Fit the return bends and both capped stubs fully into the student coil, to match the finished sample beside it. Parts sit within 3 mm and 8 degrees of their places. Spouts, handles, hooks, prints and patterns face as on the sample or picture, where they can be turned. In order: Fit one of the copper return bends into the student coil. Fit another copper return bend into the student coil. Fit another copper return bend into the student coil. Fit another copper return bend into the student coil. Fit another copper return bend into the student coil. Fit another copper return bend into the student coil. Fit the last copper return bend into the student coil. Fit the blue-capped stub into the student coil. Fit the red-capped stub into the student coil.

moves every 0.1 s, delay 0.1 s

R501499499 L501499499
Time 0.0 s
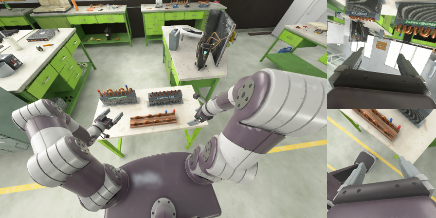C554 R544641335473593526559494581094e544535276 L421653356534524591406505534094e408573294

B504499500
B513496499
L500500501 B525492498
R501502505 B536488497
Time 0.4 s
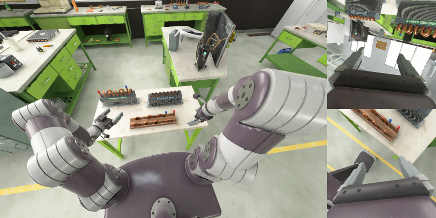C554 R545640336473593527559493581094e544535279 L421653357534523591406505534094e409573297

B546484496
B553482495
B557481495
B557481495
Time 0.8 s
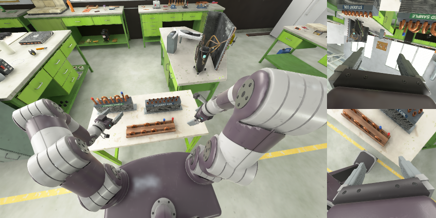C554 R544641334473593526559494581094e543535272 L420654356534524591406505534094e407573289

B555482495
B550484496
B542486497
B532489497
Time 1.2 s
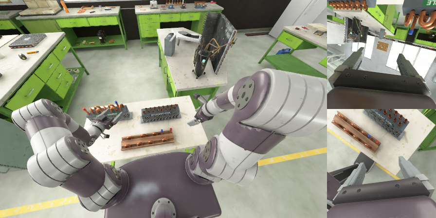C554 R544641334473593526559494581094e544535274 L421654355534524591406505534094e408573292

B520493498
B508498499
hold
hold
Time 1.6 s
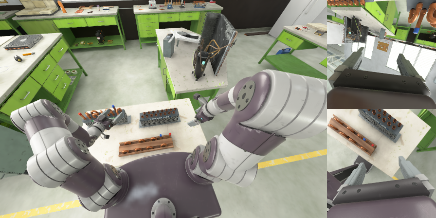C554 R544641333473593526559494581094e543535274 L421653355534524591406505534094e408572292

hold
hold
hold
hold
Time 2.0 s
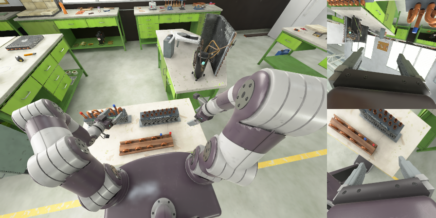C554 R544641335473593526559494581094e544535276 L420653356534524591406505534094e408573294

hold
hold
R494506496500499500500
R488514495500498501483
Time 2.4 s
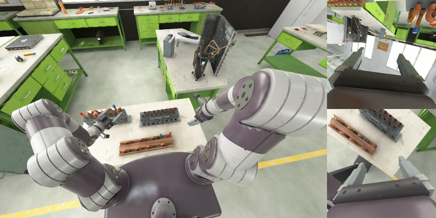C554 R543642335473593526558494581094e544536277 L420653356534524591406505534094e408573294

R480523493501493502500
R474530492502488504473
R471532490502485505500
R472531489502484505493
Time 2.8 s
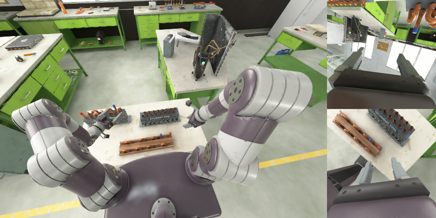C554 R533655331465591522545496589055e546541286 L420653356534524591406505534094e408573294

R472531489502483505500e502522532
R472532489501483506500
R473532490501483506500
R474532490501483506500
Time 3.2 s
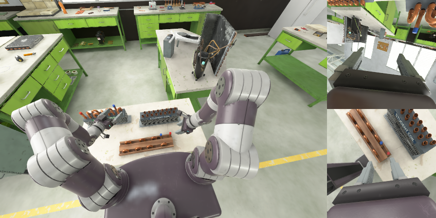C554 R519671326453588511518497598048e545552300 L420653356534524591406505534094e408573293

R474533489500483506500
R474533488500483505500
R475534489500483505500
R477534489499484505500
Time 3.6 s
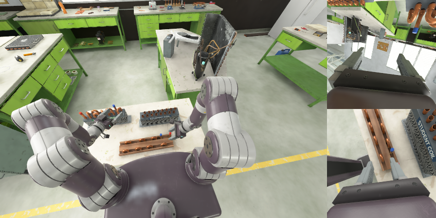C554 R509684322446584498495499600048e541567312 L420653356534524591406505534094e408573294

R478536490499487505500
R480536491500490504500
R487529494500494502500
R493520497
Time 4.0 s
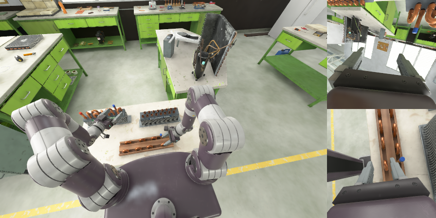C554 R500701318443582487479501598048e535583320 L421653356534524591406505534094e408573293

R497511498
R500504499
R501501499
hold
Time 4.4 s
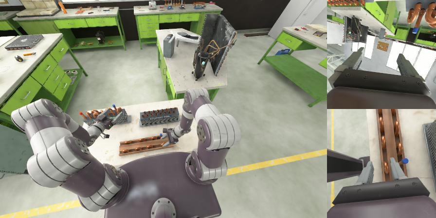C554 R499703318443581488479500598048e534587321 L421653356534524591406505534094e408573293

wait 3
R501499499
hold
R501499499
R501499499
hold
hold
R501507501500500500493
R501515504500500500485
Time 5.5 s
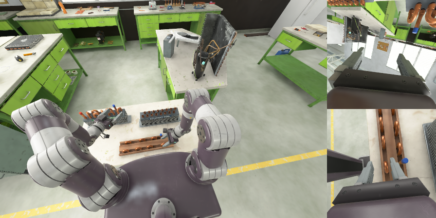C554 R500704318443582488479500598041e534588322 L421653356534524591406505534094e408573293

R500523505
R500528505
R501528503501500501500
R501524500
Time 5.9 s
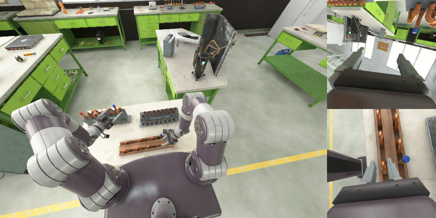C554 R499716320443581488479500598033e534600325 L421653356534524591406505534094e408573293

R501515499
R501507499
R501503499
hold
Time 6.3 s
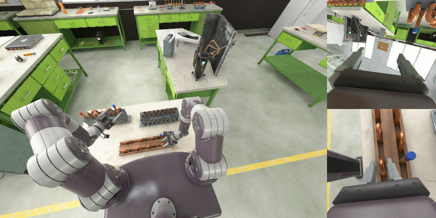C554 R499721320442581488479500598033e534605326 L421653356534524591406505534094e408573293

hold
R501499500500500500467
hold
hold
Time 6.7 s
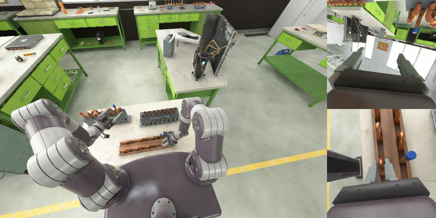C554 R500721321443581488479500598015e535604326 L421653356534524591406505534094e408573293

R500499499
R500497499
R500489499
R500479500500501500500
R496467506500504500500
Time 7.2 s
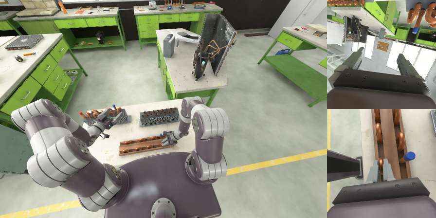C554 R499717320443581488480500598014e534600324 L421653356534524591406505534094e408573293

R491458513500508500500
R487460517499513500500
R485467520499517501500
R484472524500518501500
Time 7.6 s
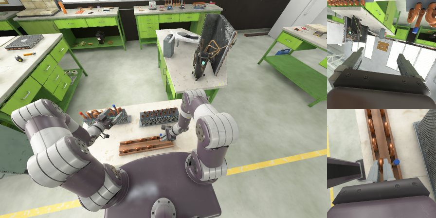C554 R495701327442582497495500600014e531584319 L421653356534524591406505534094e408573293

R484474526500518501500
R483477528500518501500
R482479528500519500500
R481480529500519500500
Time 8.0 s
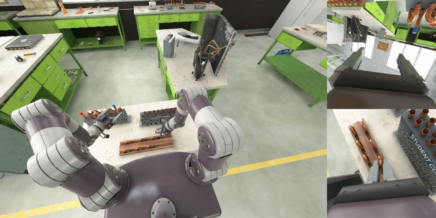C554 R487691339443581513523500597014e526576314 L421653356534524591406505534094e408573293

R481481530501518500500
R482484530501518500500
R482486531500519500500
R481487532501519500500
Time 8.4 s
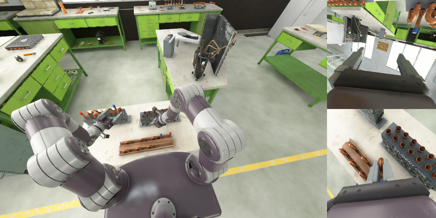C554 R477683354450581531553500585014e520572311 L421653356534524591406505534094e408573293

R481488532501518500500
R480490534501518500500
R478493536500516500500
R478500533500510500500
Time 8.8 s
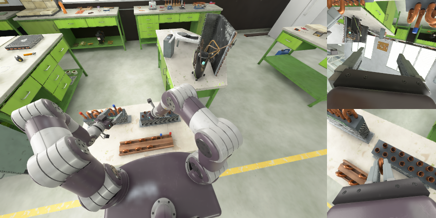C554 R468679369460581542574500568014e513575312 L421653356534524591406505534094e408573293

R481507528501505500500
R490508517
R498506506
hold
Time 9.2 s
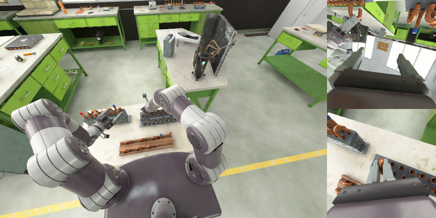C554 R462682377463581545577500564014e509580316 L421653355534524591406505534094e409572293

R502500499
hold
hold
hold
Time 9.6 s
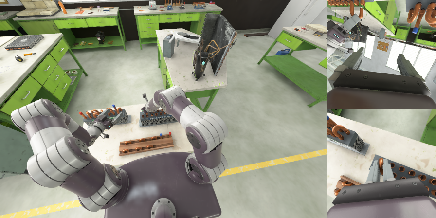C554 R462682378462581545576500564014e509581316 L421653356534524591406505534094e408573293

hold
hold
R502499498
hold
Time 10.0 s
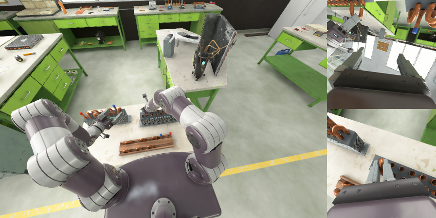C554 R462682377462581545576500564014e509581316 L421653356534524591406505534094e408573293

hold
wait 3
R502499499
hold
hold
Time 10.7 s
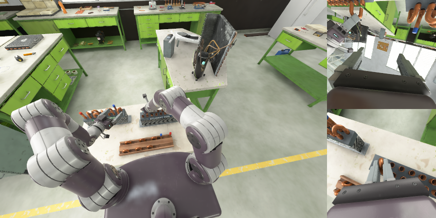C554 R462682377462581545576500564014e509581316 L421653356534524591406505534094e408573293

R501502500
R501506500500501500500
R501507500
R501506499500501500500
R502507499
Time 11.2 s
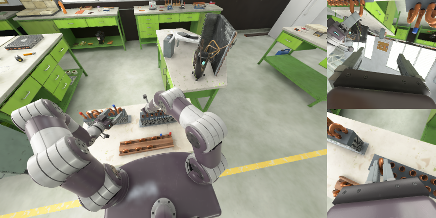C554 R462685378463581545577500564014e509584316 L421653356534524591406505534094e408573293

R501506499
R501503499e502508497 Le500500501
Re501504498
hold
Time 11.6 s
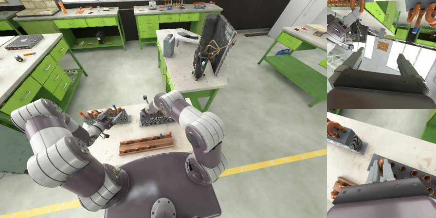C554 R462687378463581545577500563014e510586315 L421653356534524591406505534094e408572293

hold
R502505498
R502510498
R502513498
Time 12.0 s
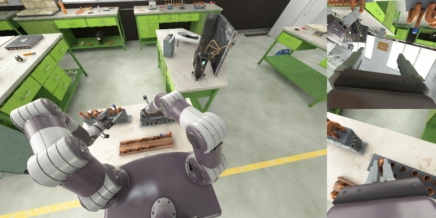C554 R462688378463581546577500563014e510588315 L421653356534524591406505534094e408572294

R502514498
R503511497
R503512497
hold
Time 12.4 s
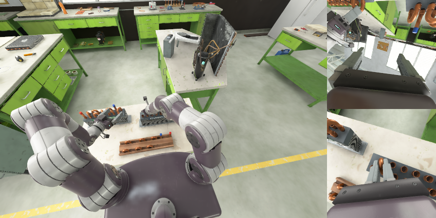C554 R462689379463580546577500563014e510590316 L420653356534524591406505534094e408572295

hold
hold
R502506498
R502501499498500499510
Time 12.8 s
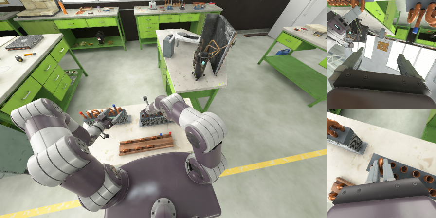C554 R462689379462580546577500563014e510590315 L421653356534524591406505534094e408572294

R502500499499500499505
R501499499
hold
R501496498
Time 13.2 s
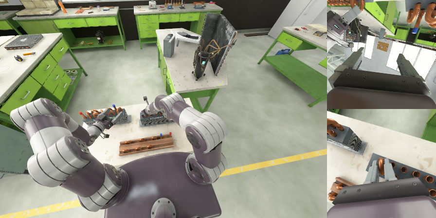C554 R462689378463581546577500563019e510589315 L421653355534524591406505534094e408572293

R501490498
R502482498
R502475496499499500500
R504474492499497500500
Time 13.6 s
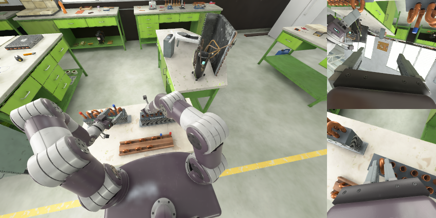C554 R462684377463581546577500563019e510581315 L421653356534524591406505534094e408572293

R507485482500491500500
R510497474500486500503
R511506471500483500500
R510511472499482500505
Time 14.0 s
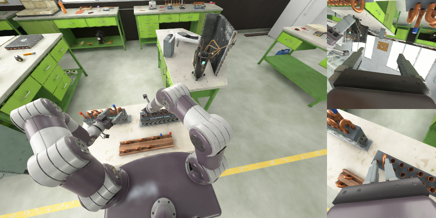C554 R465679370457581539567499574022e513574314 L421653356534524591406505534094e408572294

R509514474499482500500
R510515474499482500504
R510515474500482500500
R509516475500482500500
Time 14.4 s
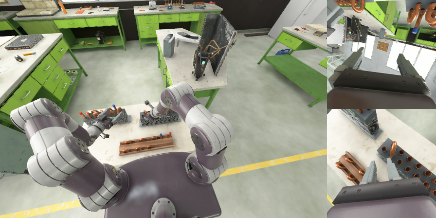C554 R469686357448582524541499591031e516576316 L421653356534524591406505534094e408572293

R509516475499482500500
R510516476499482500500
R509518477500482500500
R509518478500483500500
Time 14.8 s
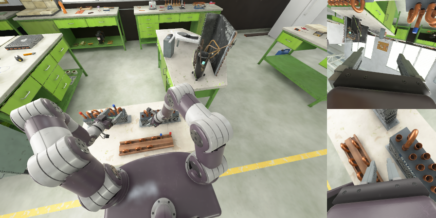C554 R473694347443582509514500599031e518581320 L421653356534524591406505534094e408572293

R509518478500483500500
R509520478500483500500
R510524478500484500500
R510526479500486500500
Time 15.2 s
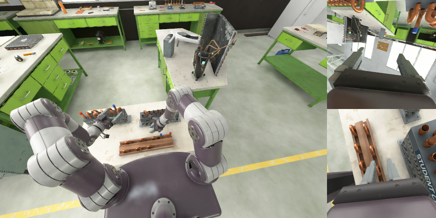C554 R476702339443582496492500600031e518589324 L421653356534524591406505534094e408572293

R507523485500492500500
R504518491
R503511495
R502505498
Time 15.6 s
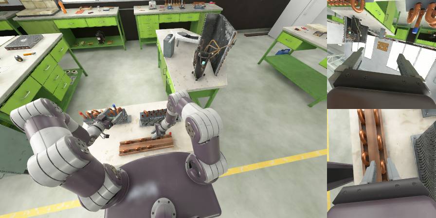C554 R478711333444582489481500598031e518596325 L421653356534524591406505534094e408572293

R501501499500500500500
hold
hold
hold
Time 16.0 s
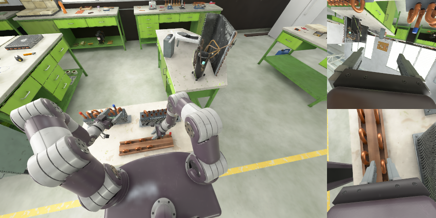C554 R479712333444582489481500598031e518597326 L421653356534524591406505534094e408572293

hold
R500506500500501500500
R499513501500502500500
R500517500501502500500
R501517500501502500500
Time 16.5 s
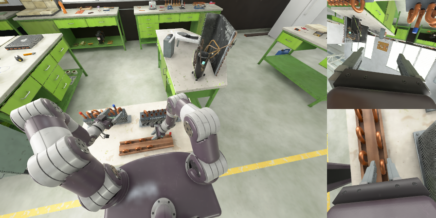C554 R478718334444582491484500599031e518602326 L421653356534524591406505534094e408572293

R501512500
R501506499
hold
hold
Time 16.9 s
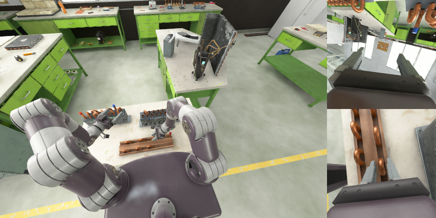C554 R478721334444582491484500599031e518605326 L421653356534524591406505534094e408572293

hold
R501499499500500500469
hold
hold
hold
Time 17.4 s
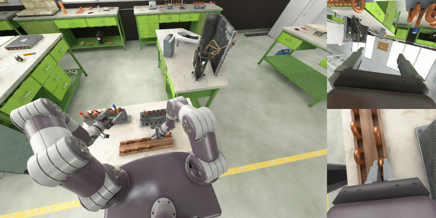C554 R478721334444582491484500599015e518605326 L421653356534524591406505534094e408572293

R501498500
R501490500
R501480500
R502469504500504500500
R502462509500509500500
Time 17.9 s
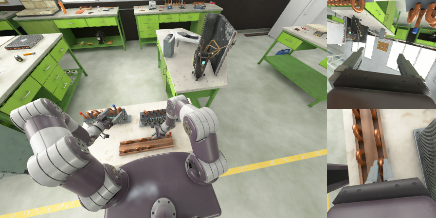C554 R478715334444582492485499599014e518597325 L421653356534524591406505534094e408572293

R503464512499513500500
R504470514499517500500
R504474518500518500500
R505477520500518500500
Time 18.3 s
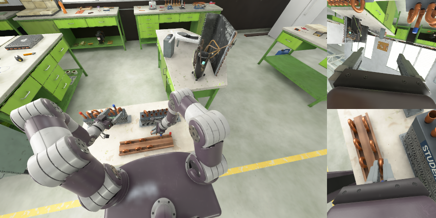C554 R479700341444583504508500600014e521584320 L421653356534524591406505534094e408572294

R506478521500518500500
R506479522500518500500
R506480524500517500500
R507481525501517500500
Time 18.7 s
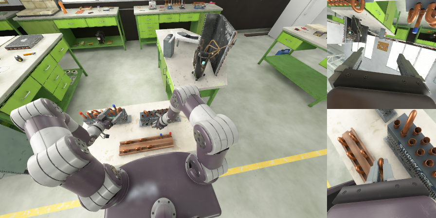C554 R482691350447583519534500594014e523577317 L421653356534524591406505534094e408572294

R508483526501518500500
R508484526500518500500
R508486527500518500500
R508488529500518500500
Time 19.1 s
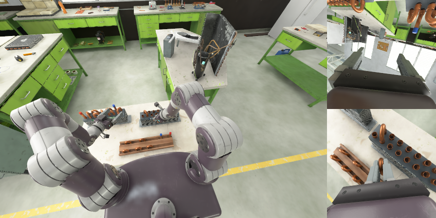C554 R485684362454582533558500581014e523573315 L421653356534524591406505534094e408572294

R509489532501518500500
R510492534501516500500
R510500532501510500500
R508508528500504499500
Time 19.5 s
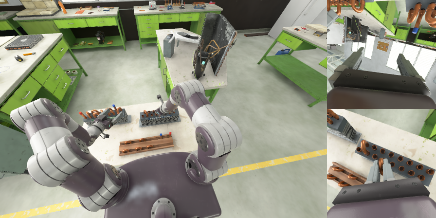C554 R489681378463582544577500564014e524574319 L421653356534524591406505534094e408572294

R505509517
R503506505501500500500
hold
hold
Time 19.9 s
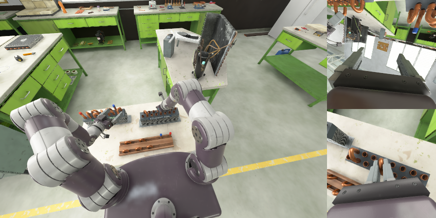C554 R490684382464582544578500563014e524577321 L421653355534524591406505534094e408572293

hold
hold
hold
hold
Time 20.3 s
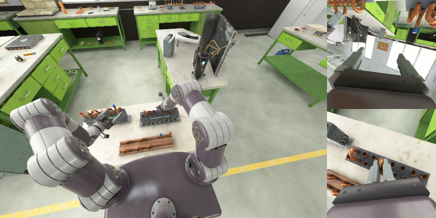C554 R490684383464582544578500563014e524577322 L421653356534524591406505534094e408572293

hold
hold
hold
hold
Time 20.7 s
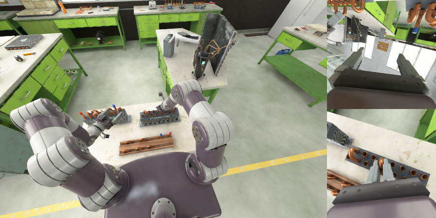C554 R490684382464582544578500563014e524577322 L421653356534524591406505534094e408572293

hold
R501504501500501500500
R501508501
R501509500
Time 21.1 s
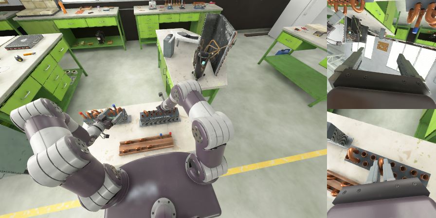C554 R490686383465582544578500562014e523579322 L421653356534524591406505534094e408572293

R501507500
R501503499
hold
R501501498499500500500
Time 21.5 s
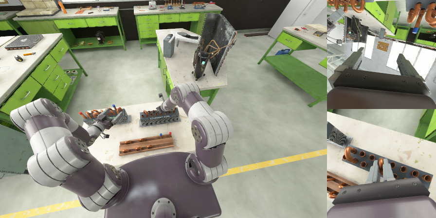C554 R490688383465582545578499562014e523581323 L421653356534524591406505534094e408572294

hold
hold
R501506498
R501511498
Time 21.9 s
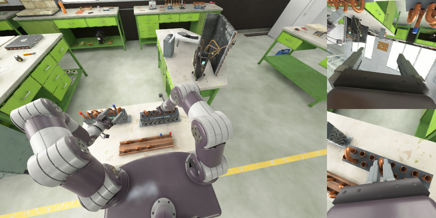C554 R490688383464582545578500562014e523581323 L421653356534524591406505534094e408572294

R501513498
R501514498
R501512497
R502513498
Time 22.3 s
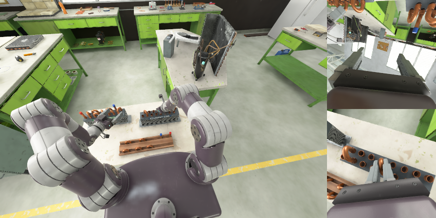C554 R490690384464582545578499563015e523583325 L420653356534524591406505534094e408572295

hold
hold
R501507498
R501502499499500500510
R501500499499500500505
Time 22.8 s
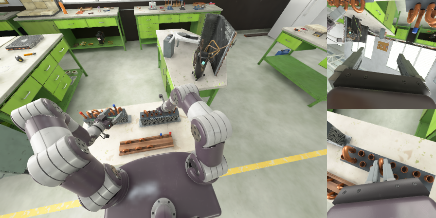C554 R490690383464582545578500562025e523583323 L421653356534524591406505534094e408572294

R500497500499500500500
R500489498
R501480497
R504468497500499500500
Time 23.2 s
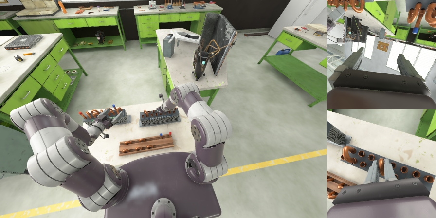C554 R490687383465582544578500562019e524579322 L421653355534524591406505534094e408572293

R509461497500498500500
R522463494500494500500
R534469490500490500515
R542477487499488500500
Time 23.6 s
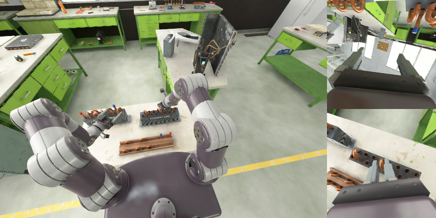C554 R499670381461582542573499569031e531564320 L421653356534524591406505534094e408572293

R545484486499487500525
R547489485499486500500
R548491485499486500504
R548493485499486500500
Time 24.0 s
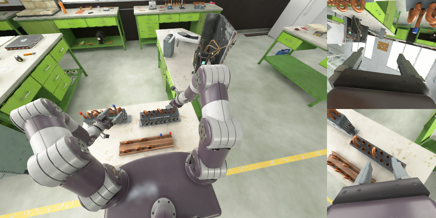C554 R519664376454582533557500582060e545558319 L421653356534524591406505534094e408572293

R548494485500486500500
R549496485500485500500
R549497485499486500500
R547498486499488500500
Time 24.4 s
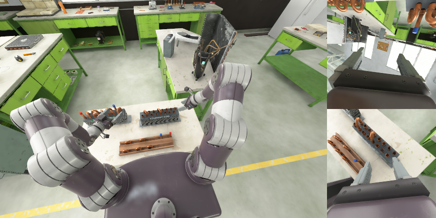C554 R537662371448582524541500591060e558558318 L420653356534524591406505534094e408572293

R544499487500490500500
R533501490500494499500
R521501493500497499500
R510500496
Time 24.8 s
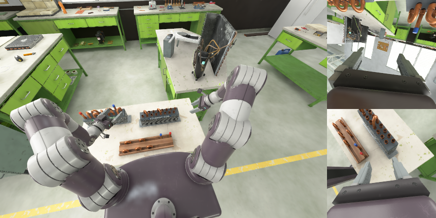C554 R553662366446582517530500595060e567560317 L420653356534524591406505534094e407572293

hold
hold
hold
hold
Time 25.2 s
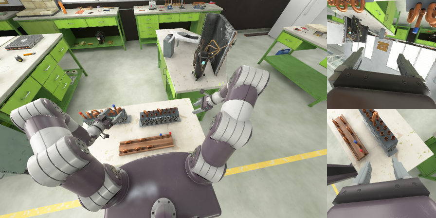C554 R555662366446582517529500596060e567561317 L420653356534524591406505534094e408572293

hold
hold
R499499499
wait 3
L499500499
L497502501498498500500
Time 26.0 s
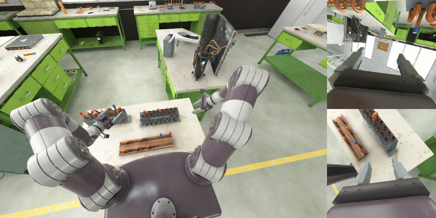C554 R555662366446582517529500596060e567560317 L420653356534524591406505534094e408572293

L492506503493493499500
L486511503489489498500
L480515503485484496500
L475518500481479494500
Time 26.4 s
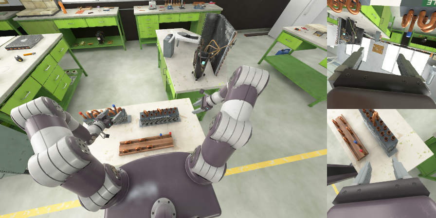C554 R555662366446582517529500596060e567560317 L414658358520537591402513517094e410570294

L473520494478474492500
Re499500500 L473521485475468489500e517481505
L477521474474463485500e520479504
Re500500500 L486519463474459482500e522479502
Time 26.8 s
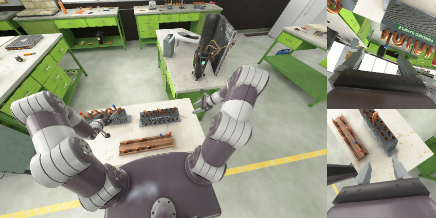C554 R555663366446582517529500596060e567561317 L403668352491567574410526465094e417563295

Re500501499 L500516453474455479500e524478500
L518512447474455476500
L535510445475459476500
L550508449476468477500
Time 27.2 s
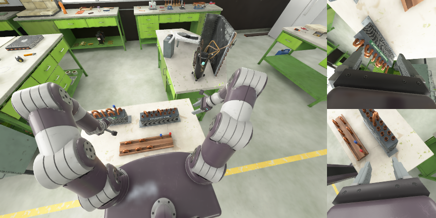C554 R555664366446582517529500596060e567562317 L407674334481591538455526415094e427555294

Re502499502 L561506456478477476500
Re501499501 L567502464481484474500e515497500
L571496473486488473500e512498502
L571489485491490473500e512499501
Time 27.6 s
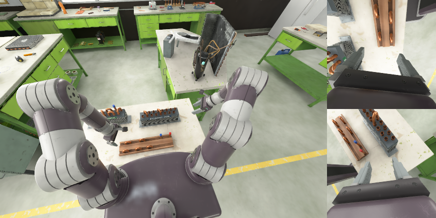C554 R554664366446582517529500596060e567562317 L433676316509599505491506401094e434553294

L567485493494491473500e511500500
L560482499498492475500e508500500
L551481504501493478500e507500500
L541481507502494481500e505501501
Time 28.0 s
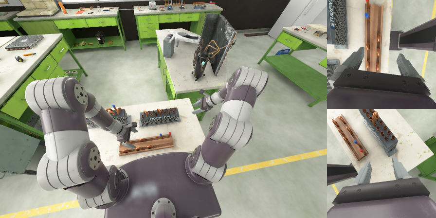C554 R554663366446582517529500596060e567561317 L461669313543590501506499400094e439551294

L531484508503495485500e504501501
L522487507503496489500e503501500
L512492504502497493500e501502500
Re502499502 L504496501e499502501
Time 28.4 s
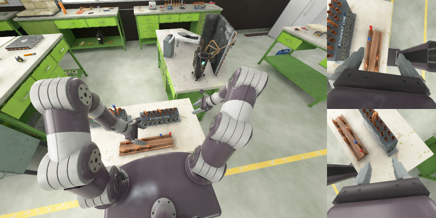C554 R554663366446582517529500596060e567561317 L474663317559580507512500401094e441551293

Le499501501
L500499499500500499500
hold
L499500498
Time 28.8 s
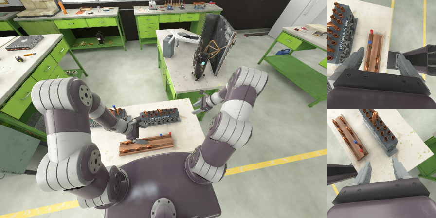C554 R554664366446582517529500596060e567562317 L475663317561579508513500401094e441552294

L499506498
L499514498500500500485
L499526498
L499538498500500500473
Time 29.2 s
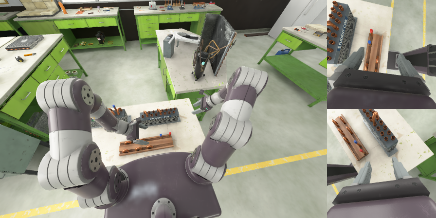C554 R554664366446582517529500596060e567562317 L474668317561579508513500401079e440557299

L499544498
L499546498501500500493
L499546497e496545524
Re500501500 L498546497e496545522
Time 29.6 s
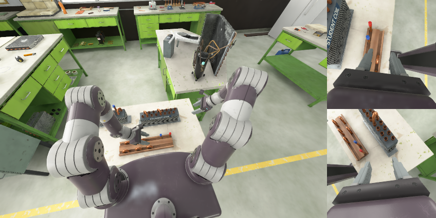C554 R554664366446582517529500596060e567562317 L475688317562578507512499401048e438577310

L498544497
L499541498
L499531498
L499519498
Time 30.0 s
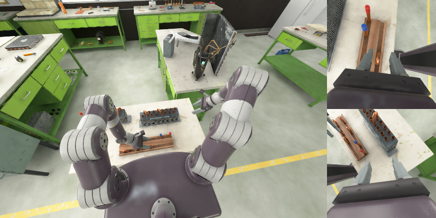C554 R555663366446582517529500596060e567561317 L474706316562578507513499401048e437594316

L499510499
L499504499
L499501499
hold
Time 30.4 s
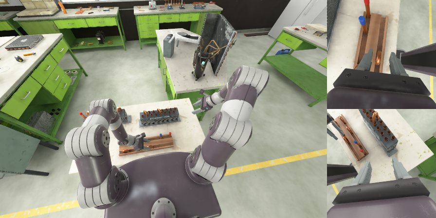C554 R555663366446582517529500596060e567561317 L474710316562578508513500401048e437597317

hold
L500499499
hold
L500501500500500500489
L501507502500501501500
L501513502500502501490
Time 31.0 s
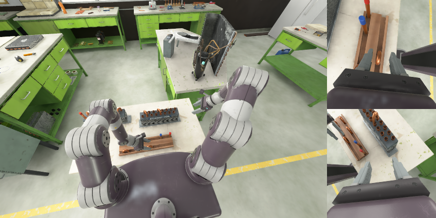C554 R555663366446582517529500596060e567561317 L474711317561579508513500401037e437598317

L500518501500502500500
L500518500
L499512499
L499505499
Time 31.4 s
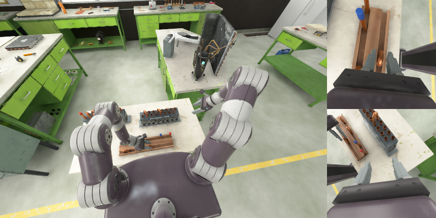C554 R555663366446582517529500596060e567561317 L475719317561579506510500401033e438605318

hold
hold
L499500499500501500467
hold
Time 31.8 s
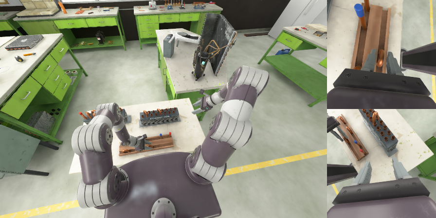C554 R554663366446582517529500596060e567561317 L475719318561579506510500400015e437606319

hold
L500499499
hold
L500492499
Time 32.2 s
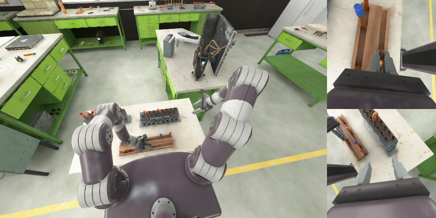C554 R555663366446582517529500596060e567561317 L475719318561579506510500400015e438606319

L500482501
L505472508501498500500
L512464516500495500500
L517464524500490500500
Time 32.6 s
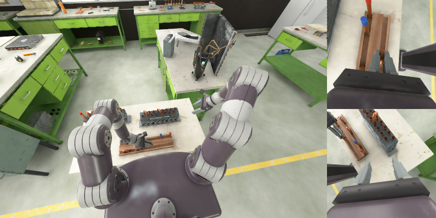C554 R555663366446582517529500596060e567561317 L478708321560579508514500401015e442594317

L520469529500486500500
L521474531500483499500
L521476531501482499500
L521478532501482500500
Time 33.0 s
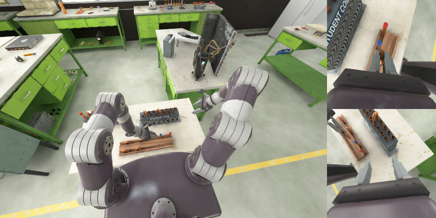C554 R554663366446582517529500596060e567561317 L488695337556579525540500408015e452582314

L521480533501483500500
L521481533501483500500
L521482533500482500500
L521483534500482500500
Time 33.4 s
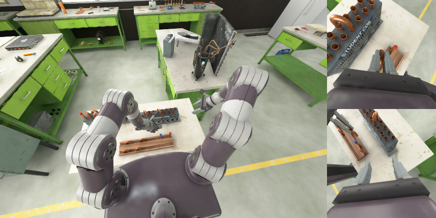C554 R554663366446582517529500596060e567561317 L497688350549579537561500420015e463576310

L521485534501482500500
L521486533501483500500
L521486533501483501500
L517489527501486501500
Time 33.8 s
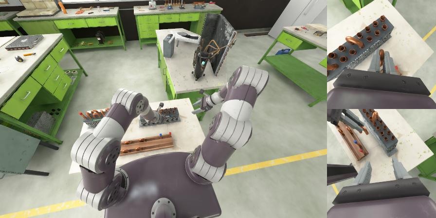C554 R554663366446582517529500596060e567561317 L509681366536579550581500441015e472575307

R499499498e500501502 L512493519501490500500e508510492
L509495515501492500500
L508495513500492500500
L510494516500492500500
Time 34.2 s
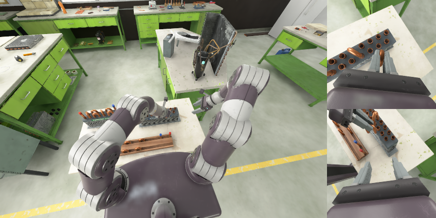C554 R554662365446582517529500596060e567560317 L513679373530579553587500451015e473581301

L517494526501490500500
L523495534501489500500e515532509
L523500533501493500500e520519522
L518505527501497500500e517515521
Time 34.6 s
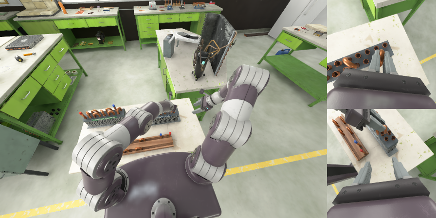C554 R554663366446582517529500596060e567561317 L523679387522580556593500464015e478595303

L509505514e509511512
L502503504e504505505
R498497497500500500500 Le502502502
hold
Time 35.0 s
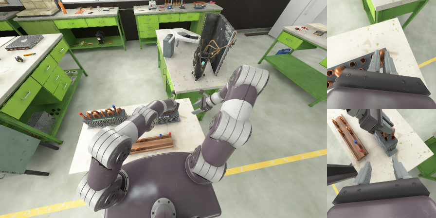C554 R554663365446582517529500596060e567560317 L525681389522579557593500464015e481598306

hold
hold
hold
hold
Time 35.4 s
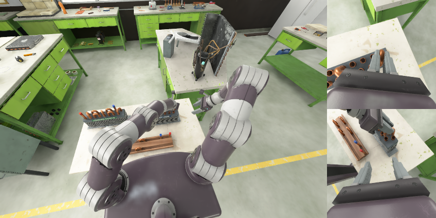C554 R554664366446582516529500596060e567561317 L525681389522579557593500464015e481598306

hold
hold
hold
L501502499
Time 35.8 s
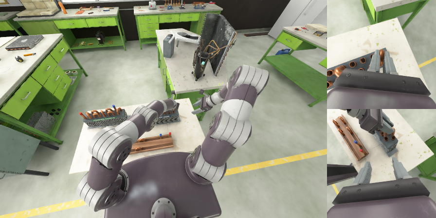C554 R554663366446582516529500596060e567561317 L525681390522579557593500464015e481598307

Re501501500 L504505499e505504503
L504506499501500500500e504505503
L502507498e503506502
L500507498
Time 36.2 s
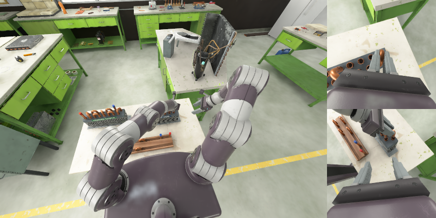C554 R554663366446582516529500596060e567560317 L527684390522579558593500464015e482600307

L499506498
L499503498
hold
hold
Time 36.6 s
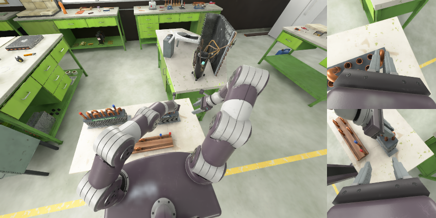C554 R554663366446582517529500596060e567560318 L527685390522578558593500464015e483602308

L498506498
L498511498
L498514497
L497515497
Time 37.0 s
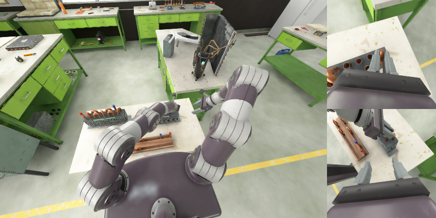C554 R554663366446582517529500596060e567561318 L527688390522578558593500464015e483603308

L497513497
L497512497
hold
hold
L498506498
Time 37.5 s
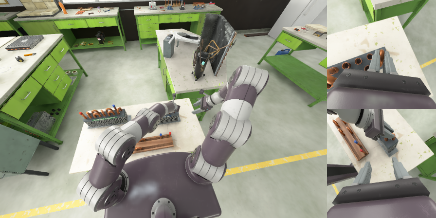C554 R554663366446582517529500596060e567561318 L527688390523578559593500464015e483604309

L498501498498500501510
L498500498498500501505
hold
L499498498500500500500
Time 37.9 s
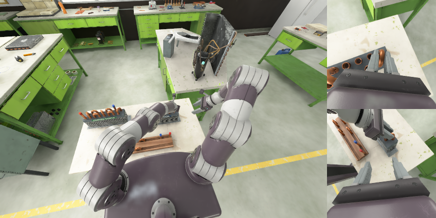C554 R554663366446582516529500596060e567560317 L527688389522579557593500464020e483603308

L499496498
L499488498
L499480499
L495475496
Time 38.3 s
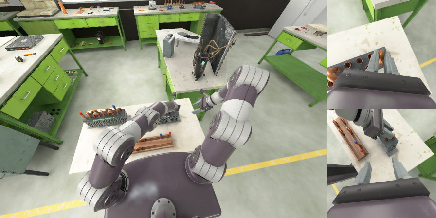C554 R554663366446582516529500596060e567560317 L526682389522579558593500464020e483599308

Re501501500 L489475491500502500500e494469497
Re500501499 L478484480500506500500e487465496
Re500501499 L467495471500511500504e480467495
Re500502499 L462504467500515500500e476473498
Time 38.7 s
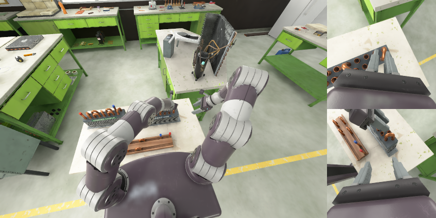C554 R554664366446582516529500596060e566561317 L516678381529578555588501453024e476586305

Re500502499 L461509465499517500507e475480501
L461513464499518500500
L463515464499519500500
L463516464499519500500
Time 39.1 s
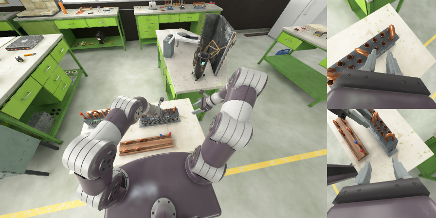C554 R554664366446582516529500596060e567562317 L501682368541579547575501433031e465580305

L463517464499519500500
L463518465499519500500
L463519465499519500503
L463520465499518500500
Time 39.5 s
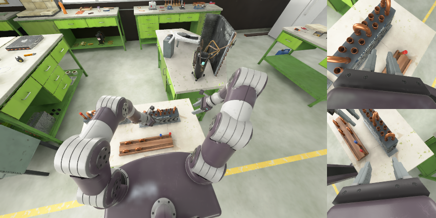C554 R554664366446582516529500596060e567562317 L483691353553579531550501413034e452582307

L463521466499518500500
L464523465499519500500
L464524466500518501500
L465526468500515501500
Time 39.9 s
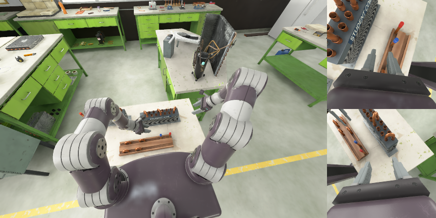C554 R555664366446582516529500596060e567562317 L467702339558580516526501403034e438589310

L468527471499511500500
L477524478499506500500
L486519486
L493512493
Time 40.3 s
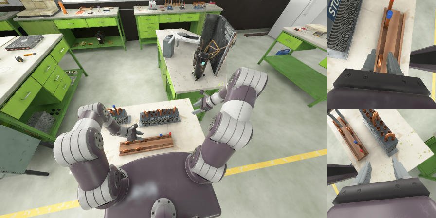C554 R555664366446582517529500596060e567562317 L458711331560580511518500402034e428598310

L497506497
hold
L500500499
hold
hold
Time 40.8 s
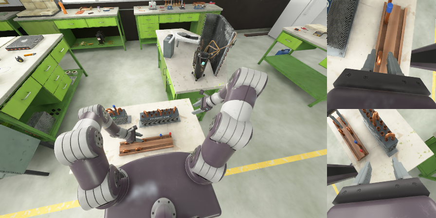C554 R555664366446582516529500596060e567562317 L458712331559580511518500402034e427599310

hold
hold
L500499498
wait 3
L500506499500502500500
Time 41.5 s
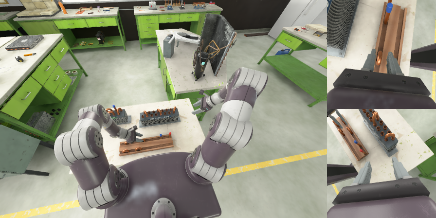C554 R555664366446582516529500596060e567562317 L458712331559580511518500402034e427599310

L500512500
L500516500500502500500
L499517499
L499513499
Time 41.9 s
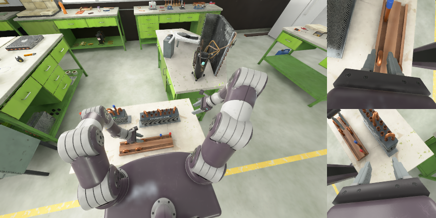C554 R555664366446582517529500596060e567562317 L458718331560580509515500401034e427606312

L500507499
hold
hold
hold
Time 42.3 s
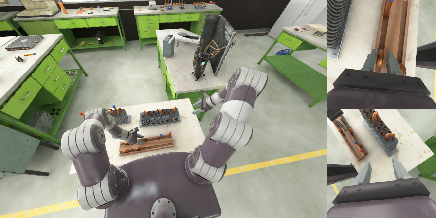C554 R555664366446582517529500596060e567562317 L458721331559580509515500401034e427608312

L499499499500500500467
hold
hold
hold
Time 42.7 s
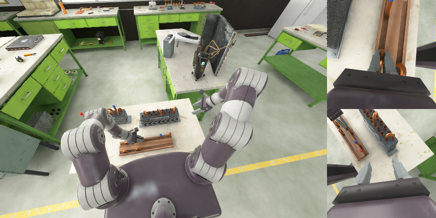C554 R555664366446582516529500596060e567562317 L458721331559580509515500401015e427608312

L500498499
L500490499
L501480500
L506467505
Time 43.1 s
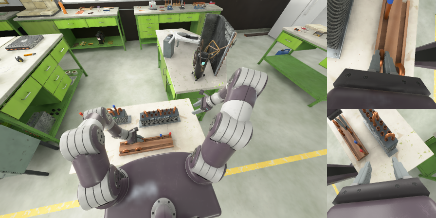C554 R555664366446582516529500596060e567562317 L459715332559580509516500401015e428603311

L512458511
L520458517
L525461523
L529466527
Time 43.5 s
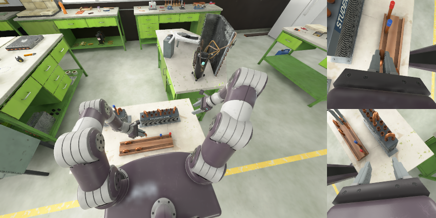C554 R555664366446582516529500596060e567562317 L466699339559580509516500401015e435588311

L531470529
L532473531
L533476532
R499499498 L534479532
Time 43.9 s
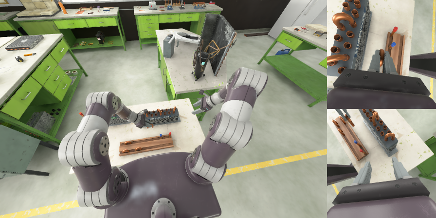C554 R555664366446582516529500596060e567562317 L481687352559580509515499401015e446581313

L535482532
L535484534
L535487535
L536491535
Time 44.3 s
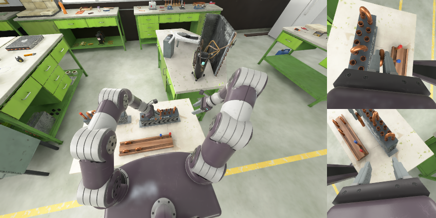C554 R554664366446582517529500596060e567562317 L497680367559580508515499401015e456582318

L536495534
L531502529
L524508523
L513508513
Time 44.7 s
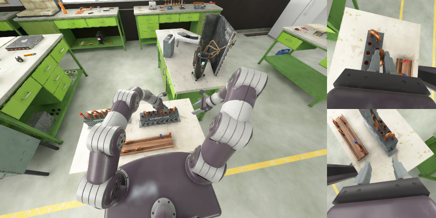C554 R554664365446582517529500596060e566562316 L511681379559580508515499401015e463592322

L503506504
L499503500
hold
hold
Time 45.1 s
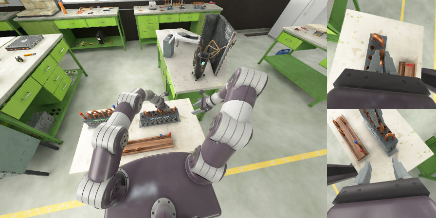C554 R554664365446582517529500596060e567562316 L513683381559580509515500401015e464594323

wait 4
L499499498
hold
L499500498
L498502498
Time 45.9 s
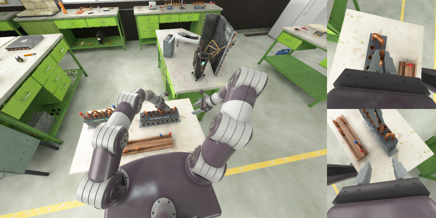C554 R554664365446582516529500596060e567562316 L512683381559580509515500401015e464594323

L497505498501500500500
L497506498
L498505498
L499506498
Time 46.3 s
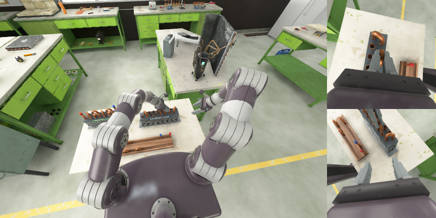C554 R554664365446582516529500596060e567562316 L512686381559580510515500401015e464596324

L499505499
hold
hold
L499505498
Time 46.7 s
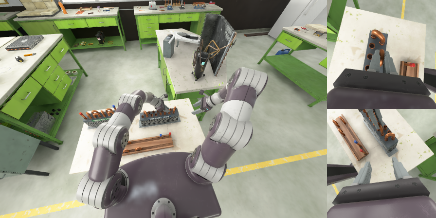C554 R554664366446582517529500596060e567562317 L512687381560580510515501401015e464597324

L499510497
L498513497
L498513497
L498512497
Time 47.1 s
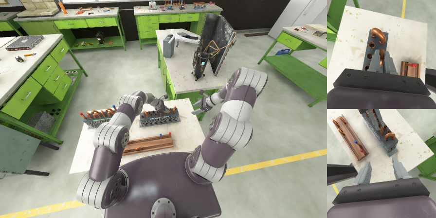C554 R554664366446582517529500596060e566562318 L512690382560580510515501401015e464599325

hold
hold
L498506497
L499501498499500500510
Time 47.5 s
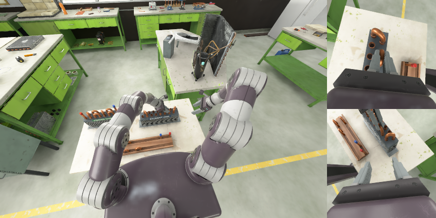C554 R554664366446582517529500596060e566562318 L512689382560579510515501401015e464599325

L499500498499500500505
L499496499
L500487498
L500479497
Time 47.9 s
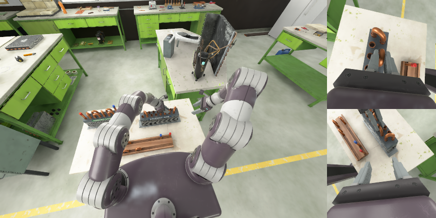C554 R554664365446582516529500596060e567562316 L512687380560580510515500401020e464597324

L496475494
L491475490
L481484479
L471495467500500500504
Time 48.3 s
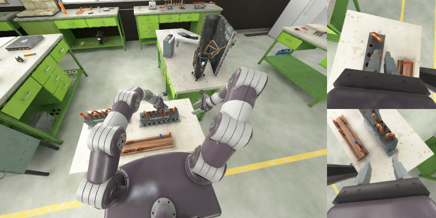C554 R554664365446582516529500596060e566562316 L506679374560580510516501401022e461587320

L467503461
L466508459500500500507
L467511459
L467513460499500500500
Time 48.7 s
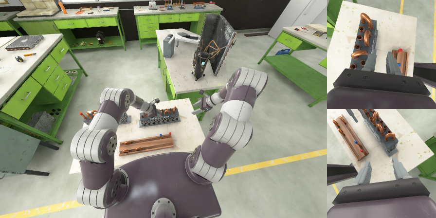C554 R554664366446582516529500596060e567562317 L493682360560579511516501401031e453580314

L467515461
L467517461
L467518460
L467518460499499500503
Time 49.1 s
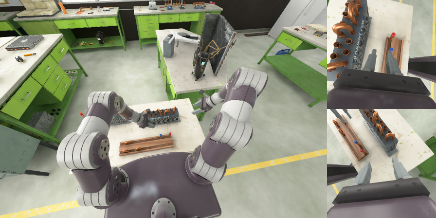C554 R554664366446582516529500596060e567562317 L479689344560579511516501401031e444580310

L468520461
L468521462
L469522462500500500500
L470524463
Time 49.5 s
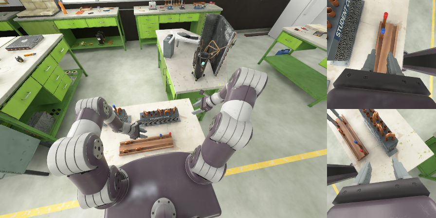C554 R554664366446582516529500596060e567562317 L465698328560579511517501402034e433586306

L471526465
L474527468
L481523477
L489518486
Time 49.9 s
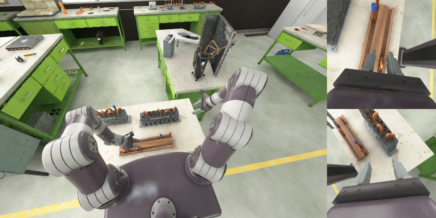C554 R555664366446582517529500596060e567562317 L454710315561579511517501402034e421595303

L495512493
L498506497
hold
hold
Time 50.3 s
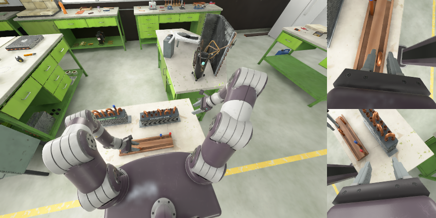C554 R554664366446582516529500596060e567562317 L452712314560579511517500402034e419599302

hold
L499505499
L498512498500501500500
L498516498
L499517499500501500500
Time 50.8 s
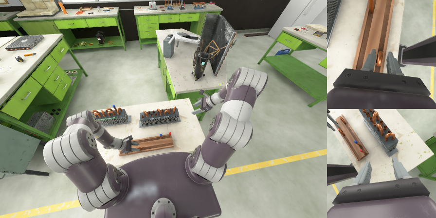C554 R554664366446582517529500596060e567562317 L452716314560579510517500401034e418603303

L500513499
L500506499
hold
L500500499
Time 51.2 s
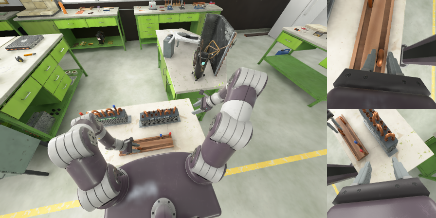C554 R555664366446582516529500596060e567562317 L452721314560579510516500401034e418607304

hold
L499500499500500500467
L499499499
hold
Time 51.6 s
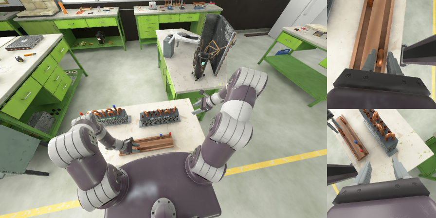C554 R554664366446582516529500596060e567562317 L452721314560579510516500401017e418607304

hold
L500498499
L500490499
L501479501
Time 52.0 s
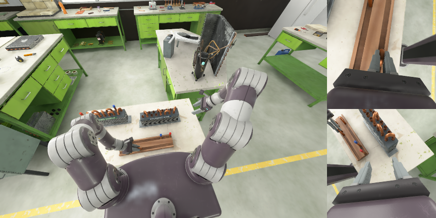C554 R555664366446582516529500596060e567562317 L452719314560579510516500401015e418605303

L506467508
L511458515
L516456522
L520459527
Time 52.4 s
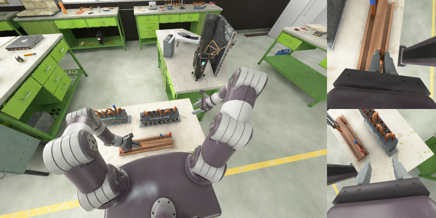C554 R555664366446582516529500596060e567562317 L456703320560580510516500401015e425589304

L522464531
L523467534
L524469536
L526471537
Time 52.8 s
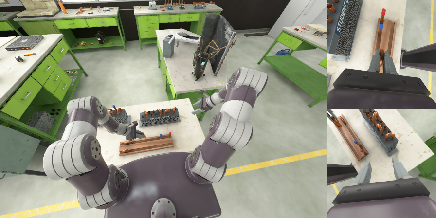C554 R554664366446582516529500596060e567562317 L467688335560580509516500401015e436578306

L527473538
L527476539
L527479540
L528480540
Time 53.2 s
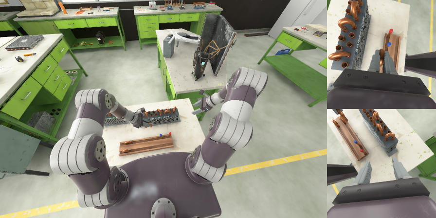C554 R554664366446582517529500596060e567562317 L478679349560579509516500401015e445574310

L529483541
L529486542
L529490543
L529495543
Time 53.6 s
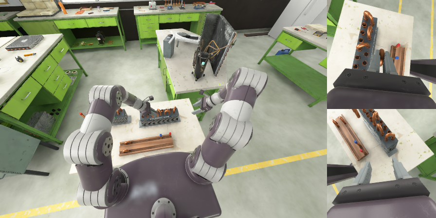C554 R554664366446582517529500596060e567562317 L491672367560579509515499401015e452577316

L529504542
L527512539
L520522529
L512528518
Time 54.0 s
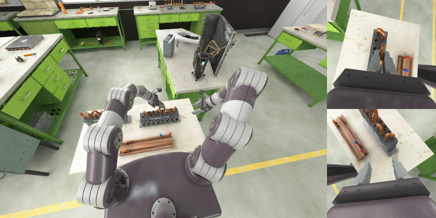C554 R554664365446582517529500596060e567562316 L503675385560579509515499401015e459593324

L505522508
L501512501
L499504499
hold
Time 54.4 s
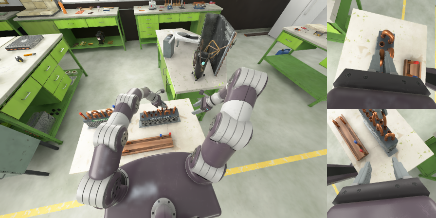C554 R554664365446582517529500596060e567562316 L506684388561579510516500401015e460600326

hold
hold
hold
L499499498
hold
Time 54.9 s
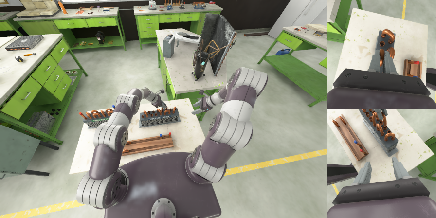C554 R554664365446582516529500596060e567562316 L506684388560579510516500401015e460600326

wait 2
L499503498
L498507498500501500500
L498508498
L498507498
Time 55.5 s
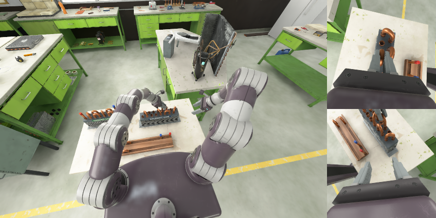C554 R554664365446582516529500596060e567562316 L506686388560579509515500401015e460602327

L499504498
L499501498
hold
hold
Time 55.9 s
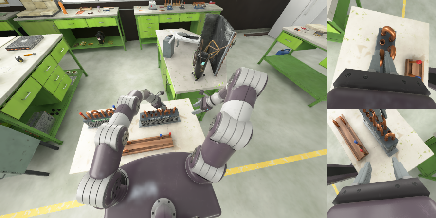C554 R554664365446582517529500596060e567562317 L505687388560579509515500401015e460603327

L499506498
L499511497
L499513497
L498515497
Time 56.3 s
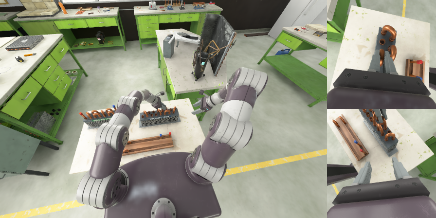C554 R554664366446582517529500596060e567562317 L505690389561579510515501401015e460605328

L498513497
hold
hold
L499506498
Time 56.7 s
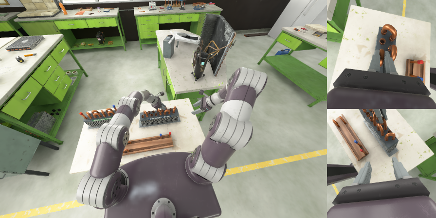C554 R554664366446582517529500596060e566562318 L505690390561579510515500401015e459606329

L499501498500500501510
L499500498500500501505
hold
L500497498
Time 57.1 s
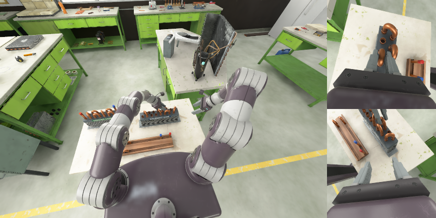C554 R554664365446582516529500596060e567562316 L505690388560579509515500401020e460605327

L500495498
L499488498
L498479498
L494475494
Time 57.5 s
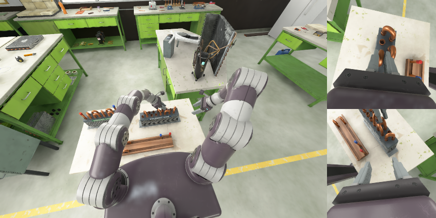C554 R554664365446582516529500596060e567562316 L505684388560579510515501401020e460600326

L487475488
L474484478
L463495468500500500504
L458504463499500500500
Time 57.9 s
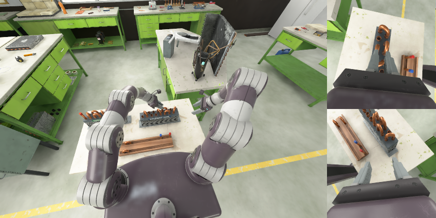C554 R554664365446582516529500596060e567562316 L493679378560579510516501401024e454588322

L457509463499500501508
L458511464499500501500
L459513464
L459515463499499501500
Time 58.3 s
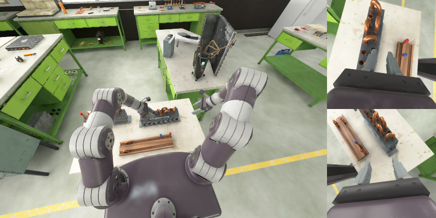C554 R554664365446582516529500596060e567562316 L475684363559580510516501401032e444583317

L458516463
L459517464
L459518464499500501500
L459519464
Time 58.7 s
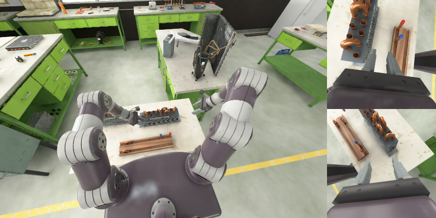C554 R555664366446582516529500596060e567562317 L459691350559580511517500402032e432583313

L460520465500500501500
L461521465500500502500
L461523466
L463525467499499501500
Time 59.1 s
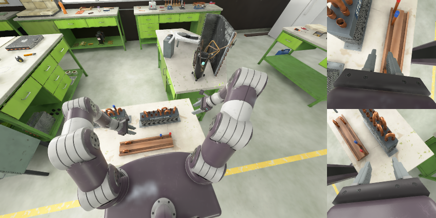C554 R555664366446582516529500596060e567562317 L441700336557581511518501402032e418589308

L466527469
L474525476
L483520484
L492513491
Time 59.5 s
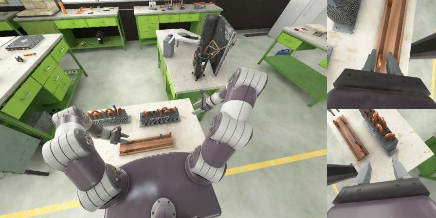C554 R555664366446582517529500596060e567562317 L430710327557581511519500402032e408598304

L498507496
hold
hold
hold
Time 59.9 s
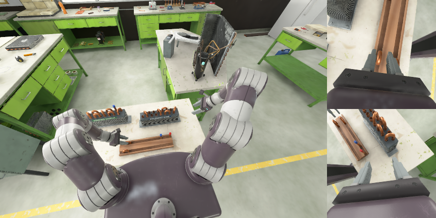C554 R555664366446582516529500596060e567562317 L429712326557582511519500402032e407599304

L500506501500501500500
L500513502500502500500
L500517501500502500500
L500518500501502500500
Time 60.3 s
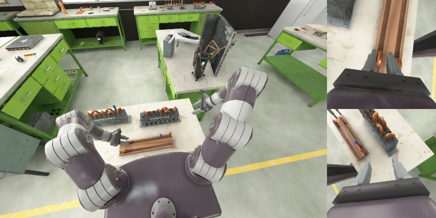C554 R555664366446582516529500596060e567562317 L429718327557581509516500401032e406604305

L500513499
L499506499
hold
hold
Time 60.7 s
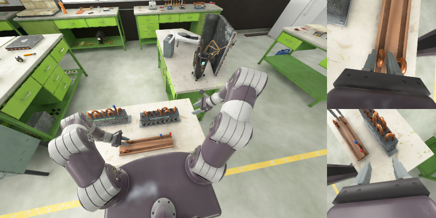C554 R555664366446582517529500596060e567562317 L429721327557581509515500401032e406608306

L500499499500500500468
hold
hold
hold
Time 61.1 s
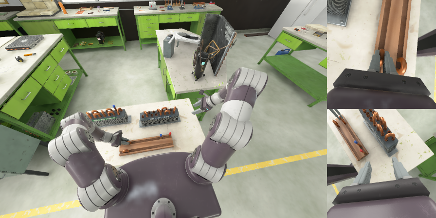C554 R555664366446582516529500596060e567562317 L429721327557581509515500401015e406608306

L501498499
L501491499
L502481501
L508469507
L515461513
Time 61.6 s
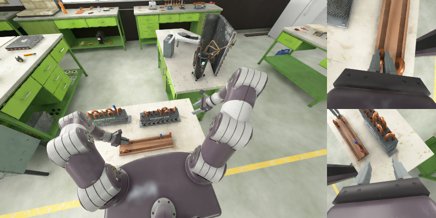C554 R555664366446582516529500596060e567562317 L431713328557582509515501401015e409601306

L522462520
L527466525
L530469528
L532472529
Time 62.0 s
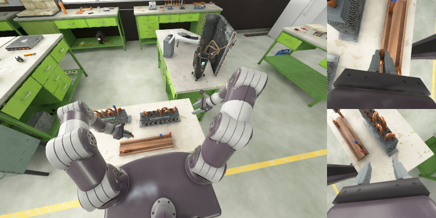C554 R554664366446582516529500596060e567562317 L442698338557582509515500401015e419588309

L533475530
L533477531
L534478532
L534480532
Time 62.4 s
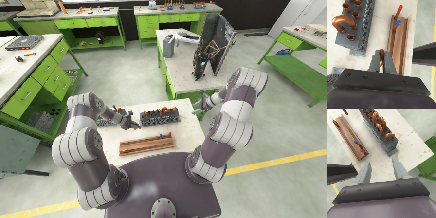C554 R555664366446582516529500596060e567562317 L455689350557582509515500401015e431582313

L535483533
L536485534
L536488534500500500500
L535492533
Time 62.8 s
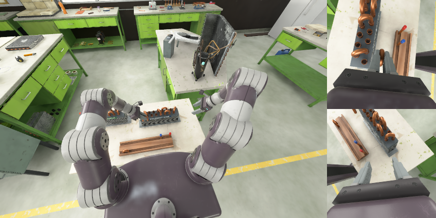C554 R554664366446582517529500596060e567562317 L473682366557582508515500401015e442582318

L531499528
L524505522
L513506513
L504505504
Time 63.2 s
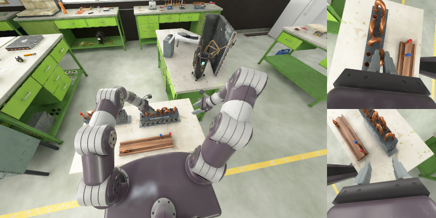C554 R554664365446582517529500596060e567562316 L483683376557582508515499401015e448588322

L499503500
hold
hold
hold
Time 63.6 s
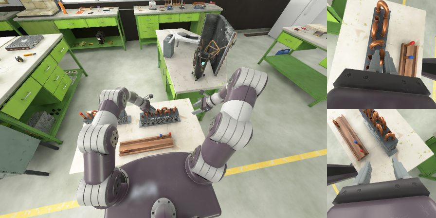C554 R554664365446582516529500596060e567562316 L484684377557582509515500401015e449588322

hold
hold
L499499498
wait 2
L498501499
L497504499
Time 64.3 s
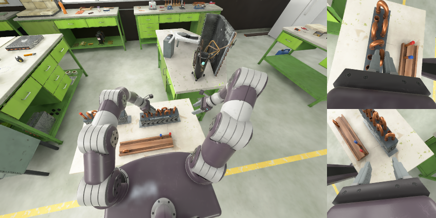C554 R554664365446582516529500596060e567562316 L484684377557582509515500401015e449589322

L497505498
L498505498
L499505498
L499506498
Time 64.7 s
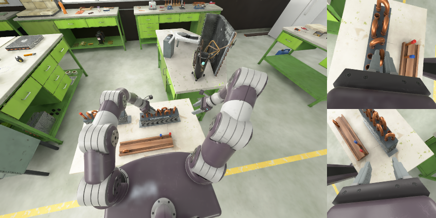C554 R554664365446582516529500596060e567562316 L483687376557582509515500401015e448591323

L499503499501499499500
L499501498
L499501498500500501500
hold
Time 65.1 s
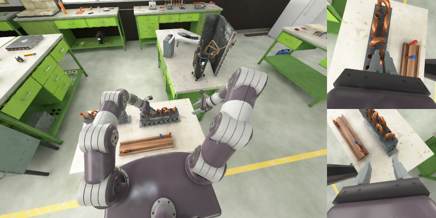C554 R554664366446582517529500596060e567562317 L483688377558581510516501401015e448591323

L499502498
L499506498
L499511497
L499514497
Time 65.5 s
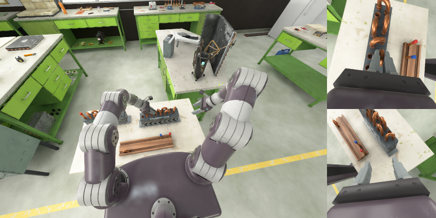C554 R554664366446582517529500596060e567562317 L483689377558581510516502401015e448592324

L499516496
L499515496
hold
hold
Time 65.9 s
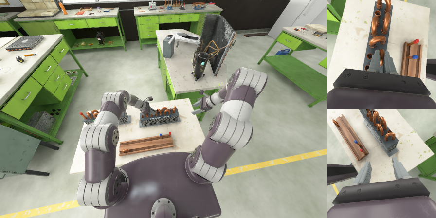C554 R554664366446582517529500596060e566562318 L483690378558581511516502401015e447594325

L499506497
L499501498498500501510
L499500498498500501505
L500496499
L500488498
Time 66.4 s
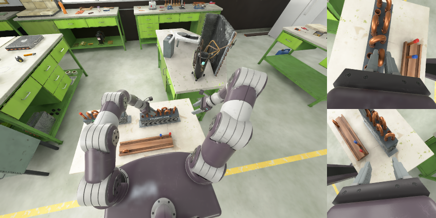C554 R554664365446582516529500596060e567562316 L483690376557581509516500401020e448593323

L500480497
L497475495
L492475491
L483483479
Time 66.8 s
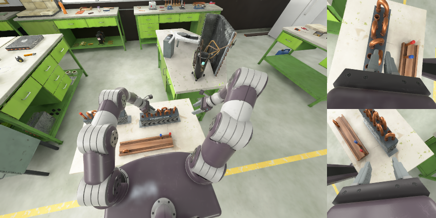C554 R554664365446582516529500596060e567562317 L482682375557582510516500401020e447585321

L474494467500500499503
L469502462
L468508460500500500507
L468512459
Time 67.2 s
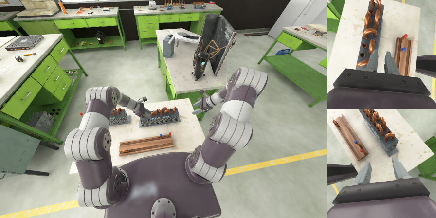C554 R554664365446582516529500596060e567562317 L469681360558581510516501401030e440578314

L469513460499500500503
L469515461
L469517461500500500500
L470518460
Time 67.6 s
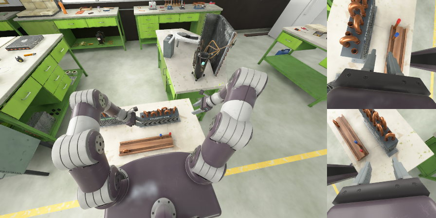C554 R554664366446582516529500596060e567562317 L457686346558581510517501401033e430578309

L470518460
L470520461499499500500
L471521462
L471523463
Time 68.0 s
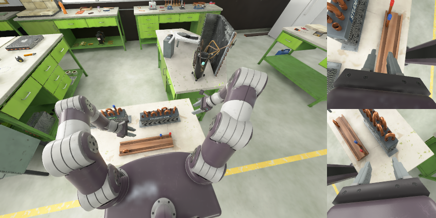C554 R555664366446582516529500596060e567562317 L443696328558581511518500402033e418583304

L472524464500500500500
L474526465
L476527469
L484524477
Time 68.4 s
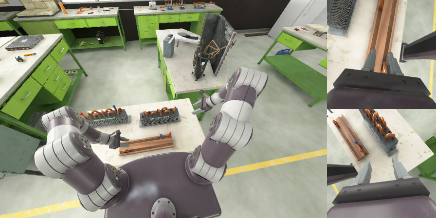C554 R555664366446582516529500596060e567562317 L431707313559580512518501402033e405593297

L491518486
L496511494
L498505498
hold
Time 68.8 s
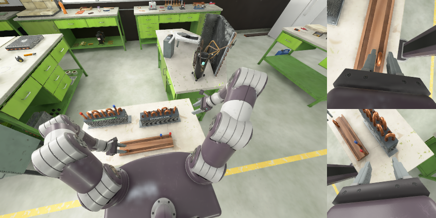C554 R555664366446582517529500596060e567562317 L428712310558580511518500402033e401598296

L500500499
hold
hold
L499505498500501500500
L498512498500502500500
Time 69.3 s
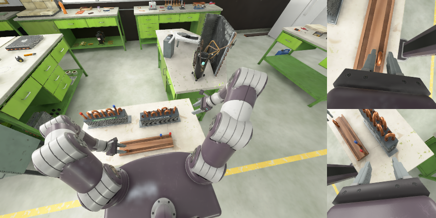C554 R555664366446582517529500596060e567562317 L428713310558581511517500402033e401599296

L499516499
L500517499500501500500
L500513499
L500506499
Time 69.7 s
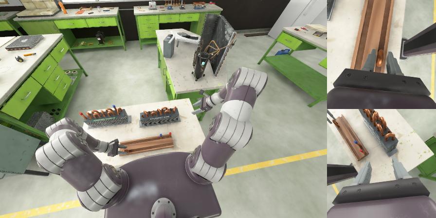C554 R555664366446582516529500596060e567562317 L428720310559580509516500401033e400606297

L500501499
L500500499
L500500499500500501467
hold
hold
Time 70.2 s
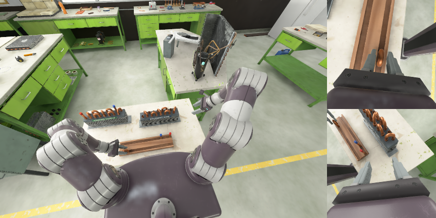C554 R555664366446582517529500596060e567562317 L427721310558581509516500401015e400607297

hold
L500498499
L501490500
L502480502
L508470511
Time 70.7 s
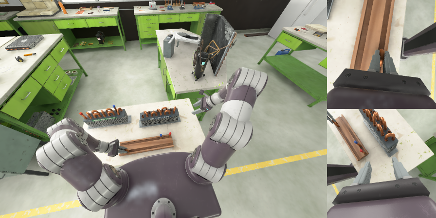C554 R555664366446582516529500596060e567562317 L428718310558581509516500401015e401602297

L514463521
L518462527
L521464531
L522466533
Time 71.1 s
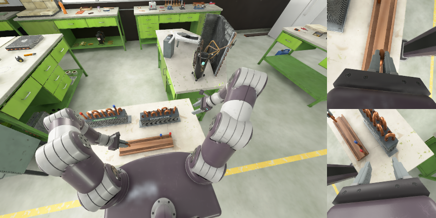C554 R554664366446582516529500596060e567562317 L435701322557582509516500401015e411588302

L522467534
L523469535
L524470536
L524471537
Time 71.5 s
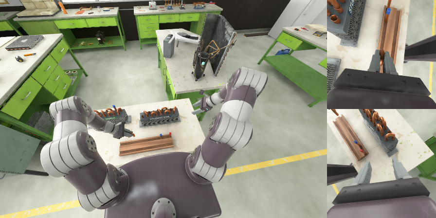C554 R555664366446582516529500596060e567562317 L445689335557581509515500401015e423578306

L524473537
L525475538
L525477539
L526479540
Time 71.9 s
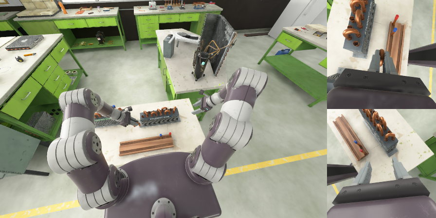C554 R554664366446582517529500596060e567562317 L456678351558581509515500401015e432574310

L526481541
L527486542
L527492543
L526504541
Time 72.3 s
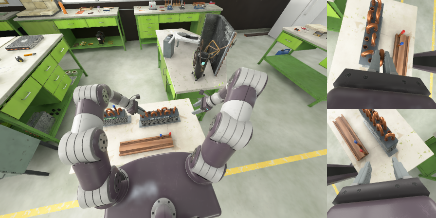C554 R554664366446582517529500596060e567562317 L468671369558581508515499401015e440577317

L524515536
L516525525
L508530513
L503522505
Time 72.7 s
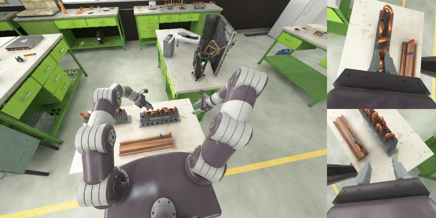C554 R554664365446582517529500596060e567562316 L477679382558581508515499401015e444591324

L500511501
L499504499
L499501498
hold
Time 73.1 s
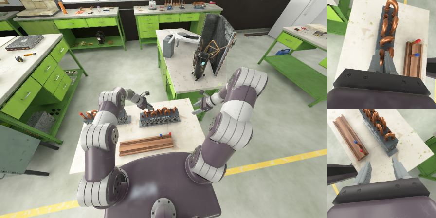C554 R555664365446582517529500596060e567562316 L478684384558581509516500401015e445594325

hold
hold
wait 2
L498499498
hold
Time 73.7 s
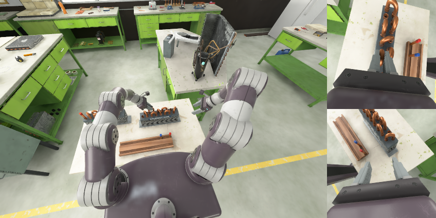C554 R554664365446582516529500596060e567562316 L477684384558581509516500401015e444594325

hold
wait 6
L499502499
L499506500
L499508500
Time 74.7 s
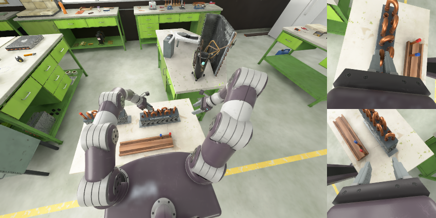C554 R554664365446582516529500596060e567562316 L477686384558581509516500401015e444595325

L499507499
L499503498
hold
hold
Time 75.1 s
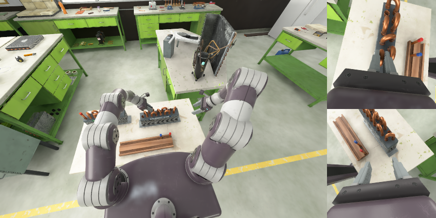C554 R554664366446582517529500596060e567562317 L477687384558581510516500401015e444597326

hold
L499506498
L499511498
L499513497
L499514497
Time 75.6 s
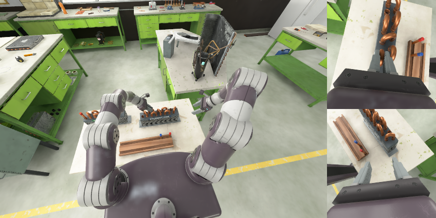C554 R554664366446582517529500596060e567562317 L477689385558581510516501401015e444599327

L499512497
hold
L499512497
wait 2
L499506498
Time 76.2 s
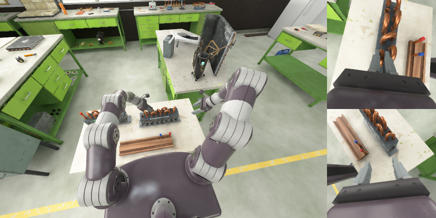C554 R554664366446582517529500596060e566562318 L477690385558581510516501401015e444599327

L499501499499500500510
L500500499499500500505
hold
hold
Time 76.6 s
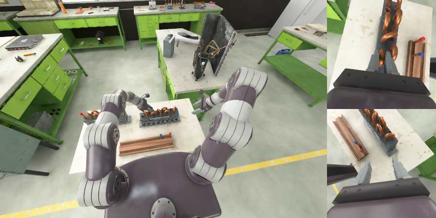C554 R554664365446582516529500596060e567562316 L478690384558581509516499401020e445599326

L499496497
L499489498
L499481499
L501475496
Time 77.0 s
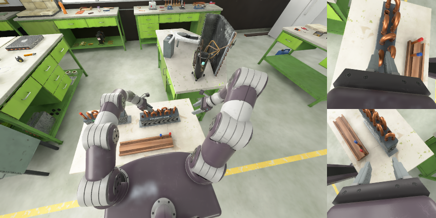C554 R554664365446582516529500596060e567562316 L477686384558581509516500401020e444595325

L503473491500499500500
L508482478500496499500
L514494465500493499503
L517505458500492499500
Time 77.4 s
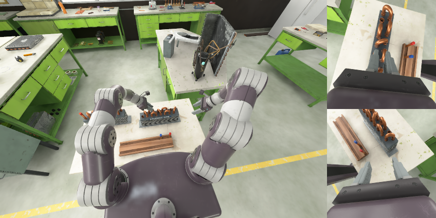C554 R555664365446582516529500596060e567562316 L482679373558580514523500403023e447583319

L517513457500491499507
L516518458500490499500
L515522458500490500503
L515525459500490500500
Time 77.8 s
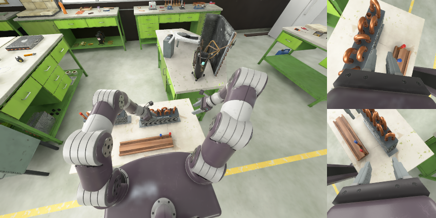C554 R554664366446582516529500596060e567562317 L489688355556579523538500407033e452580311

L514526461500490499500
L512529464500492499500
L510530469500494500500
L507525479500496500500
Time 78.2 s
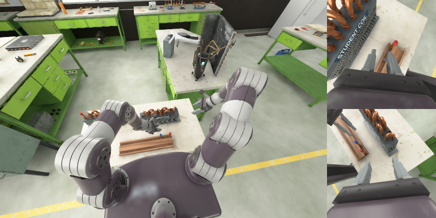C554 R554664366446582516529500596060e567562317 L495701341554579529548500412033e458588304

L503518489
L500510495
L500504498
hold
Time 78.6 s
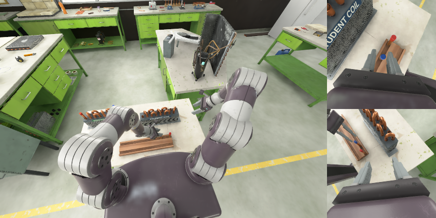C554 R554664366446582516529500596060e567562317 L496705339554579530549500413033e459593304

hold
hold
L503503497
L506509495501500499500
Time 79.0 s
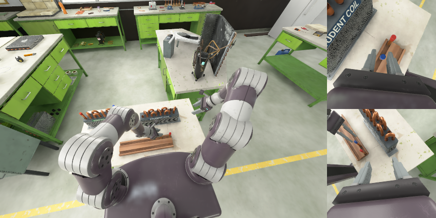C554 R554664366446582516529500596060e567562317 L497706339554579530548500413033e460594304

L505515495
L502517498
L500513499
L499506499
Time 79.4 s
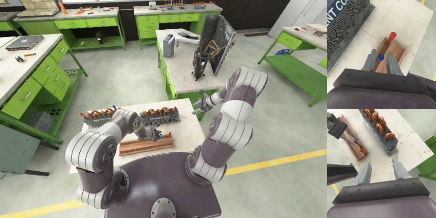C554 R554664366446582517529500596060e567562317 L498712338554578530548500413033e461601304

hold
L499500498
hold
L499499499500500500467
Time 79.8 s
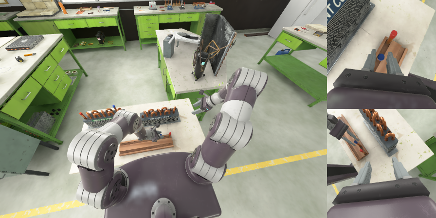C554 R554664366446582517529500596060e567562317 L498713338554578530549500413033e461601304

hold
hold
hold
L500498499
L500490499
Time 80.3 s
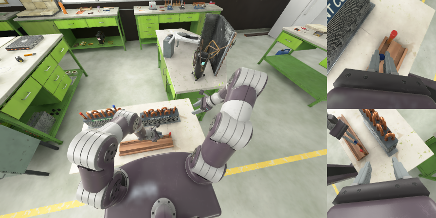C554 R554664366446582516529500596060e567562317 L498713338554578530549500413017e461601304

L500480500
L501468504
L503459510
L506456516
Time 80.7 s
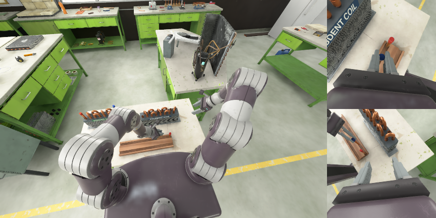C554 R554664366446582516529500596060e567562317 L499697341554578531549500413017e461589302

L509457522
L511460528
L511462531
L512465533
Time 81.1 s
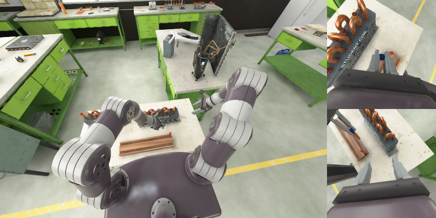C554 R554664366446582516529500596060e567562317 L504680354554579530548500413017e462576303

L513468535
L514471538
L515474540
L516478542
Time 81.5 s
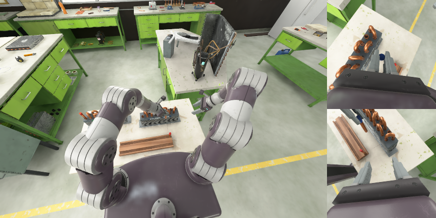C554 R554664366446582517529500596060e567562317 L510670369554579530548500412017e465571310

L516484543501500499500
L516495542
L514506539
L510516528
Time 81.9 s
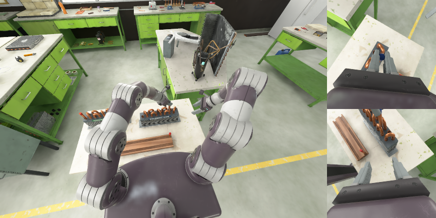C554 R554664365446582517529500596060e566562316 L518669388554579529548500412017e468580318

L505522515
L501517505
L500508500
L499502498
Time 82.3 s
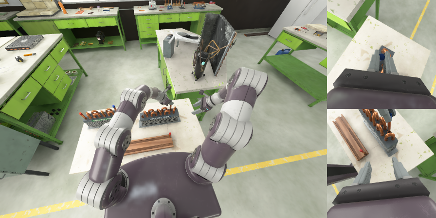C554 R554664365446582516529500596060e567562316 L519675391554578530548500412017e470588322

hold
hold
hold
hold
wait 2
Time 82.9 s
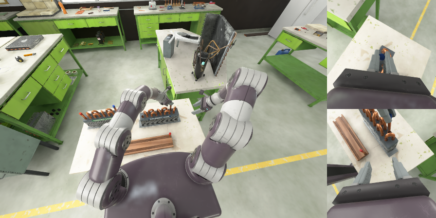C554 R554664365446582516529500596060e567562316 L519675391554578530548500412017e470588322

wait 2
L500501499
L501504499
L501505498
L500505498
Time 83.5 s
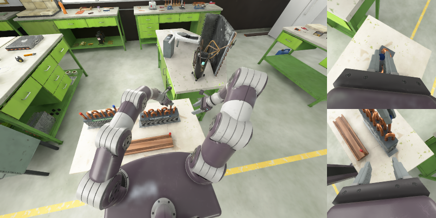C554 R554664365446582516529500596060e567562316 L520678391554578530548500412017e470590322

L500505498
L499505498500500500500
L499503498
hold
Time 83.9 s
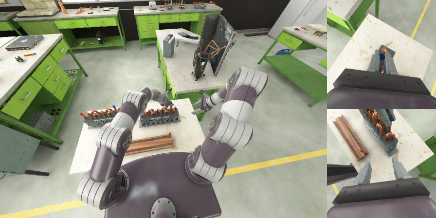C554 R554664365446582517529500596060e567562317 L520679391555578530548500412017e470591323

hold
L499506498
L499511498
L498513497
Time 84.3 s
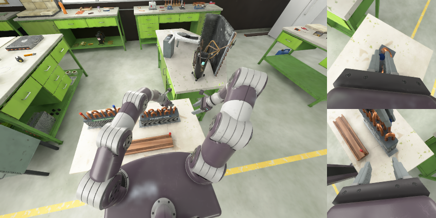C554 R554664366446582517529500596060e567562317 L520681391555578530548500412017e470593323

L498513497
L498512497
hold
hold
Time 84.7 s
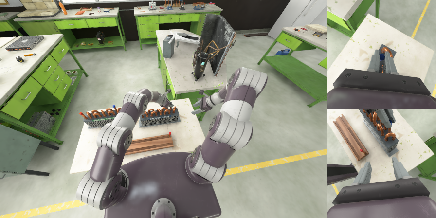C554 R554664366446582517529500596060e567562318 L520682392555577531548500412017e470594324

L499506498
L499502499499500502510
L499500499499500501507
hold
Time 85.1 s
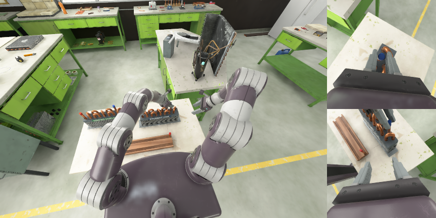C554 R554664366446582516529500596060e566562316 L520682391554578530548500412025e470593323

hold
L499496497
L500489498
L500481499
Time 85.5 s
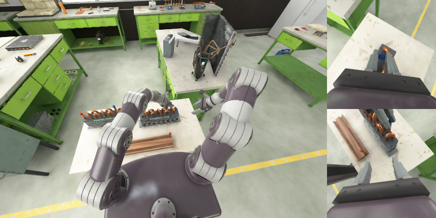C554 R554664365446582517529500596060e567562316 L520680391554578530548500412024e470592323

L499475496
L498474489
L497486474499500501500
L495501461499500502503
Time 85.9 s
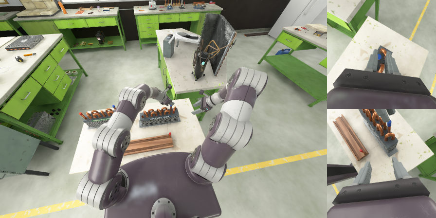C554 R554664365446582516529500596060e567562316 L519671386554579530549500413024e470582318

L495513454
L494521452499501502504
L494527453
L494530454498500502500
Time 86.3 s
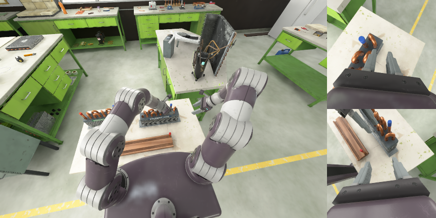C554 R554664366446582516529500596060e567562317 L517682364552580529548501412031e470579311

L494531456498500502500
L495532458
L495535462499500501500
L496535467499500502503
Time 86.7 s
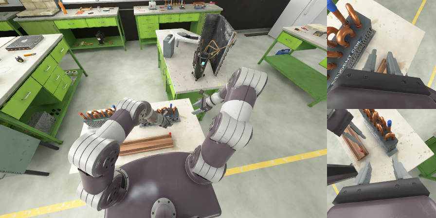C554 R554664366446582516529500596060e567562317 L515695349550582528548500412031e471587304

L497528477
L498520487
L498511494
L498505497
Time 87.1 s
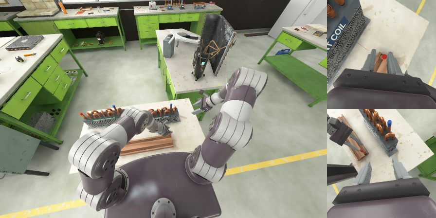C554 R554664366446582516529500596060e567562317 L514705343549583527548500412034e472594301

hold
hold
hold
L504502496
L508507493
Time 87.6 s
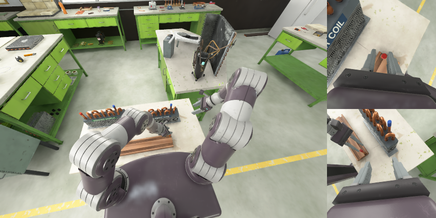C554 R554664366446582516529500596060e567562317 L514705343549583527548500412034e473595301

L506514494
L503518496
L500514497500500499500
L499507499
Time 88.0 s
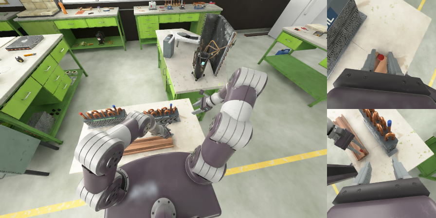C554 R554664366446582517529500596060e566562317 L517712341550582527548500412034e474601301

hold
hold
L499499499
L499499499501500500467
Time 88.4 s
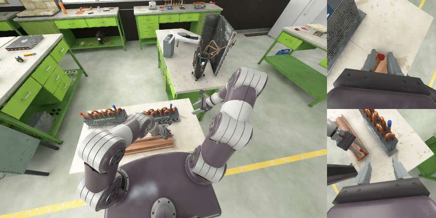C554 R554664366446582516529500596060e567562317 L517713341550582527548500412033e474602301

hold
L499499499500500500500
hold
L499498498
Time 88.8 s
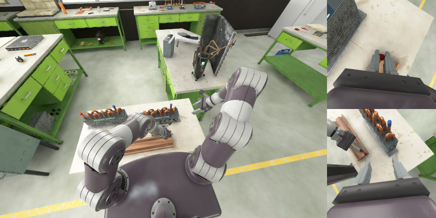C554 R554664366446582516529500596060e567562317 L517713341550582528548500412016e474602301

L499489499
L496479501
L487469506
L477462512
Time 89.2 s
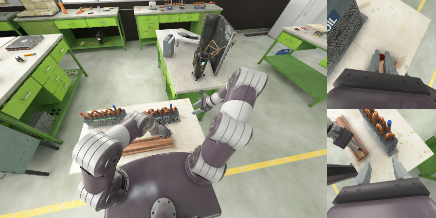C554 R554664366446582516529500596060e566562317 L513702343550582528548500412016e472595301

L469462516
L465465519
L463467521
L462469521
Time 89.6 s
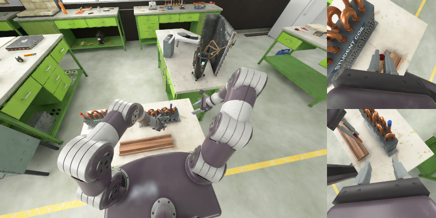C554 R554664366446582516529500596060e567562317 L500689351550582528548500412016e462580304

L461471522
L459473522500500500500
L457475523
L457477524
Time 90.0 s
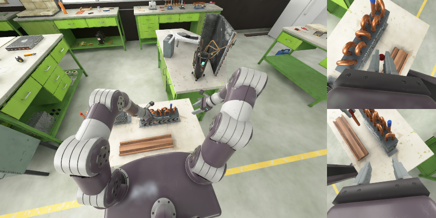C554 R554664366446582517529500596060e567562317 L480676362550582528548500412017e450572308

L456482524
L456487524500500500500
L463498520
L472508514
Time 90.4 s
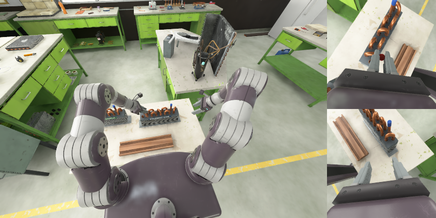C554 R555664366446582517529500596060e567562317 L465672371550582527548500412017e440572312

L484510507
L494506502
L499503499
hold
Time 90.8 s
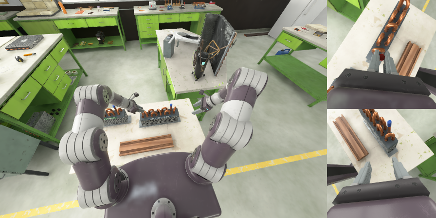C554 R554664365446582517529500596060e567562316 L461676374550582527548500412017e437575314

L500499499
hold
hold
hold
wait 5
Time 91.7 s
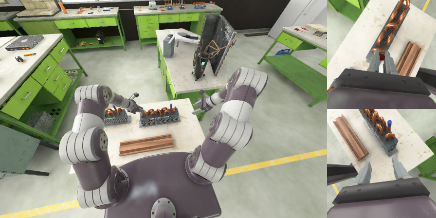C554 R554664365446582516529500596060e567562317 L461676374550582527548500412017e438575314

L497501498
L495504498
L496505498
L497506498
L498507498
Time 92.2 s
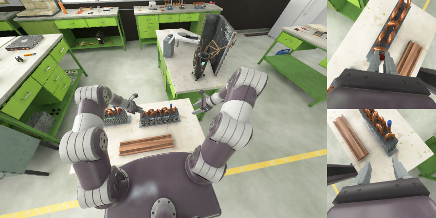C554 R555664365446582516529500596060e567562317 L460678374550582527548500412017e437577315

L499506498
L500503499
L500501499
hold
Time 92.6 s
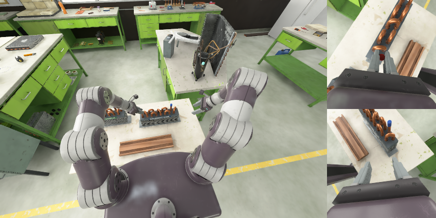C554 R554664366446582517529500596060e567562317 L459680374550582527548500412017e436578316

hold
L499505498
L500510498
L500512497
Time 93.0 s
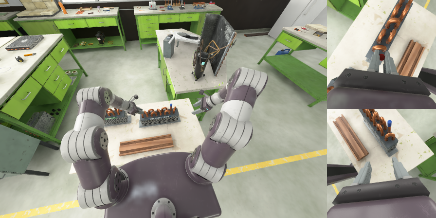C554 R554664366446582517529500596060e567562317 L459682374550582528548500412017e436580316

L500512497500500500500
L499511497
L500512497
hold
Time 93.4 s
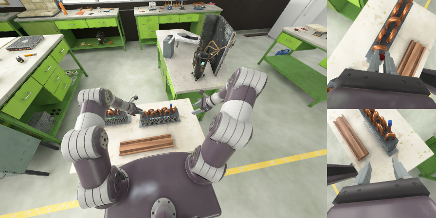C554 R554664366446582517529500596060e566562318 L459682375550581529548501412017e435581317

hold
L500506499
L500502499499500501510
L500500499499500501507
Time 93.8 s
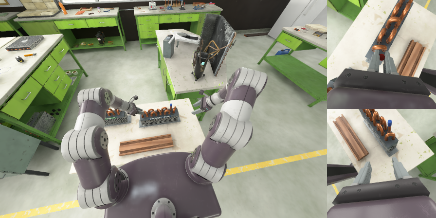C554 R554664366446582516529500596060e567562317 L459682374550582528548500412027e436580316

L500498500500500500500
hold
L500497497
L500491498
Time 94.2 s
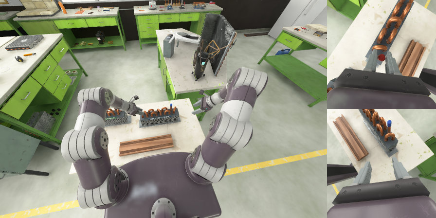C554 R555664365446582517529500596060e567562317 L459682373550582528548500412024e436580316

L499483499
L499471499
L499461496
L499458487
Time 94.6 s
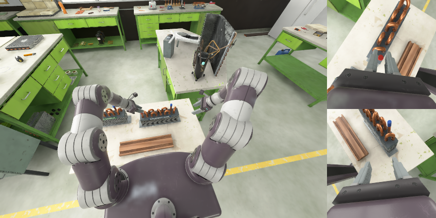C554 R555664365446582516529500596060e567562316 L459668372550582528549500413024e437571311

L499460477500500500511
L498469467
L498477460499501499524
L498485458
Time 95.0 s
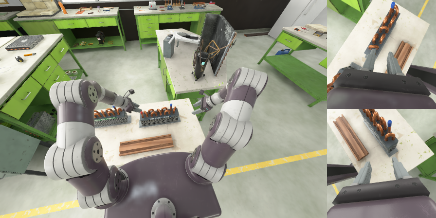C554 R554664366446582516529500596060e567562317 L458656360550582528549501413053e437558299

L498493459499500500507
L498497468
L498499479
L499501490
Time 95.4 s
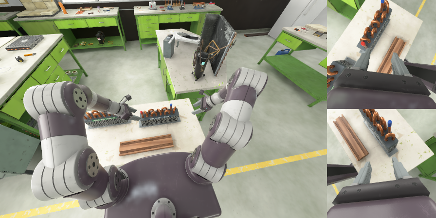C554 R554664366446582516529500596060e567562317 L457654347550582528549500413060e438552290

L500501496
L500500498
hold
hold
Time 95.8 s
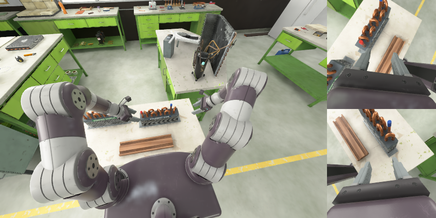C554 R554664366446582516529500596060e567562317 L458655346550582528549500413060e438552290

hold
hold
hold
hold
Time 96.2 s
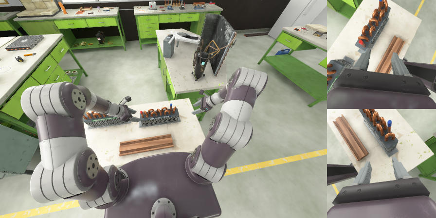C554 R554664366446582516529500596060e567562317 L458655346550582527548500413060e438552290

hold
hold
hold
hold
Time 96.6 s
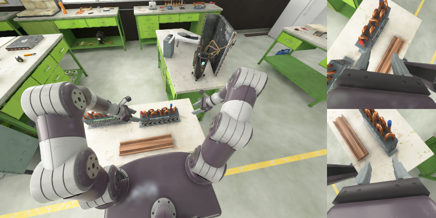C554 R554664366446582516529500596060e567562317 L458655346550582528548500413060e438552290

hold
hold
hold
hold
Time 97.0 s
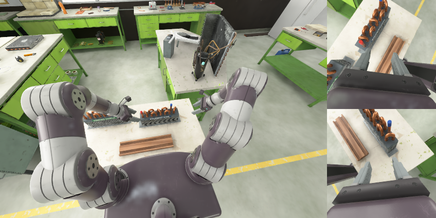C554 R554664366446582516529500596060e567562317 L458655346550582528548500413060e438552290

done
